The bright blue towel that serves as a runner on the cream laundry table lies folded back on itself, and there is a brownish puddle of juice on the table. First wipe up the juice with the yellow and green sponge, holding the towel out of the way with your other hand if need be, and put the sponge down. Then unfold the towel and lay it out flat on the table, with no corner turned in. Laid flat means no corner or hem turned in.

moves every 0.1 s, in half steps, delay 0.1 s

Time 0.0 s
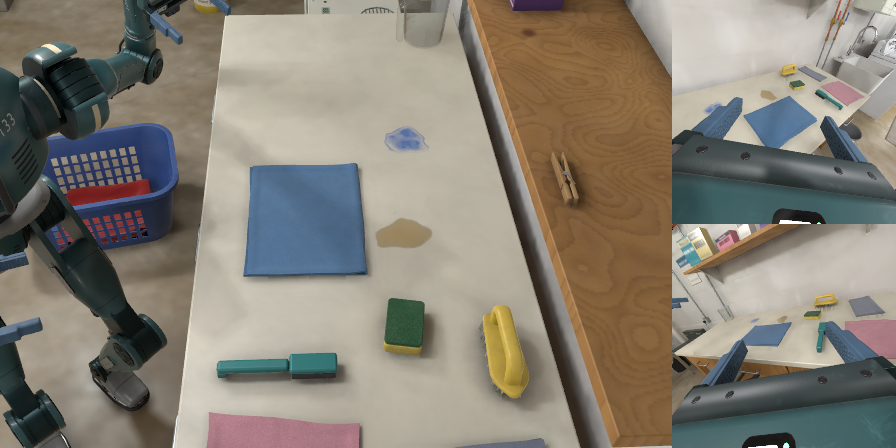C547 R397699404591507541541507409110e310759392 L441682547572530437433506426110e391737600

hold
L522510483501496503500
L556522457501490506500
L576530439503488507500e514476509
L581534435503488507500e525466509
L581534435502486508500e533456511
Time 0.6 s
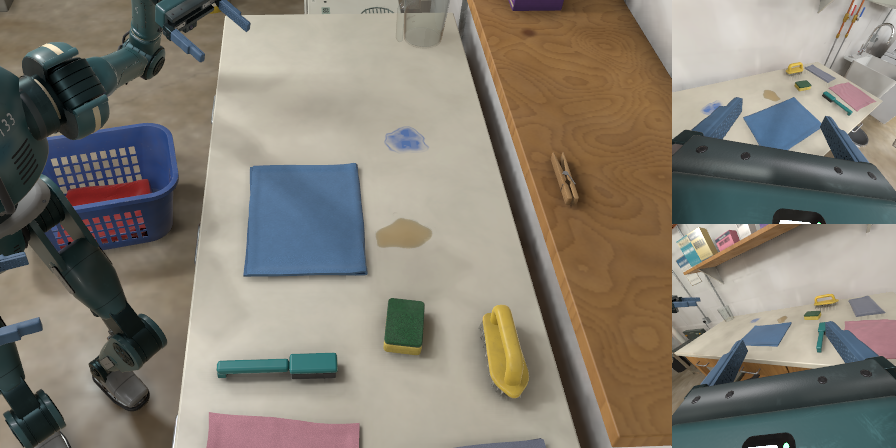C547 R397699404591507541541507409110e310759392 L453687538574534442437505422110e392734601

L579534434502486508500e545448507
L578534433503486507500e557444500
L577536430503486507500e569440492
L574536428500486507500e576438482
L570534426500486507500e583442470
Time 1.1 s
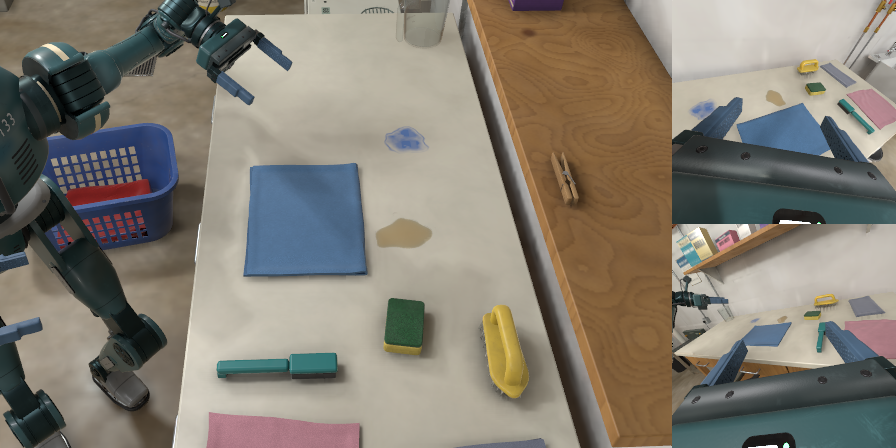C547 R397699404591507541541507409110e310759392 L475696519578541453448502415110e406720602

L567534424503486507500e588444458
L565536420503486507500e591448446
L561538418501486506500
L559538419500488507500
L555536417502488508500
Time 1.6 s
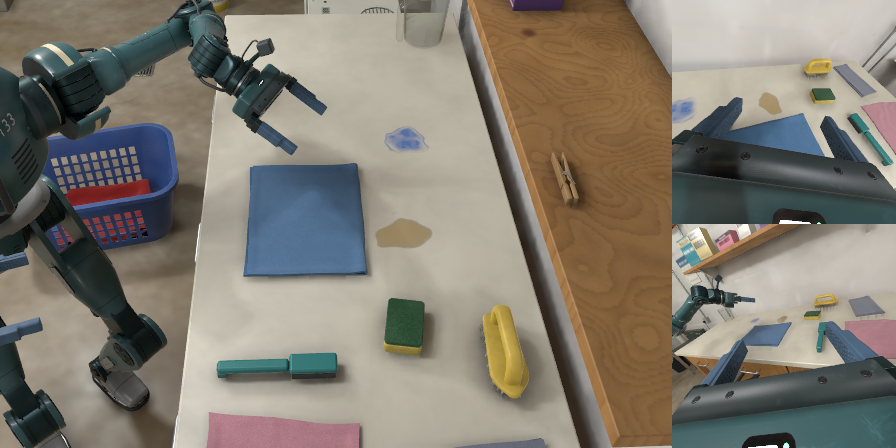C547 R398699404591507541541507409110e310759392 L492706498581547464459500409110e429705589

L552536414503488507500
L549538411501486506500
L547538411501486506500
L545538410502488508500e548484393
L543536409502488508500e538482394
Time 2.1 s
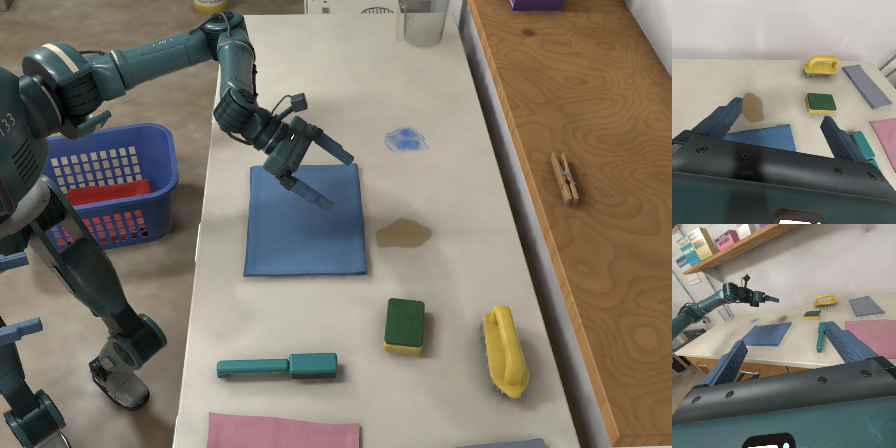C547 R398699404591507541541507409110e310759392 L506717475581553475470500405110e448698565

L543536409501488506500
L542536411501488506500
L542540411500488507500
L542544411500488507500
L541548420501490506500
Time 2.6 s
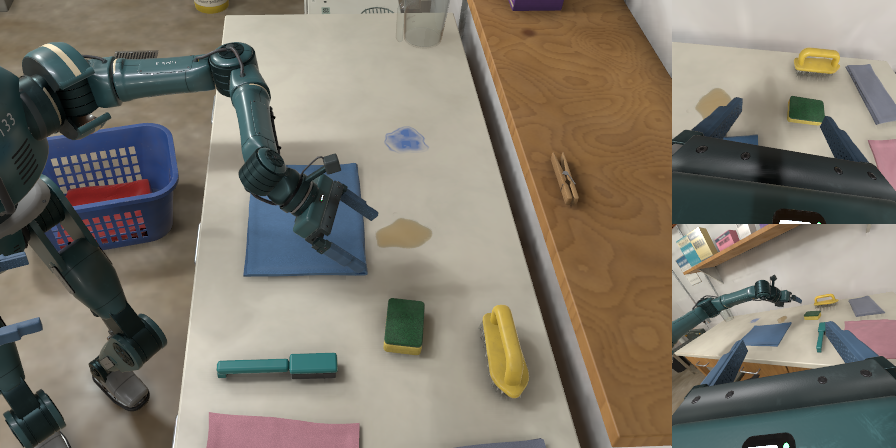C547 R397699404591507541541507409110e310759392 L518727450579559485481500402110e455696534

L540552426502492504500
L538558436
L534562443
L525546461
L511522483
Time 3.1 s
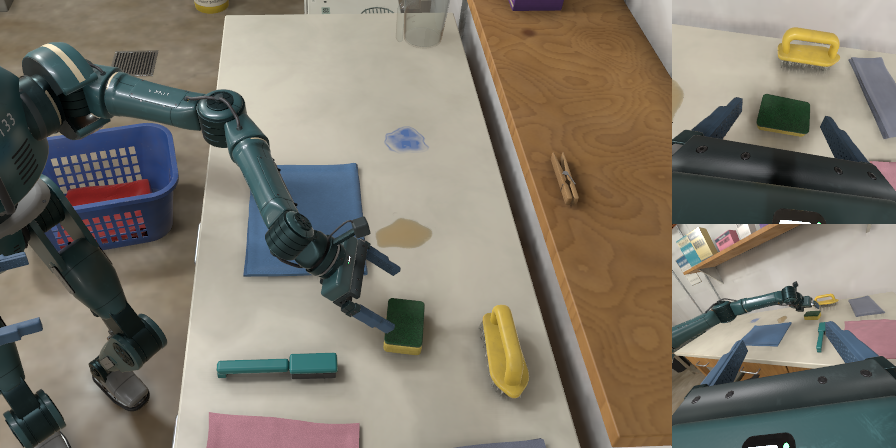C547 R398699404591508541541507409110e310759392 L528743432578562490486501401110e452703507

hold
hold
L501504498
L505526496499498497500
L509548494499498494500
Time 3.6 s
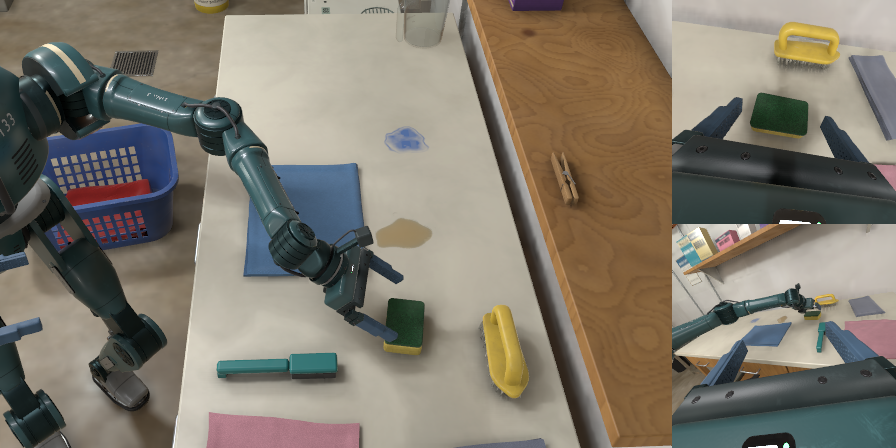C547 R397699404591507541541507409110e310759392 L529745431578561489486500401110e451705503

L514554492500500493500
L519548496500500493500
L521538497
L521526497
L513514499
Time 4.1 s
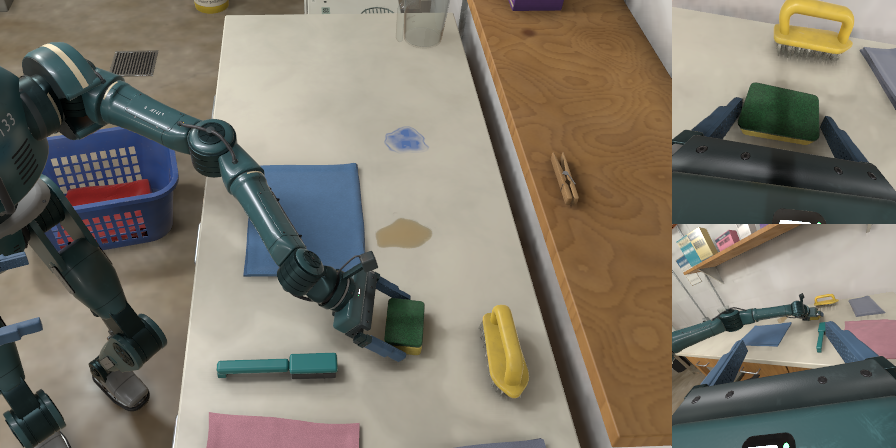C547 R398699404591507541541507409110e310759392 L534758430581557490487500401110e448713497

L503504499
hold
L500500500500500500462
hold
hold
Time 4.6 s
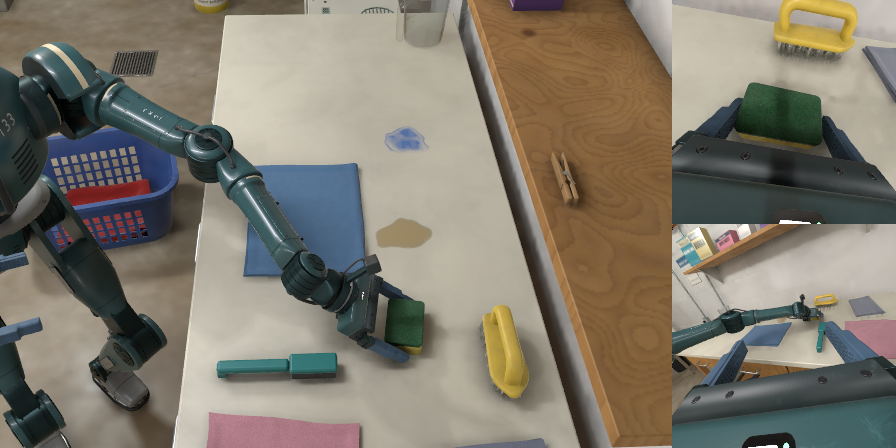C547 R397699404591507541541507409110e310759392 L535759430581557490487500401100e446714495

hold
hold
hold
hold
hold
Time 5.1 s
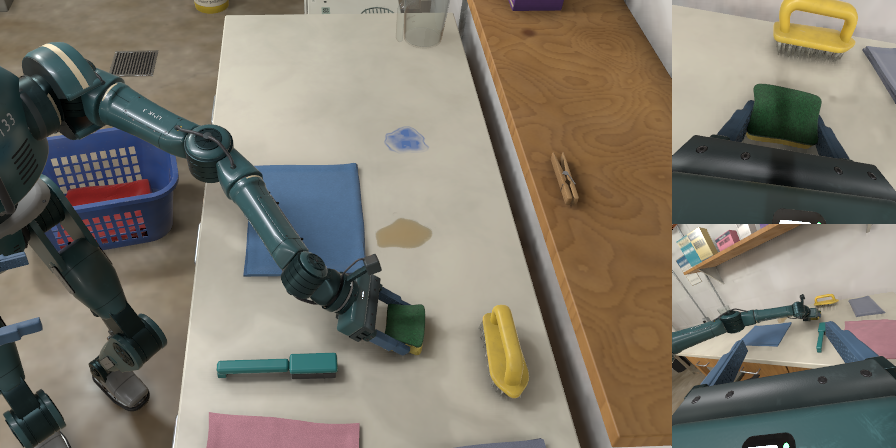C547 R397699404591507541541507409110e310759392 L535759430581557490487500401075e446714495

L499468516500500500495
L495440537500498500500
L494448562498494499500
L490476579499490502500e529474589
L492500592499486502500e523484583
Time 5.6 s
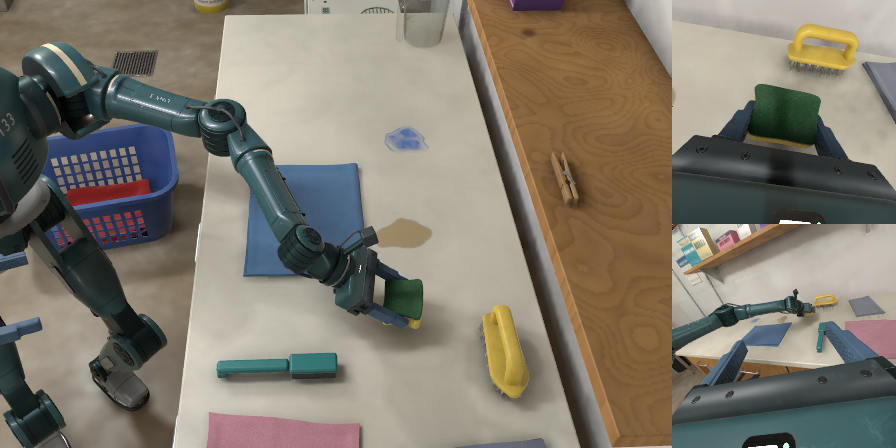C547 R397699404591507541541507409110e310759392 L533749439582557492490500400073e452708506

L490512595500484500508e515494581
L488520597500484500500e509496579
L490520591500486500500e507498568
L493512557502490501500e501502543
hold
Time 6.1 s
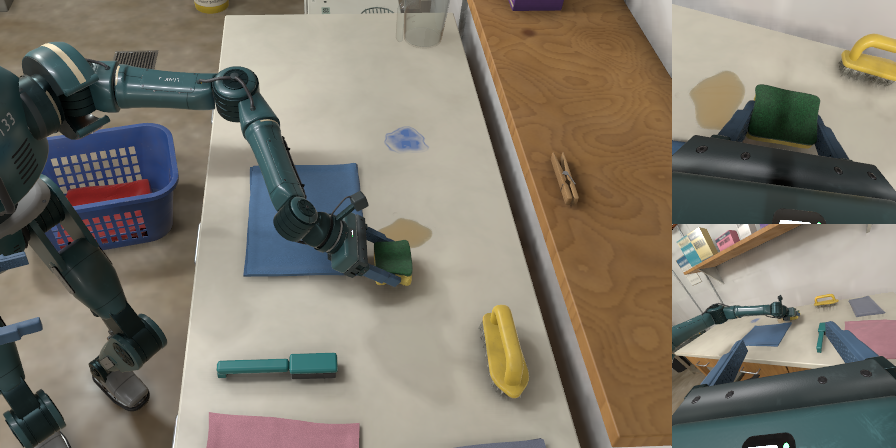C547 R397699405591507541541507409110e310759392 L531753464582557502503500400074e456706528

L500500500
hold
hold
hold
hold
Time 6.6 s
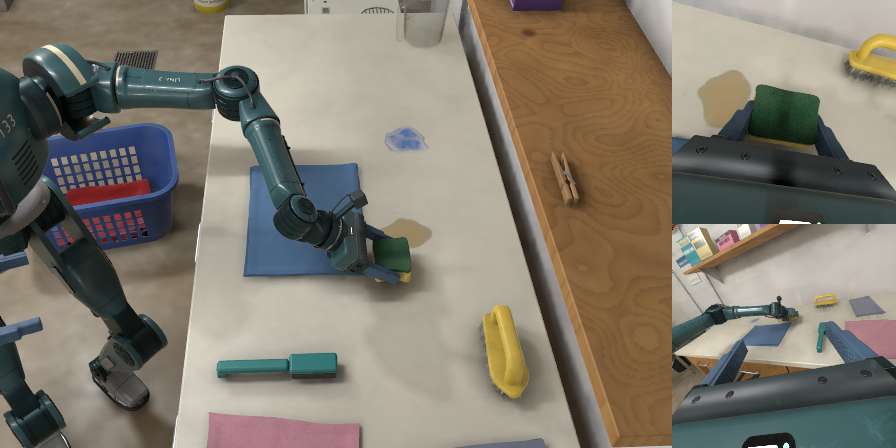C547 R398699404591507541541507409110e310759392 L530753465582558504504500400074e456707530

L500500500
L497512501
L492536505
L490540520
L494524539
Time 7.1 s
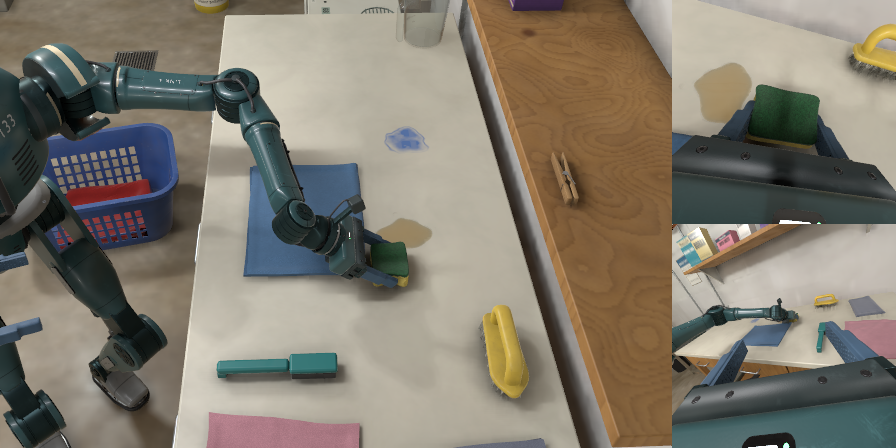C547 R397699404591507541541507409110e310759392 L529758465582558503504500400074e456708530

L497510553
L498508560502500501506
L499508561
L499508561
L500508564503496502509
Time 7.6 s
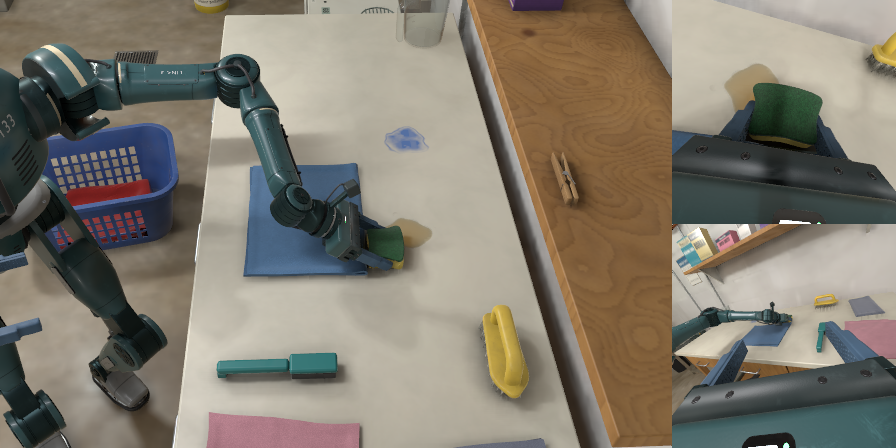C547 R397699404591507541541507409110e310759392 L528759478582557502503499400074e455709542

L500508564
L506508561502498501507
L515508559e490494534
L531508545503498502500
L547508527
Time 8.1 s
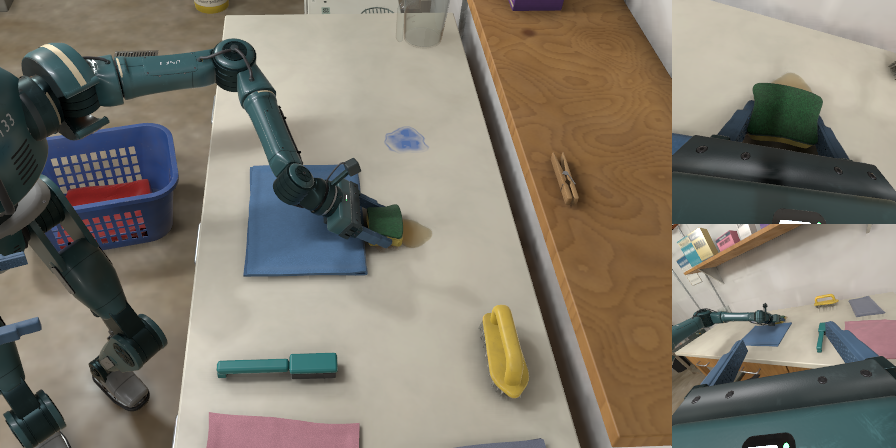C547 R397699404591507541541506409110e310759392 L529759492582557503504499400075e452708554

L559508516
L502502497500500500500
hold
L501502498
hold
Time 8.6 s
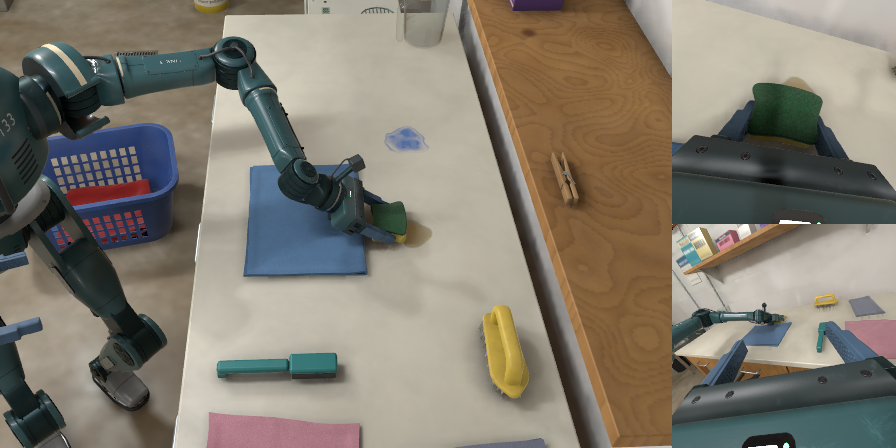C547 R397699404591507541541507409110e310759392 L531759493582557501503499400074e452707556

hold
L504498500502498501500
L509496501
L528496501502498501500
L544496502
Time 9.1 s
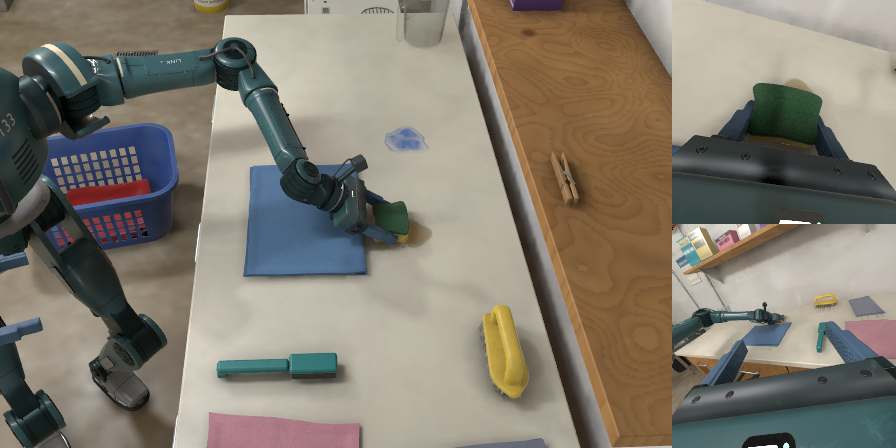C547 R397699404591507541541507409110e310759392 L532759493582558503503500400074e452707555

L550498503
L552500504
L550500503
L549500500
L542500489
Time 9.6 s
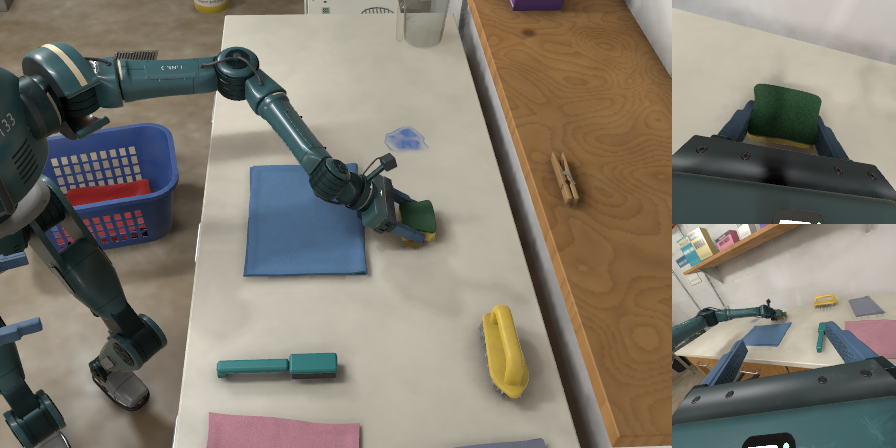C547 R397699404591507541541507409110e310759392 L546758494581558503504500400074e454708548

L534500476
L517500461
L497500456
L474500467
L459500483
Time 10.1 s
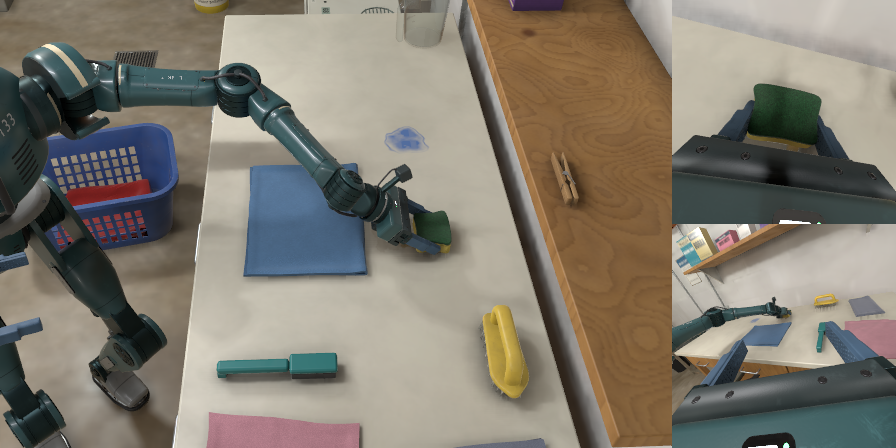C547 R398699404591507541541507409110e310759392 L551758485582558503504500400074e456710537

L452500493e496486528
Re500500500 L448502496
L447502497
L449502498
L449500498
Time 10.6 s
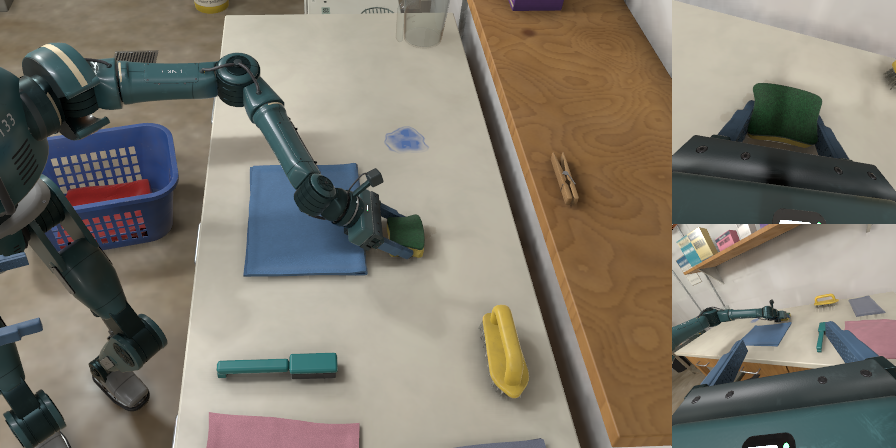C547 R398699404591507541541507409110e310759392 L537758484582558503504500400074e455709544

L453500499e498494515
L472502499e498490511
L491502499500500500500
hold
hold
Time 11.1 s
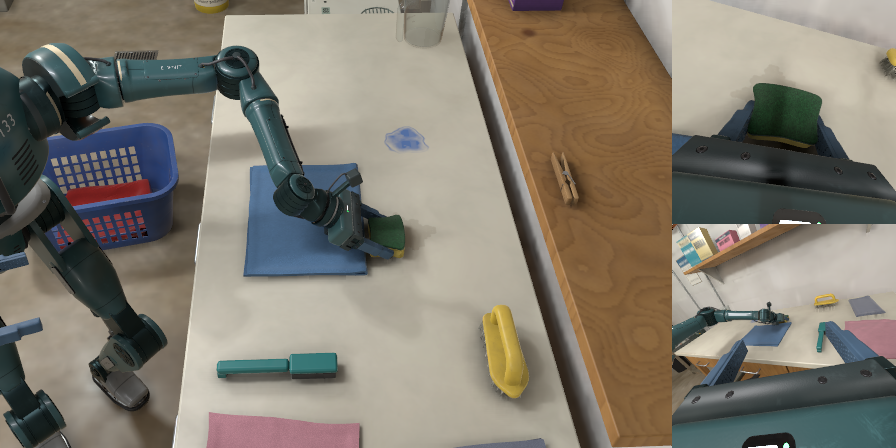C547 R398699404591507541541507409110e310759392 L529759483582558503504500400074e454707547

L507468493
L513438480
L512444451500504500500
L511470422500508500500
L512488403500508500500
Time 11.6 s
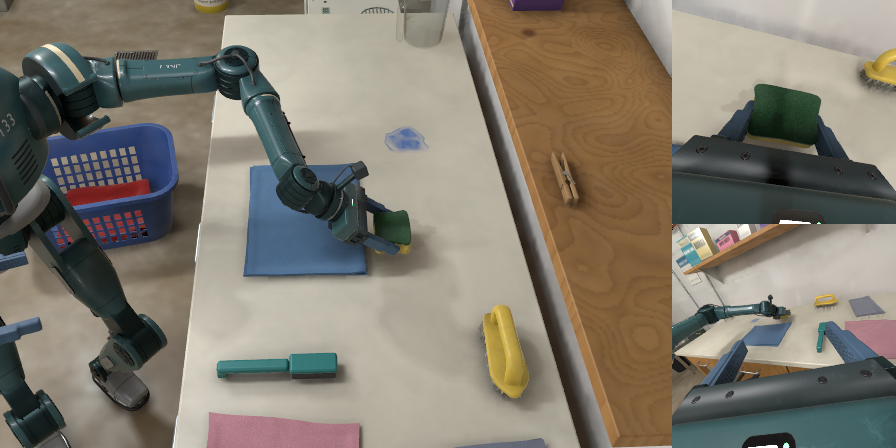C547 R397699404591507541541507409110e310759392 L531749476582558502502500400074e455704544

L509498399500510500500
L506502400499510497500
L506502400499508497500
L508504398500510500500
L508506401500510500500
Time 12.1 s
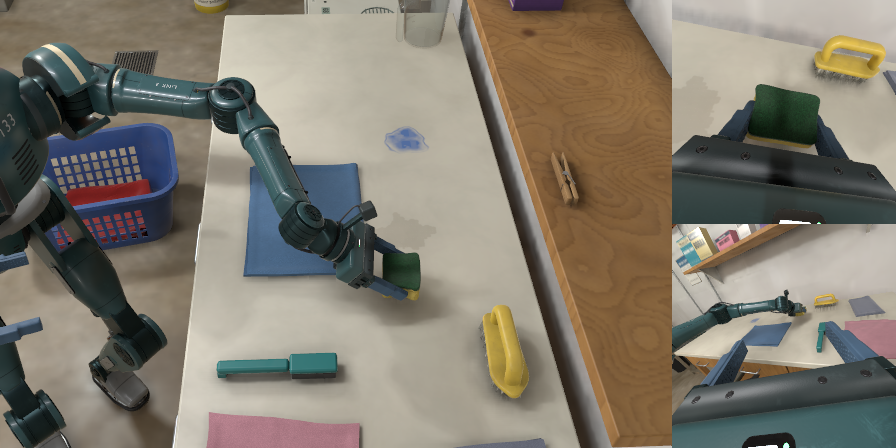C547 R398699404591507541541507409110e310759392 L534748448582558495494500400074e455706520

L505518413500508500500
L503532428500508500500
L503542457
L502546482
L500530496
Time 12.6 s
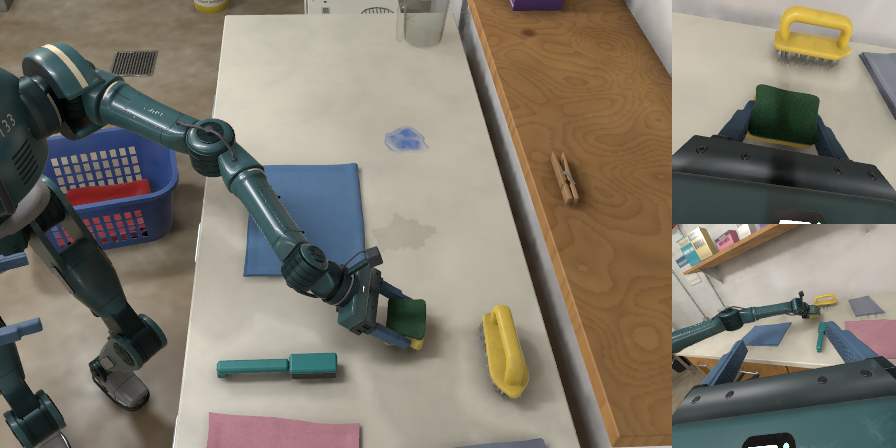C547 R397699404591507541541507409110e310759392 L535756430581558490487500401074e447712496

L501512498
hold
L500502500
L500500500500500500536
hold
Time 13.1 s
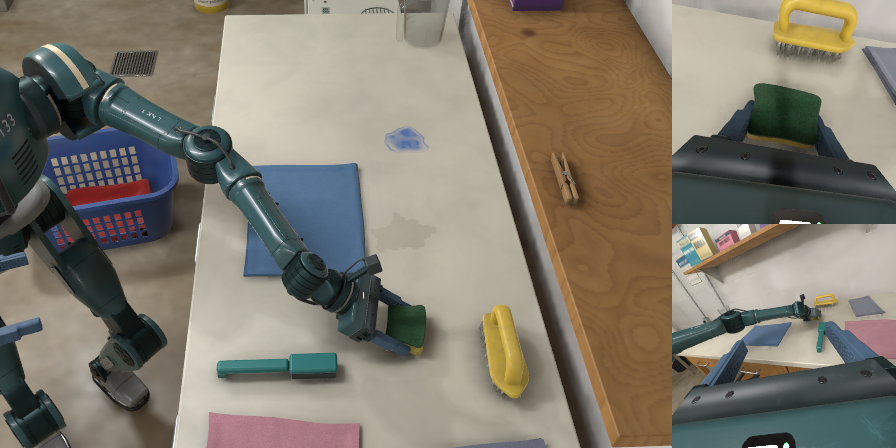C547 R397699404591507541541507409110e310759392 L535758429581558490487500401074e446714494

hold
hold
hold
hold
L499496502
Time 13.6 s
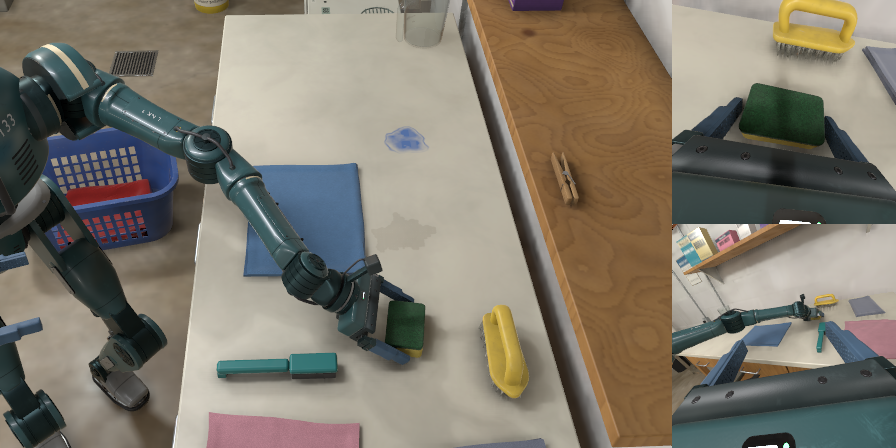C547 R397699404591507541541507409110e310759392 L535758429581558490487500401110e446714494

L486468503
L470440507500500500491
L447438516502496508500e526448552
L429456526505492518477
L414476535507490526500
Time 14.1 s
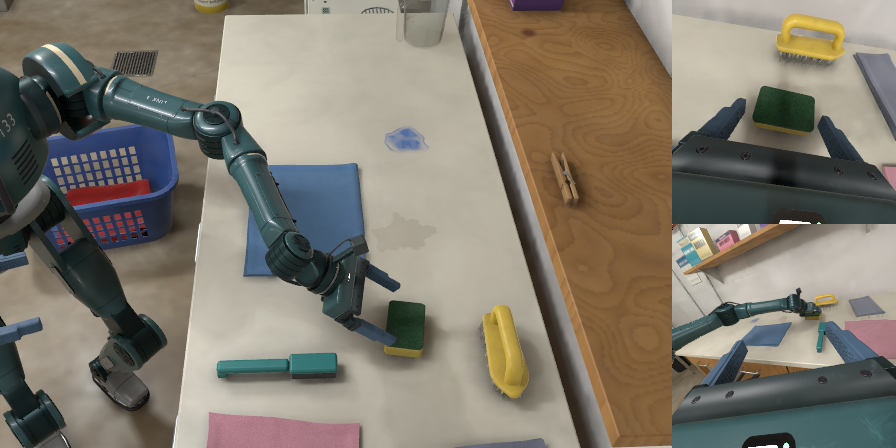C547 R397699404591507541541507409110e310759392 L526747432579561492489501401097e450707502

L405490542509488531480
L400494546510488532500
L400494546510488532481
L400494546510488532500
L398494545510488532482
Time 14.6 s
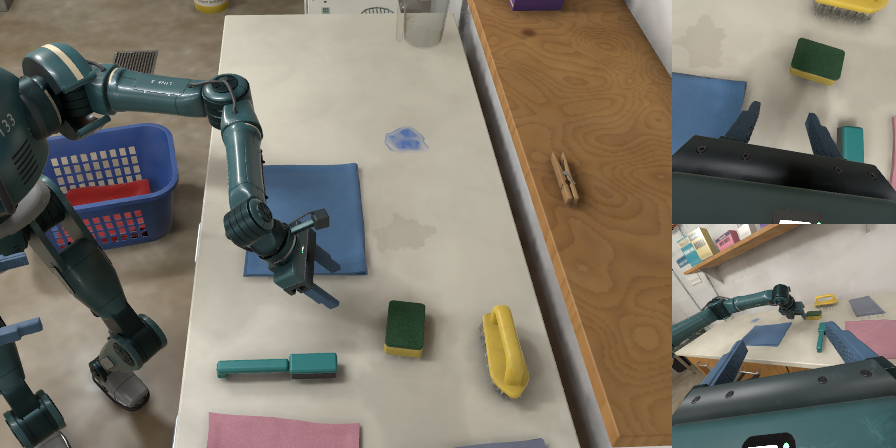C547 R397699404591507541541507409110e310759392 L500744444559580505498508400060e454700514

L398498545510488532500
L401506544511488531500
L409516539508492521500
L419526534e504506524
L425534533
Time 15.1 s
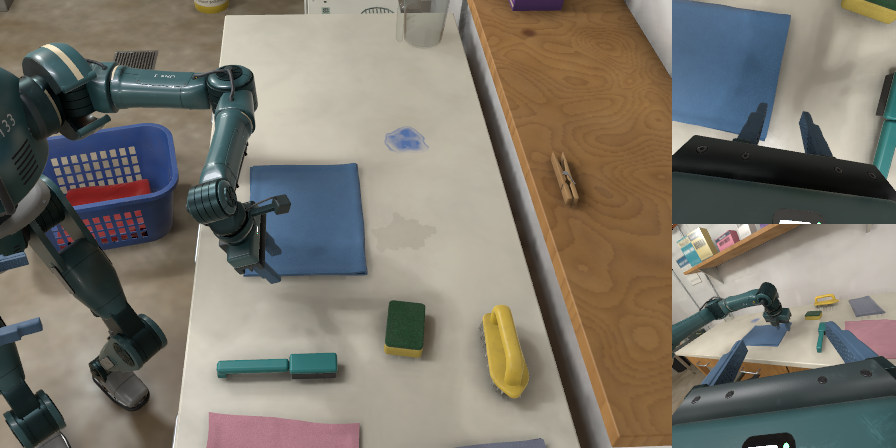C547 R397699404591507541541507409110e310759392 L474746455539591516504515401046e455699521

L432534528e502504523
L459524517e500500507
hold
L497502501
hold
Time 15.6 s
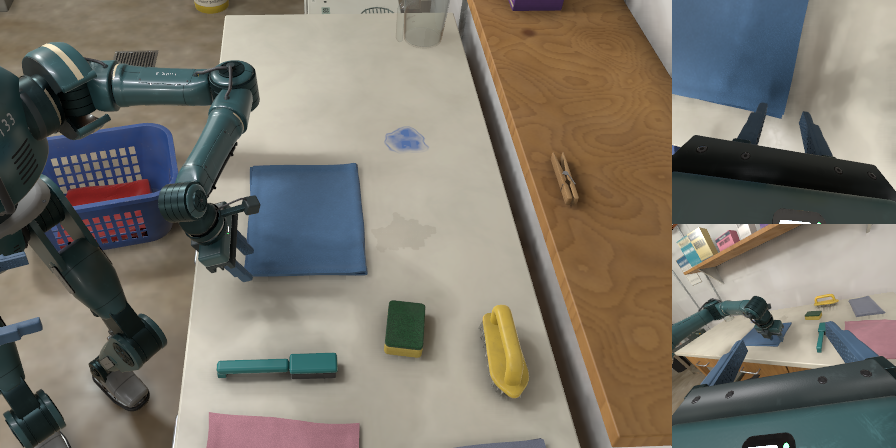C547 R397699404591507541541507409110e310759392 L463751460538591516504516401046e456700525

L502502501500500500500
L506518509500502500500
L511534516
L510532514500502500500
L506524506
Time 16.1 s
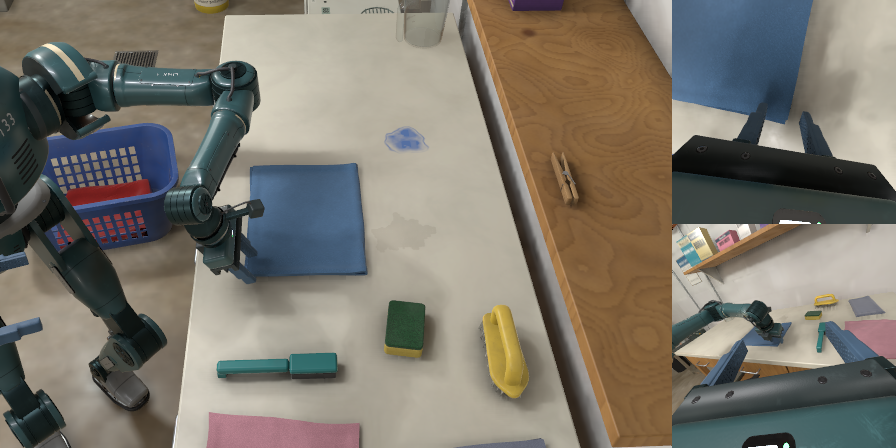C547 R398699404591507541541507409110e310759392 L464756463538591516503516401046e456702527

L502520501
L502518501
hold
L502514501
hold
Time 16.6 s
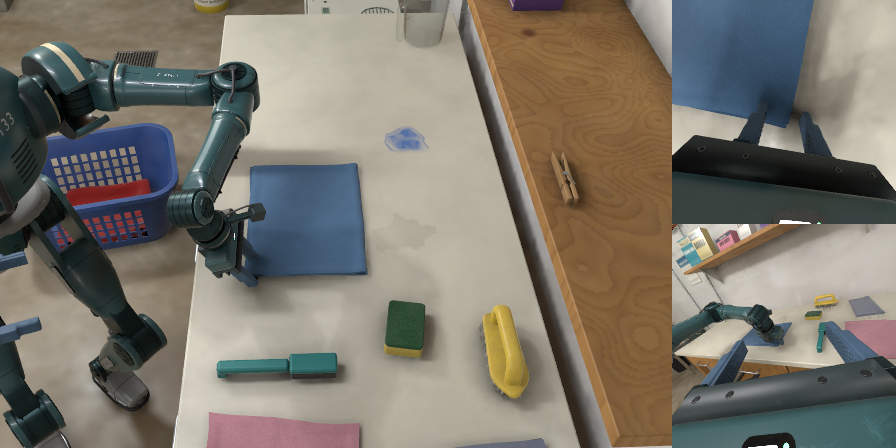C547 R397699405591507541541507409110e310759392 L465759463539591515502515401045e456703528

hold
L502510501494500501500
L502504501486500500500
L502498501481500500500
L502494501481500500488
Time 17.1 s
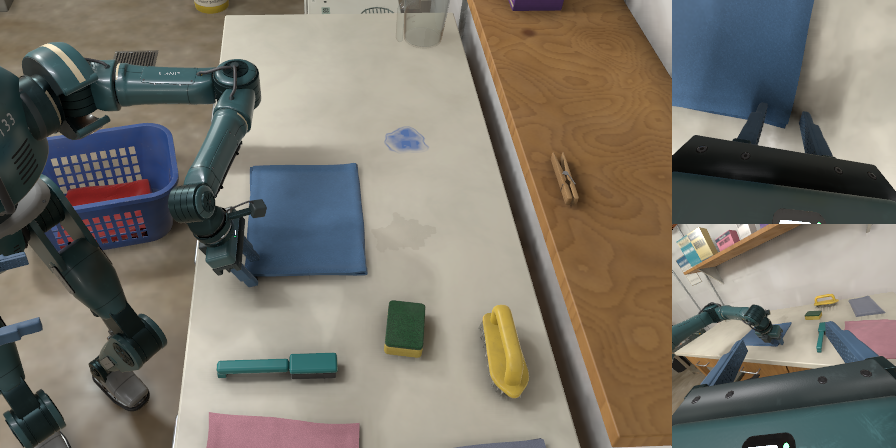C547 R397699404591507541541507409110e310759392 L465759463539592507502507400046e456704532

L500496507
L500498512497500501476
L500500512
L500500512500500500490
L499500513500500500490
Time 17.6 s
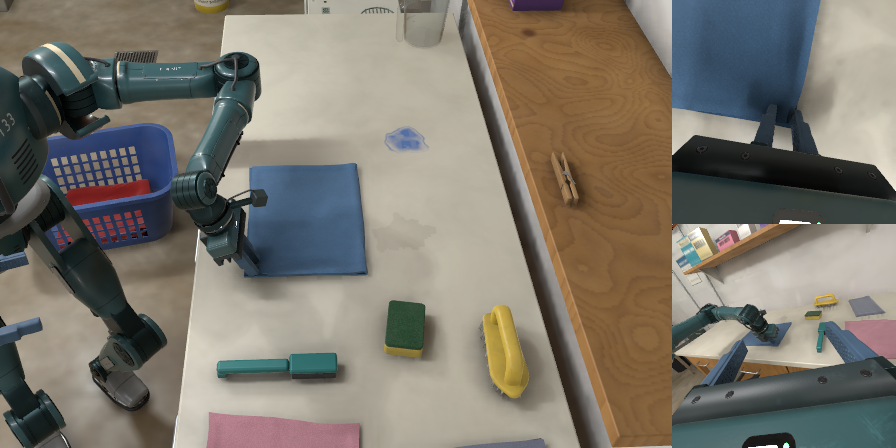C547 R397699404591507541541507409110e310759392 L465758465539592501502500400018e456704538

L499500513500500500491
L501500510500500500494
L500502507500500500495
L500502504
L501498503
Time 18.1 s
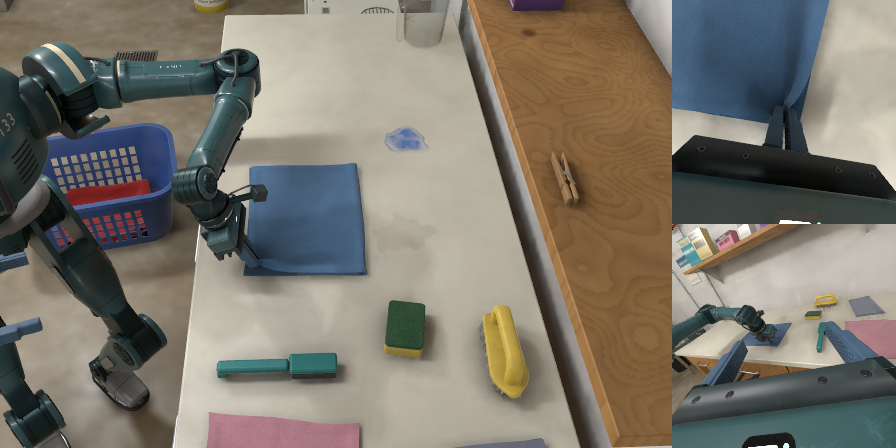C547 R397699404591507541541507409110e310759392 L465758468539592501502500400005e455704541

L506480502
L512462500
L514456500
L513458501
L507474500501500498500
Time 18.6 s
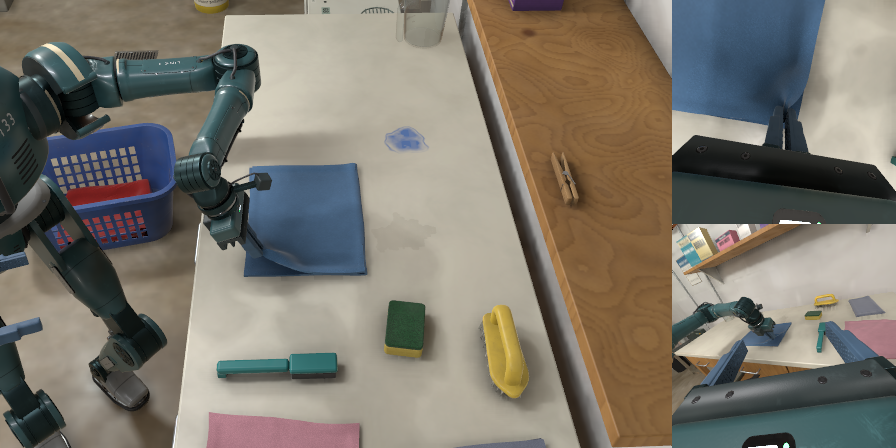C547 R397699404591507541541507409110e310759392 L467750468539592501502500400005e455702542

L503490499
hold
hold
hold
L529468499501506498500
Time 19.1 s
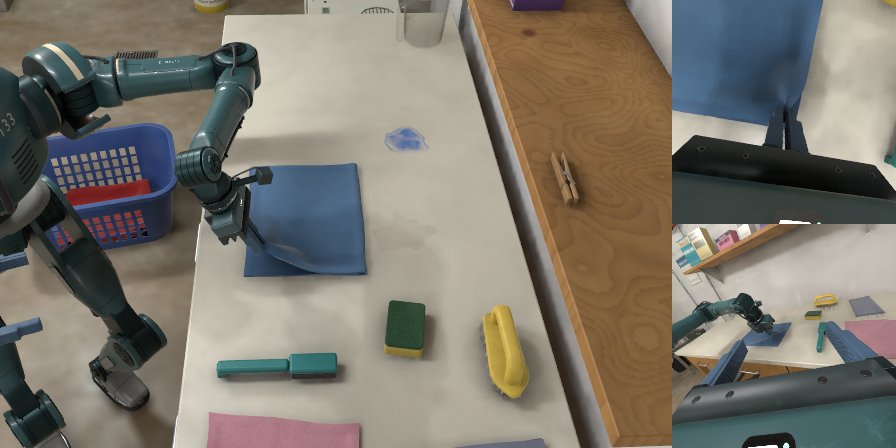C547 R397699404591507541541507409110e310759392 L468748468540592501502501400005e455701542

L557436500502510497500e497468505
L573428501504512498500e497468505
L578434500505514496500
L583446500505516496500
L590454500505516496500
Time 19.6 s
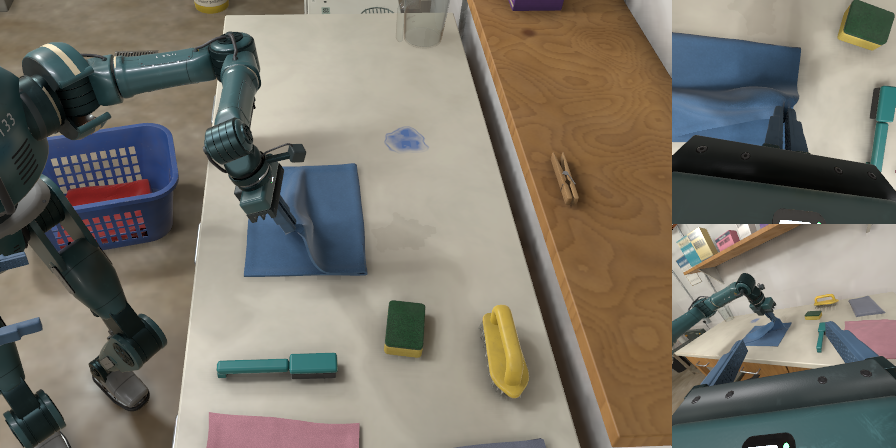C547 R398699404591507541541507409110e310759392 L485732468541591500492504400005e455695542

L594468500506516494500
L599478501504518493500
L602490500504520493500
L602498500507518493500
L600510499508518491500
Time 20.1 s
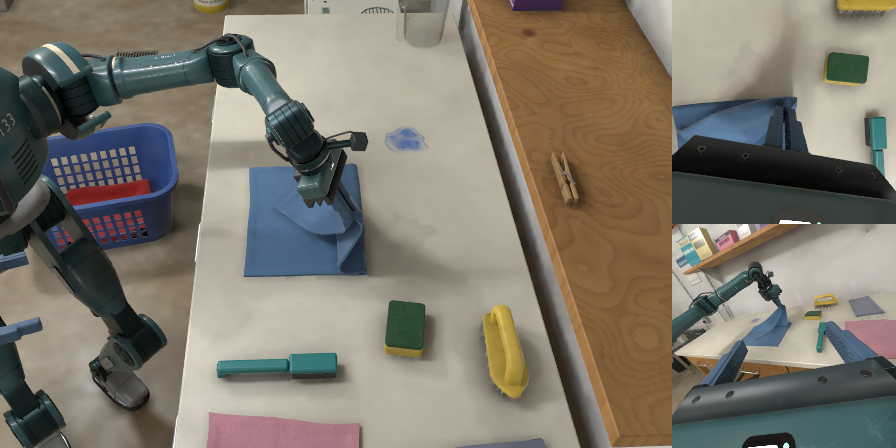C547 R397699404591507541541507409110e310759392 L512726468545589497475509403005e455693537

L599520501506518490500
L599530501505518484500
L597538500506518480500
L590548500504518479500
L583554500503516476500
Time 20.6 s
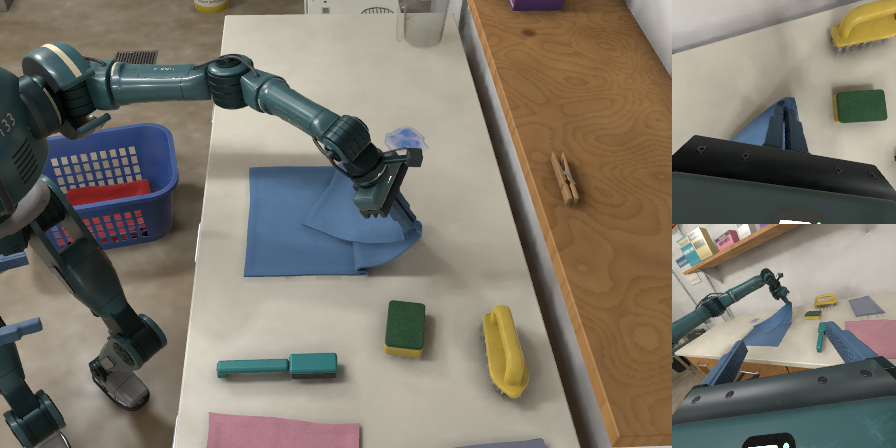C547 R397699404591507541541507409110e310759392 L538733468554584494462518409005e455696525

L569552499502512471500
L553546498501508465500
L543546499499506464500
L539548499498508466500
L537550497498508466500
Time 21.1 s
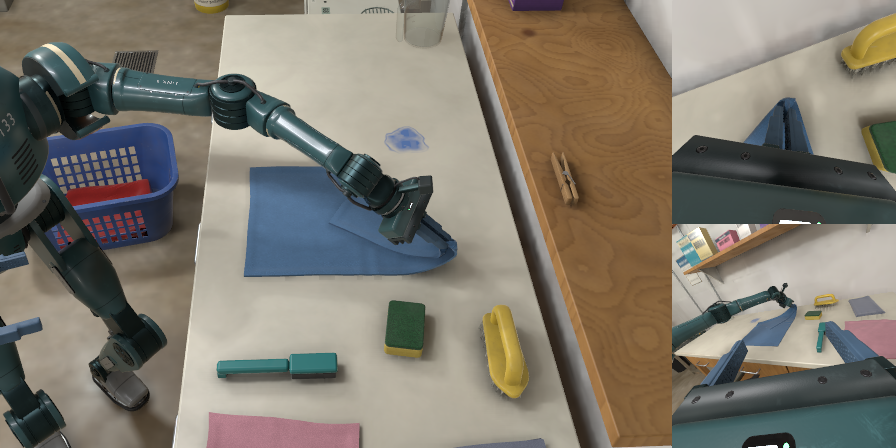C547 R397699404591507541541507409110e310759392 L555746468575565489461531413005e455705522

L534544498498506466510
L524526496498504470507
L517506496497502472507
L512498496497500475500
L511498498497500479513
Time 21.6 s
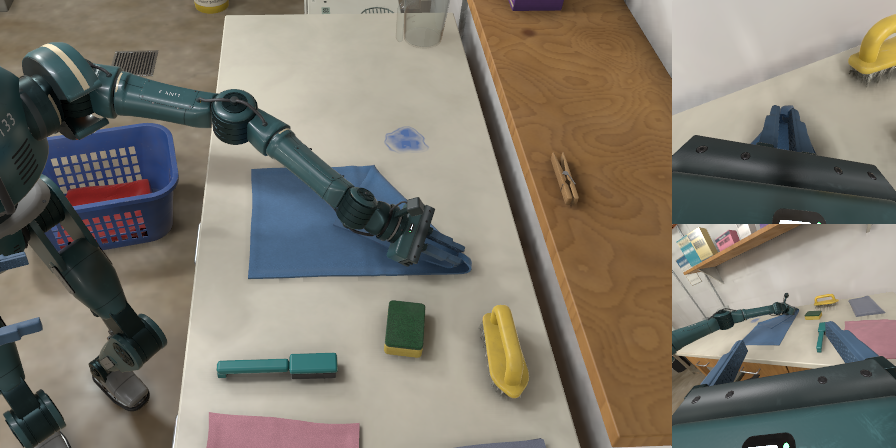C547 R397699404591507541541507409110e310759392 L562753468590540485468539414018e455714521

L510498499496500483500e498508492
L507498497497500486500e500494486
L508496495497500486513
L515492498498500492500e494488468
L520482498499500497509
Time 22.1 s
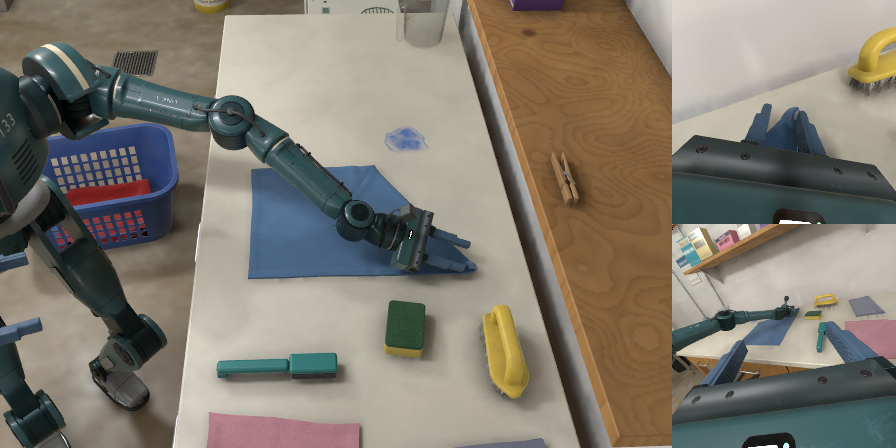C547 R397699404591507541541507409110e310759392 L565753467595527484474541413039e454715518

L512456500
L499436502
L482438510499500509500
L466462516499500521500
L453484522498498529500
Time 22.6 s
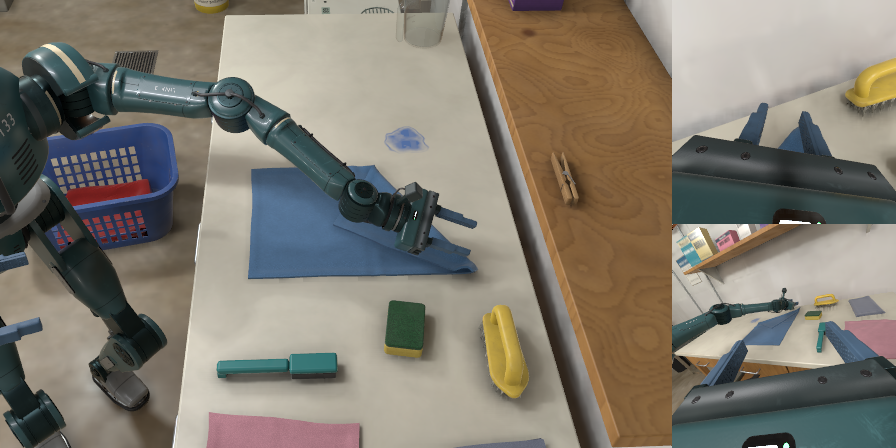C547 R397699404591507541541507409110e310759392 L564740468594530484472539412044e455706520

L443500523497498534500e498452563
L437506524496498536500
L436506526496498536500
L435506525498500537500
L435506525498500537500
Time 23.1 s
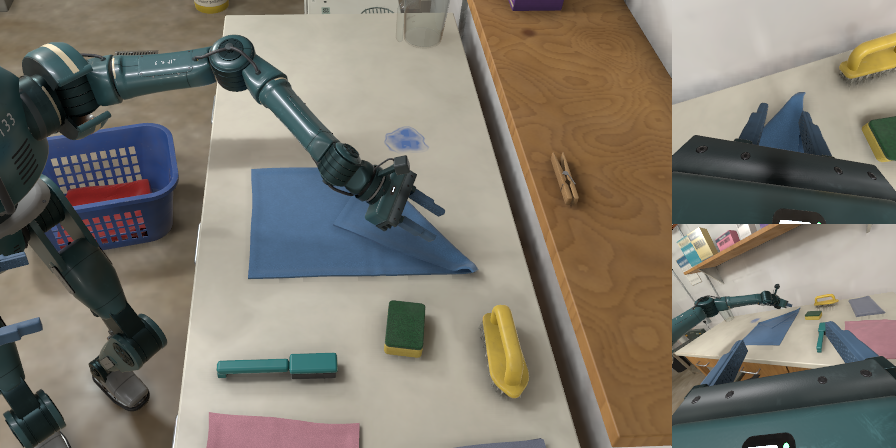C547 R397699404591507541541507409110e310759392 L548740475580557484463527411044e455695537

L435506525496498536500
L434506527498498537500
L434506527497500538500
L432504526495500537500
L432506526496498536500
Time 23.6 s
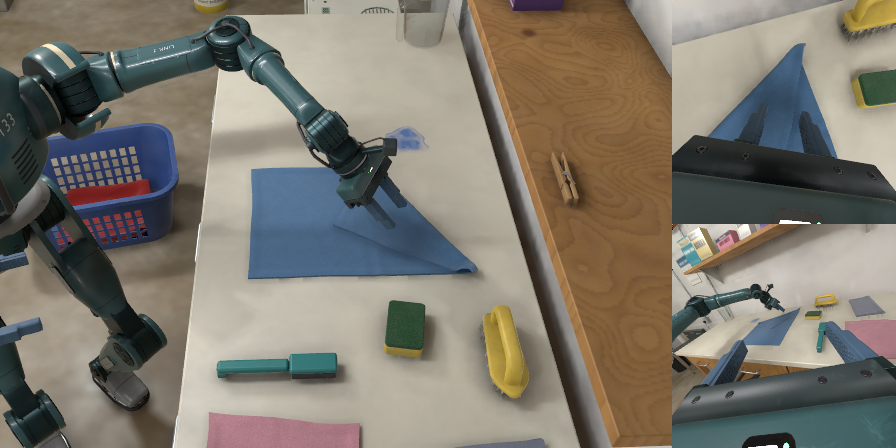C547 R397699404591507541541507409110e310759392 L530741482557580482457511410044e453692550

L432508526499498535500e490494527
L432514526498498525500e485496538
L430520529500498512500e481510552
L428526532500500504500e477518559
L433528531
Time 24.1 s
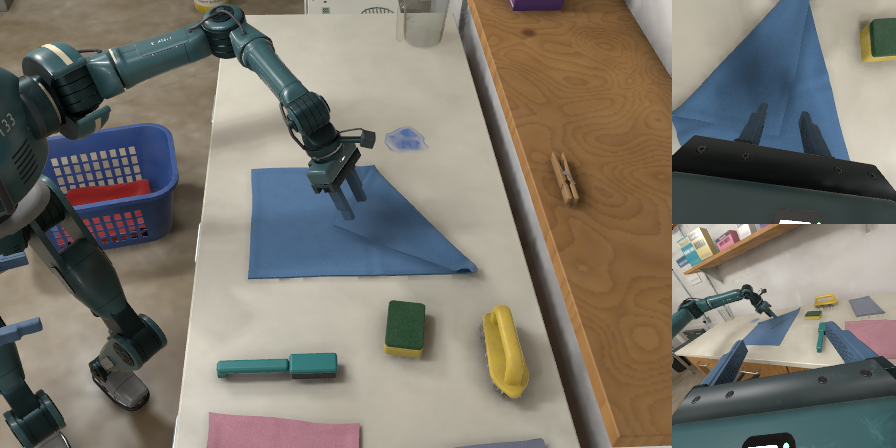C547 R397699404591507541541507409110e310759392 L510744489539590481457500410044e449692561

L458518518
L484508506
hold
hold
L512528496502506501500
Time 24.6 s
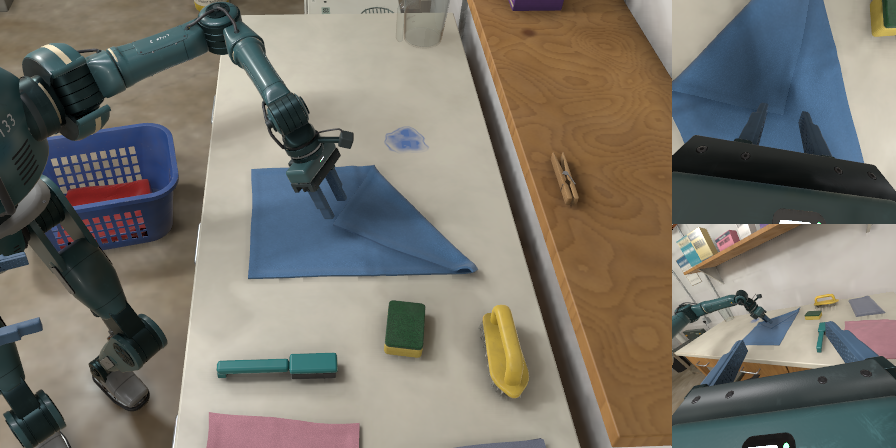C547 R397699404591507541541507409110e310759392 L503747493539590481457500410044e445695569

L520554491500510500500
L515552495500508500500
L506534499
L500516500
hold
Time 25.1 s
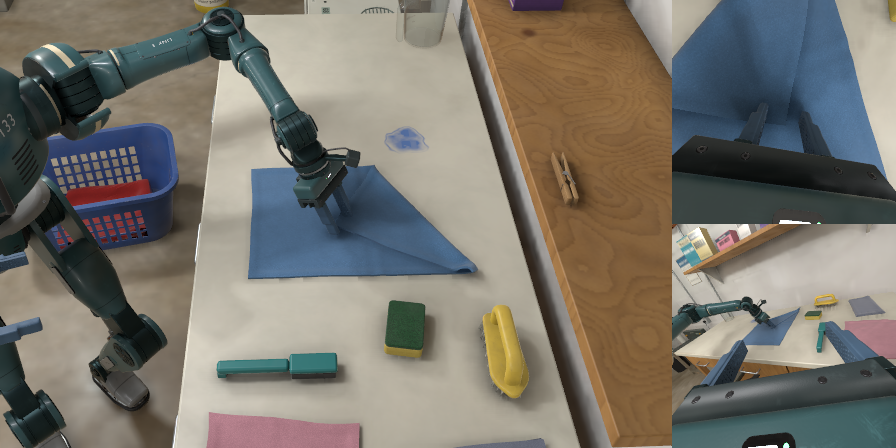C547 R397699404591507541541507409110e310759392 L505758492538590479452500412044e447697567

L500500500
hold
L502500501
L501500503500500500490
L503500507
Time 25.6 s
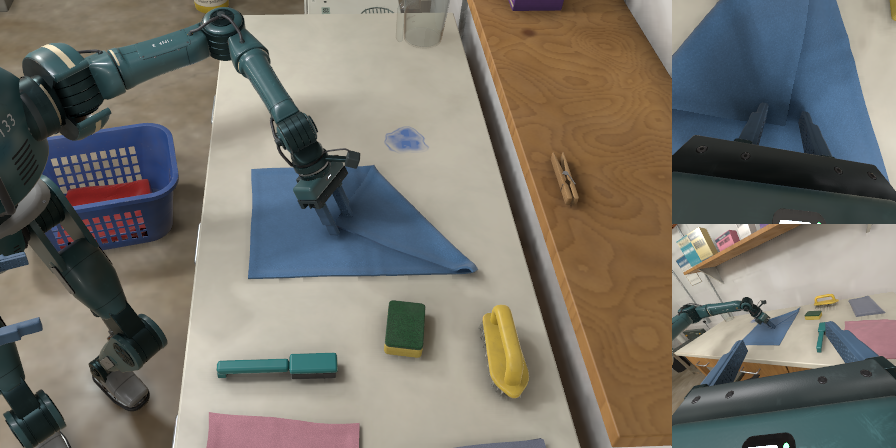C547 R397699404591507541541507409110e310759392 L506758492538590479452500412044e447697567

L505500508500500500479
L505500510
L507500511500500500490
L507500511500500500490
L505500510500500500492
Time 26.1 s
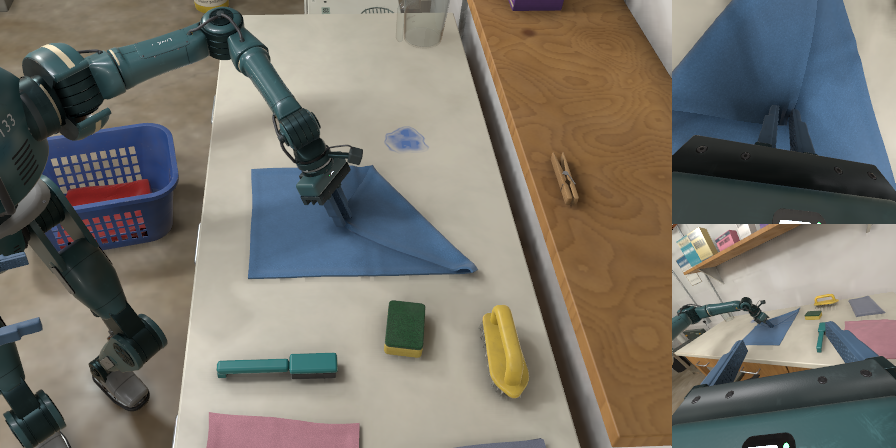C547 R397699404591507541541507409110e310759392 L507758494538590479452500412013e446698568

L504500509500500500494
L503502507
L502502504
L503500502
L513486499
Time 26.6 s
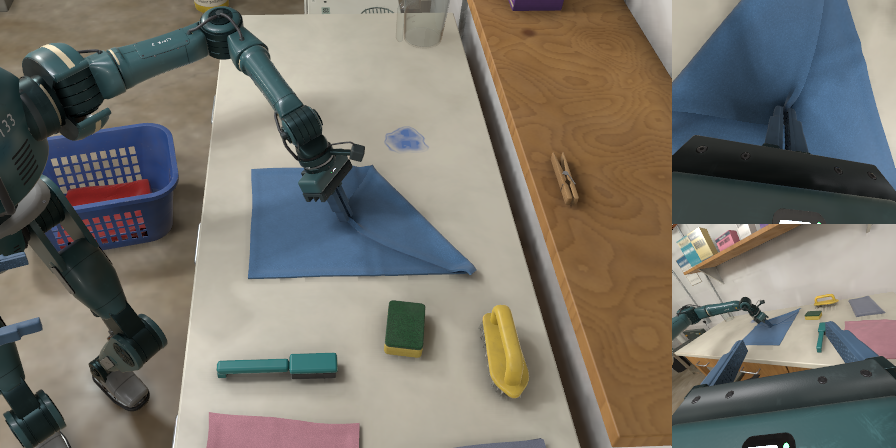C547 R397699404591507541541507409110e310759392 L508758496538590479452500412005e446698569

L525468494498500499500
L529460492
L526462493499500497500
L518476495
hold
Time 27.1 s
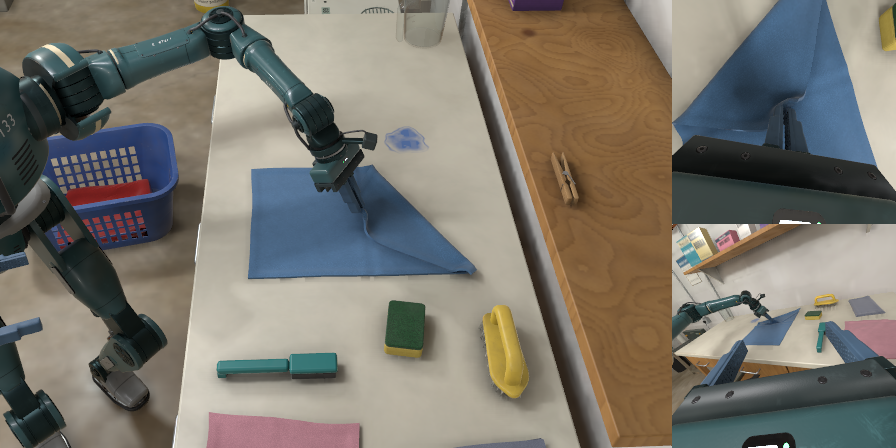C547 R397699404591507541541507409110e310759392 L514749495539590479452500412005e447696566

hold
hold
L534482514501494498500
L568464531500490496500
L581464537502488494500e511482471
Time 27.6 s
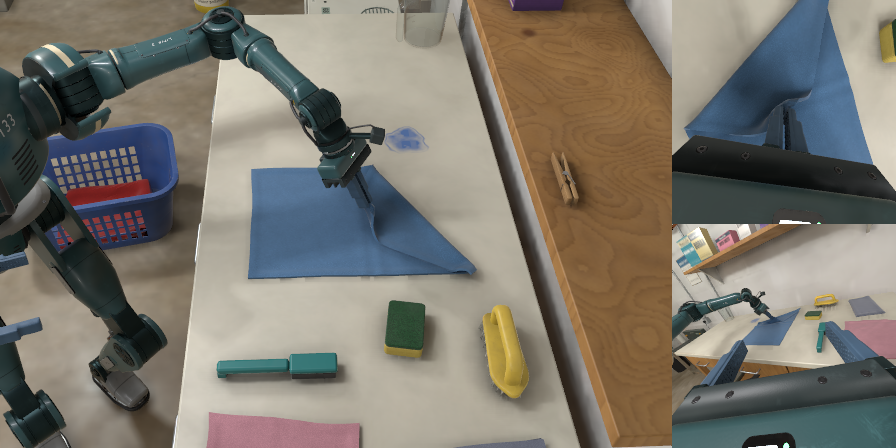C547 R397699404591507541541507409110e310759392 L520746497541589480454501411005e448695564

L581474540503488495500
L583482545504488493500
L580492553504486493500
L578500556504486493500
L574508559504486490500
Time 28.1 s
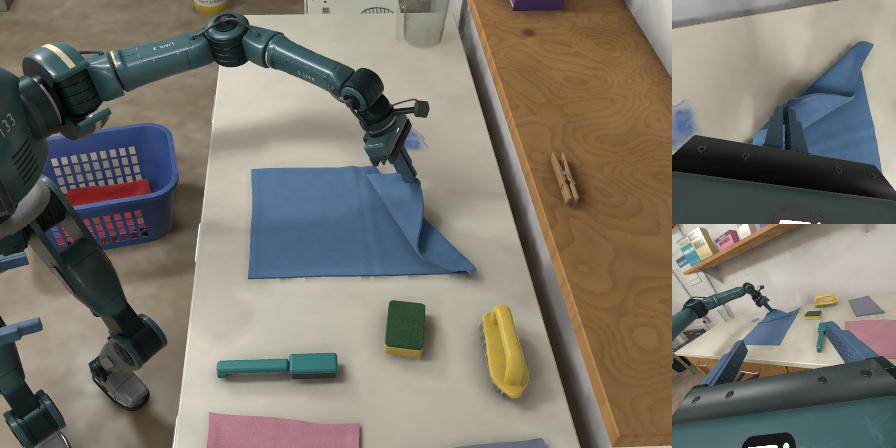C547 R397699404591507541541507409110e310759392 L542741509547588488465505406005e451693555

L572516562503486483500
L570522565503486476500
L561528560504488472500
L552532552504490472500
L542534546504492472500
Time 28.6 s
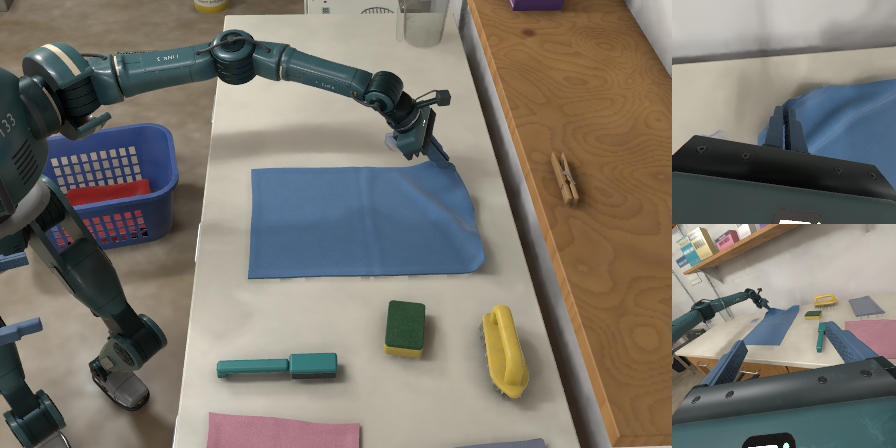C547 R397699404591507541541507409110e310759392 L560747525563577497479513403005e454698548

L533530537503494473507
L522518521502496482500
L513504506502498489518
L510496499500500488500
L509494501500500488519
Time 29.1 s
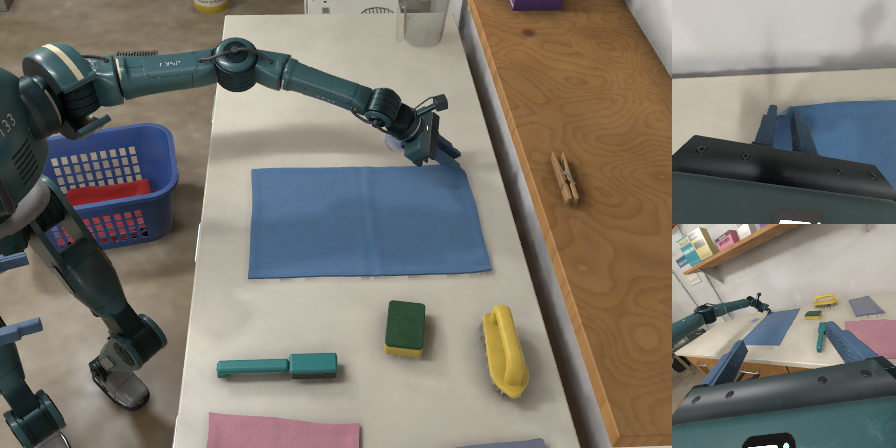C547 R397699404591507541541507409110e310759392 L567751532576565501486518403025e454703549

L509492501501500491500
L507482500499500494520
L503454499499500497500
L493428500500498500523e494464517
L464422501496496510500e486452541
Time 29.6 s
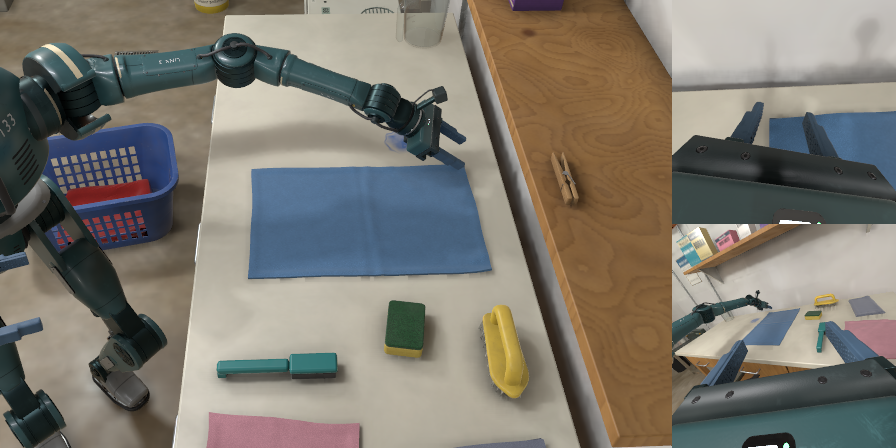C547 R398699404591507541541507409110e310759392 L569744532580560501487519403060e453702550

L437432503492492521519
L415444503490488527500
L405454501490488531517
L400456501490488531500
L398456500490488531518
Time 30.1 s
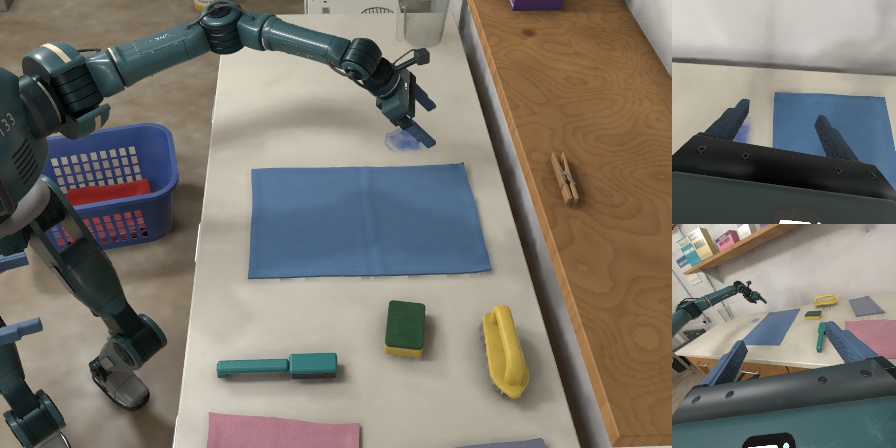C547 R397699404591507541541507409110e310759392 L549727532565576502493509401096e447692564

L400456498489486533500
L407458498490488531500
L441474500494494520500
L478492501
hold
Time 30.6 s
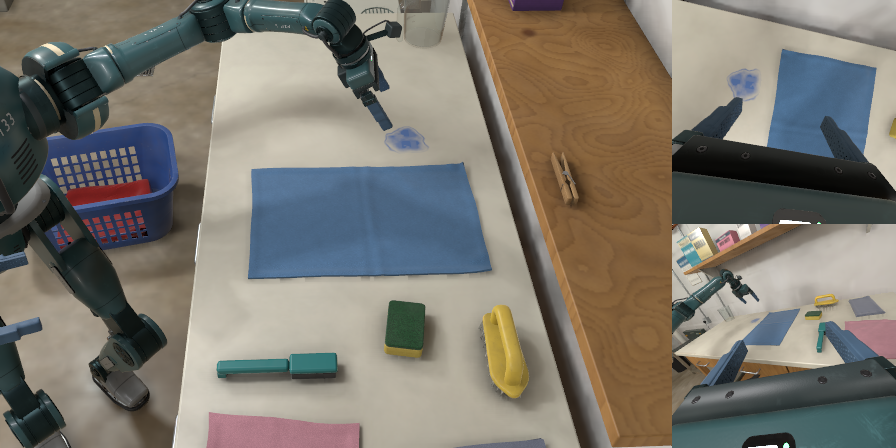C547 R397699404591507541541507409110e310759392 L527717532547588501500501400110e443691572

hold
hold
hold
hold
hold
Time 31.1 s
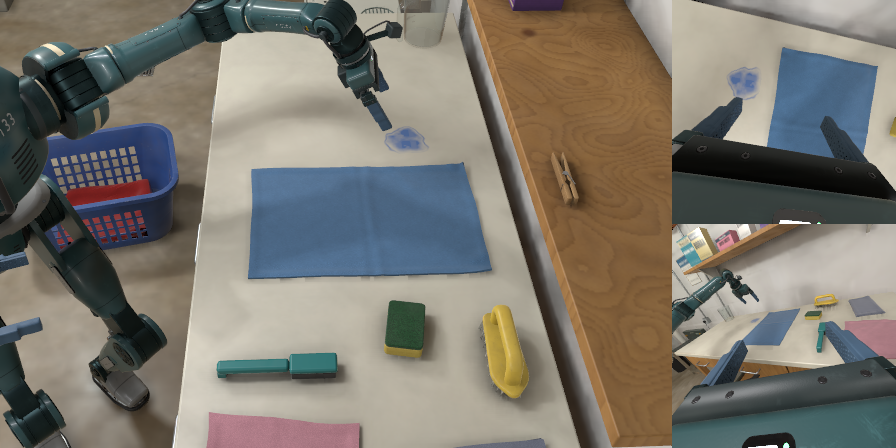C547 R397699404591507541541507409110e310759392 L527717532546589501500501400110e443691572

hold
hold
hold
hold
hold
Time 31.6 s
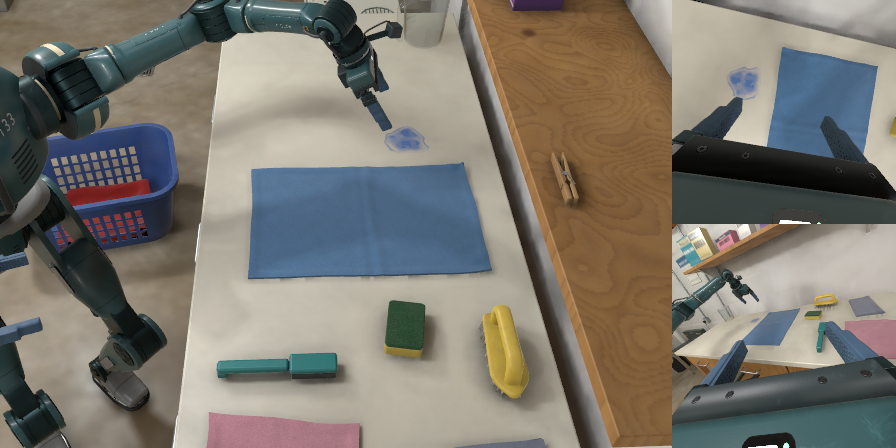C547 R397699404591507541541507409110e310759392 L527717532546589501500501400110e443691572

hold
hold
hold
hold
hold
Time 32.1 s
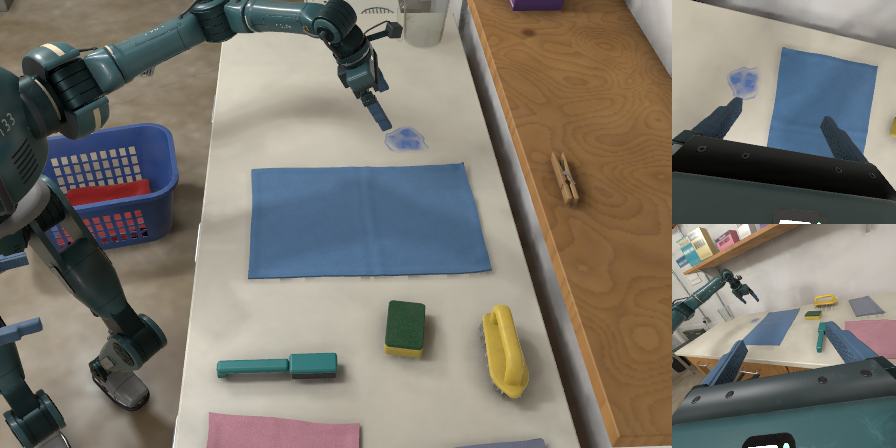C547 R397699404591507541541507409110e310759392 L527717532546589501500501400110e443691572

done
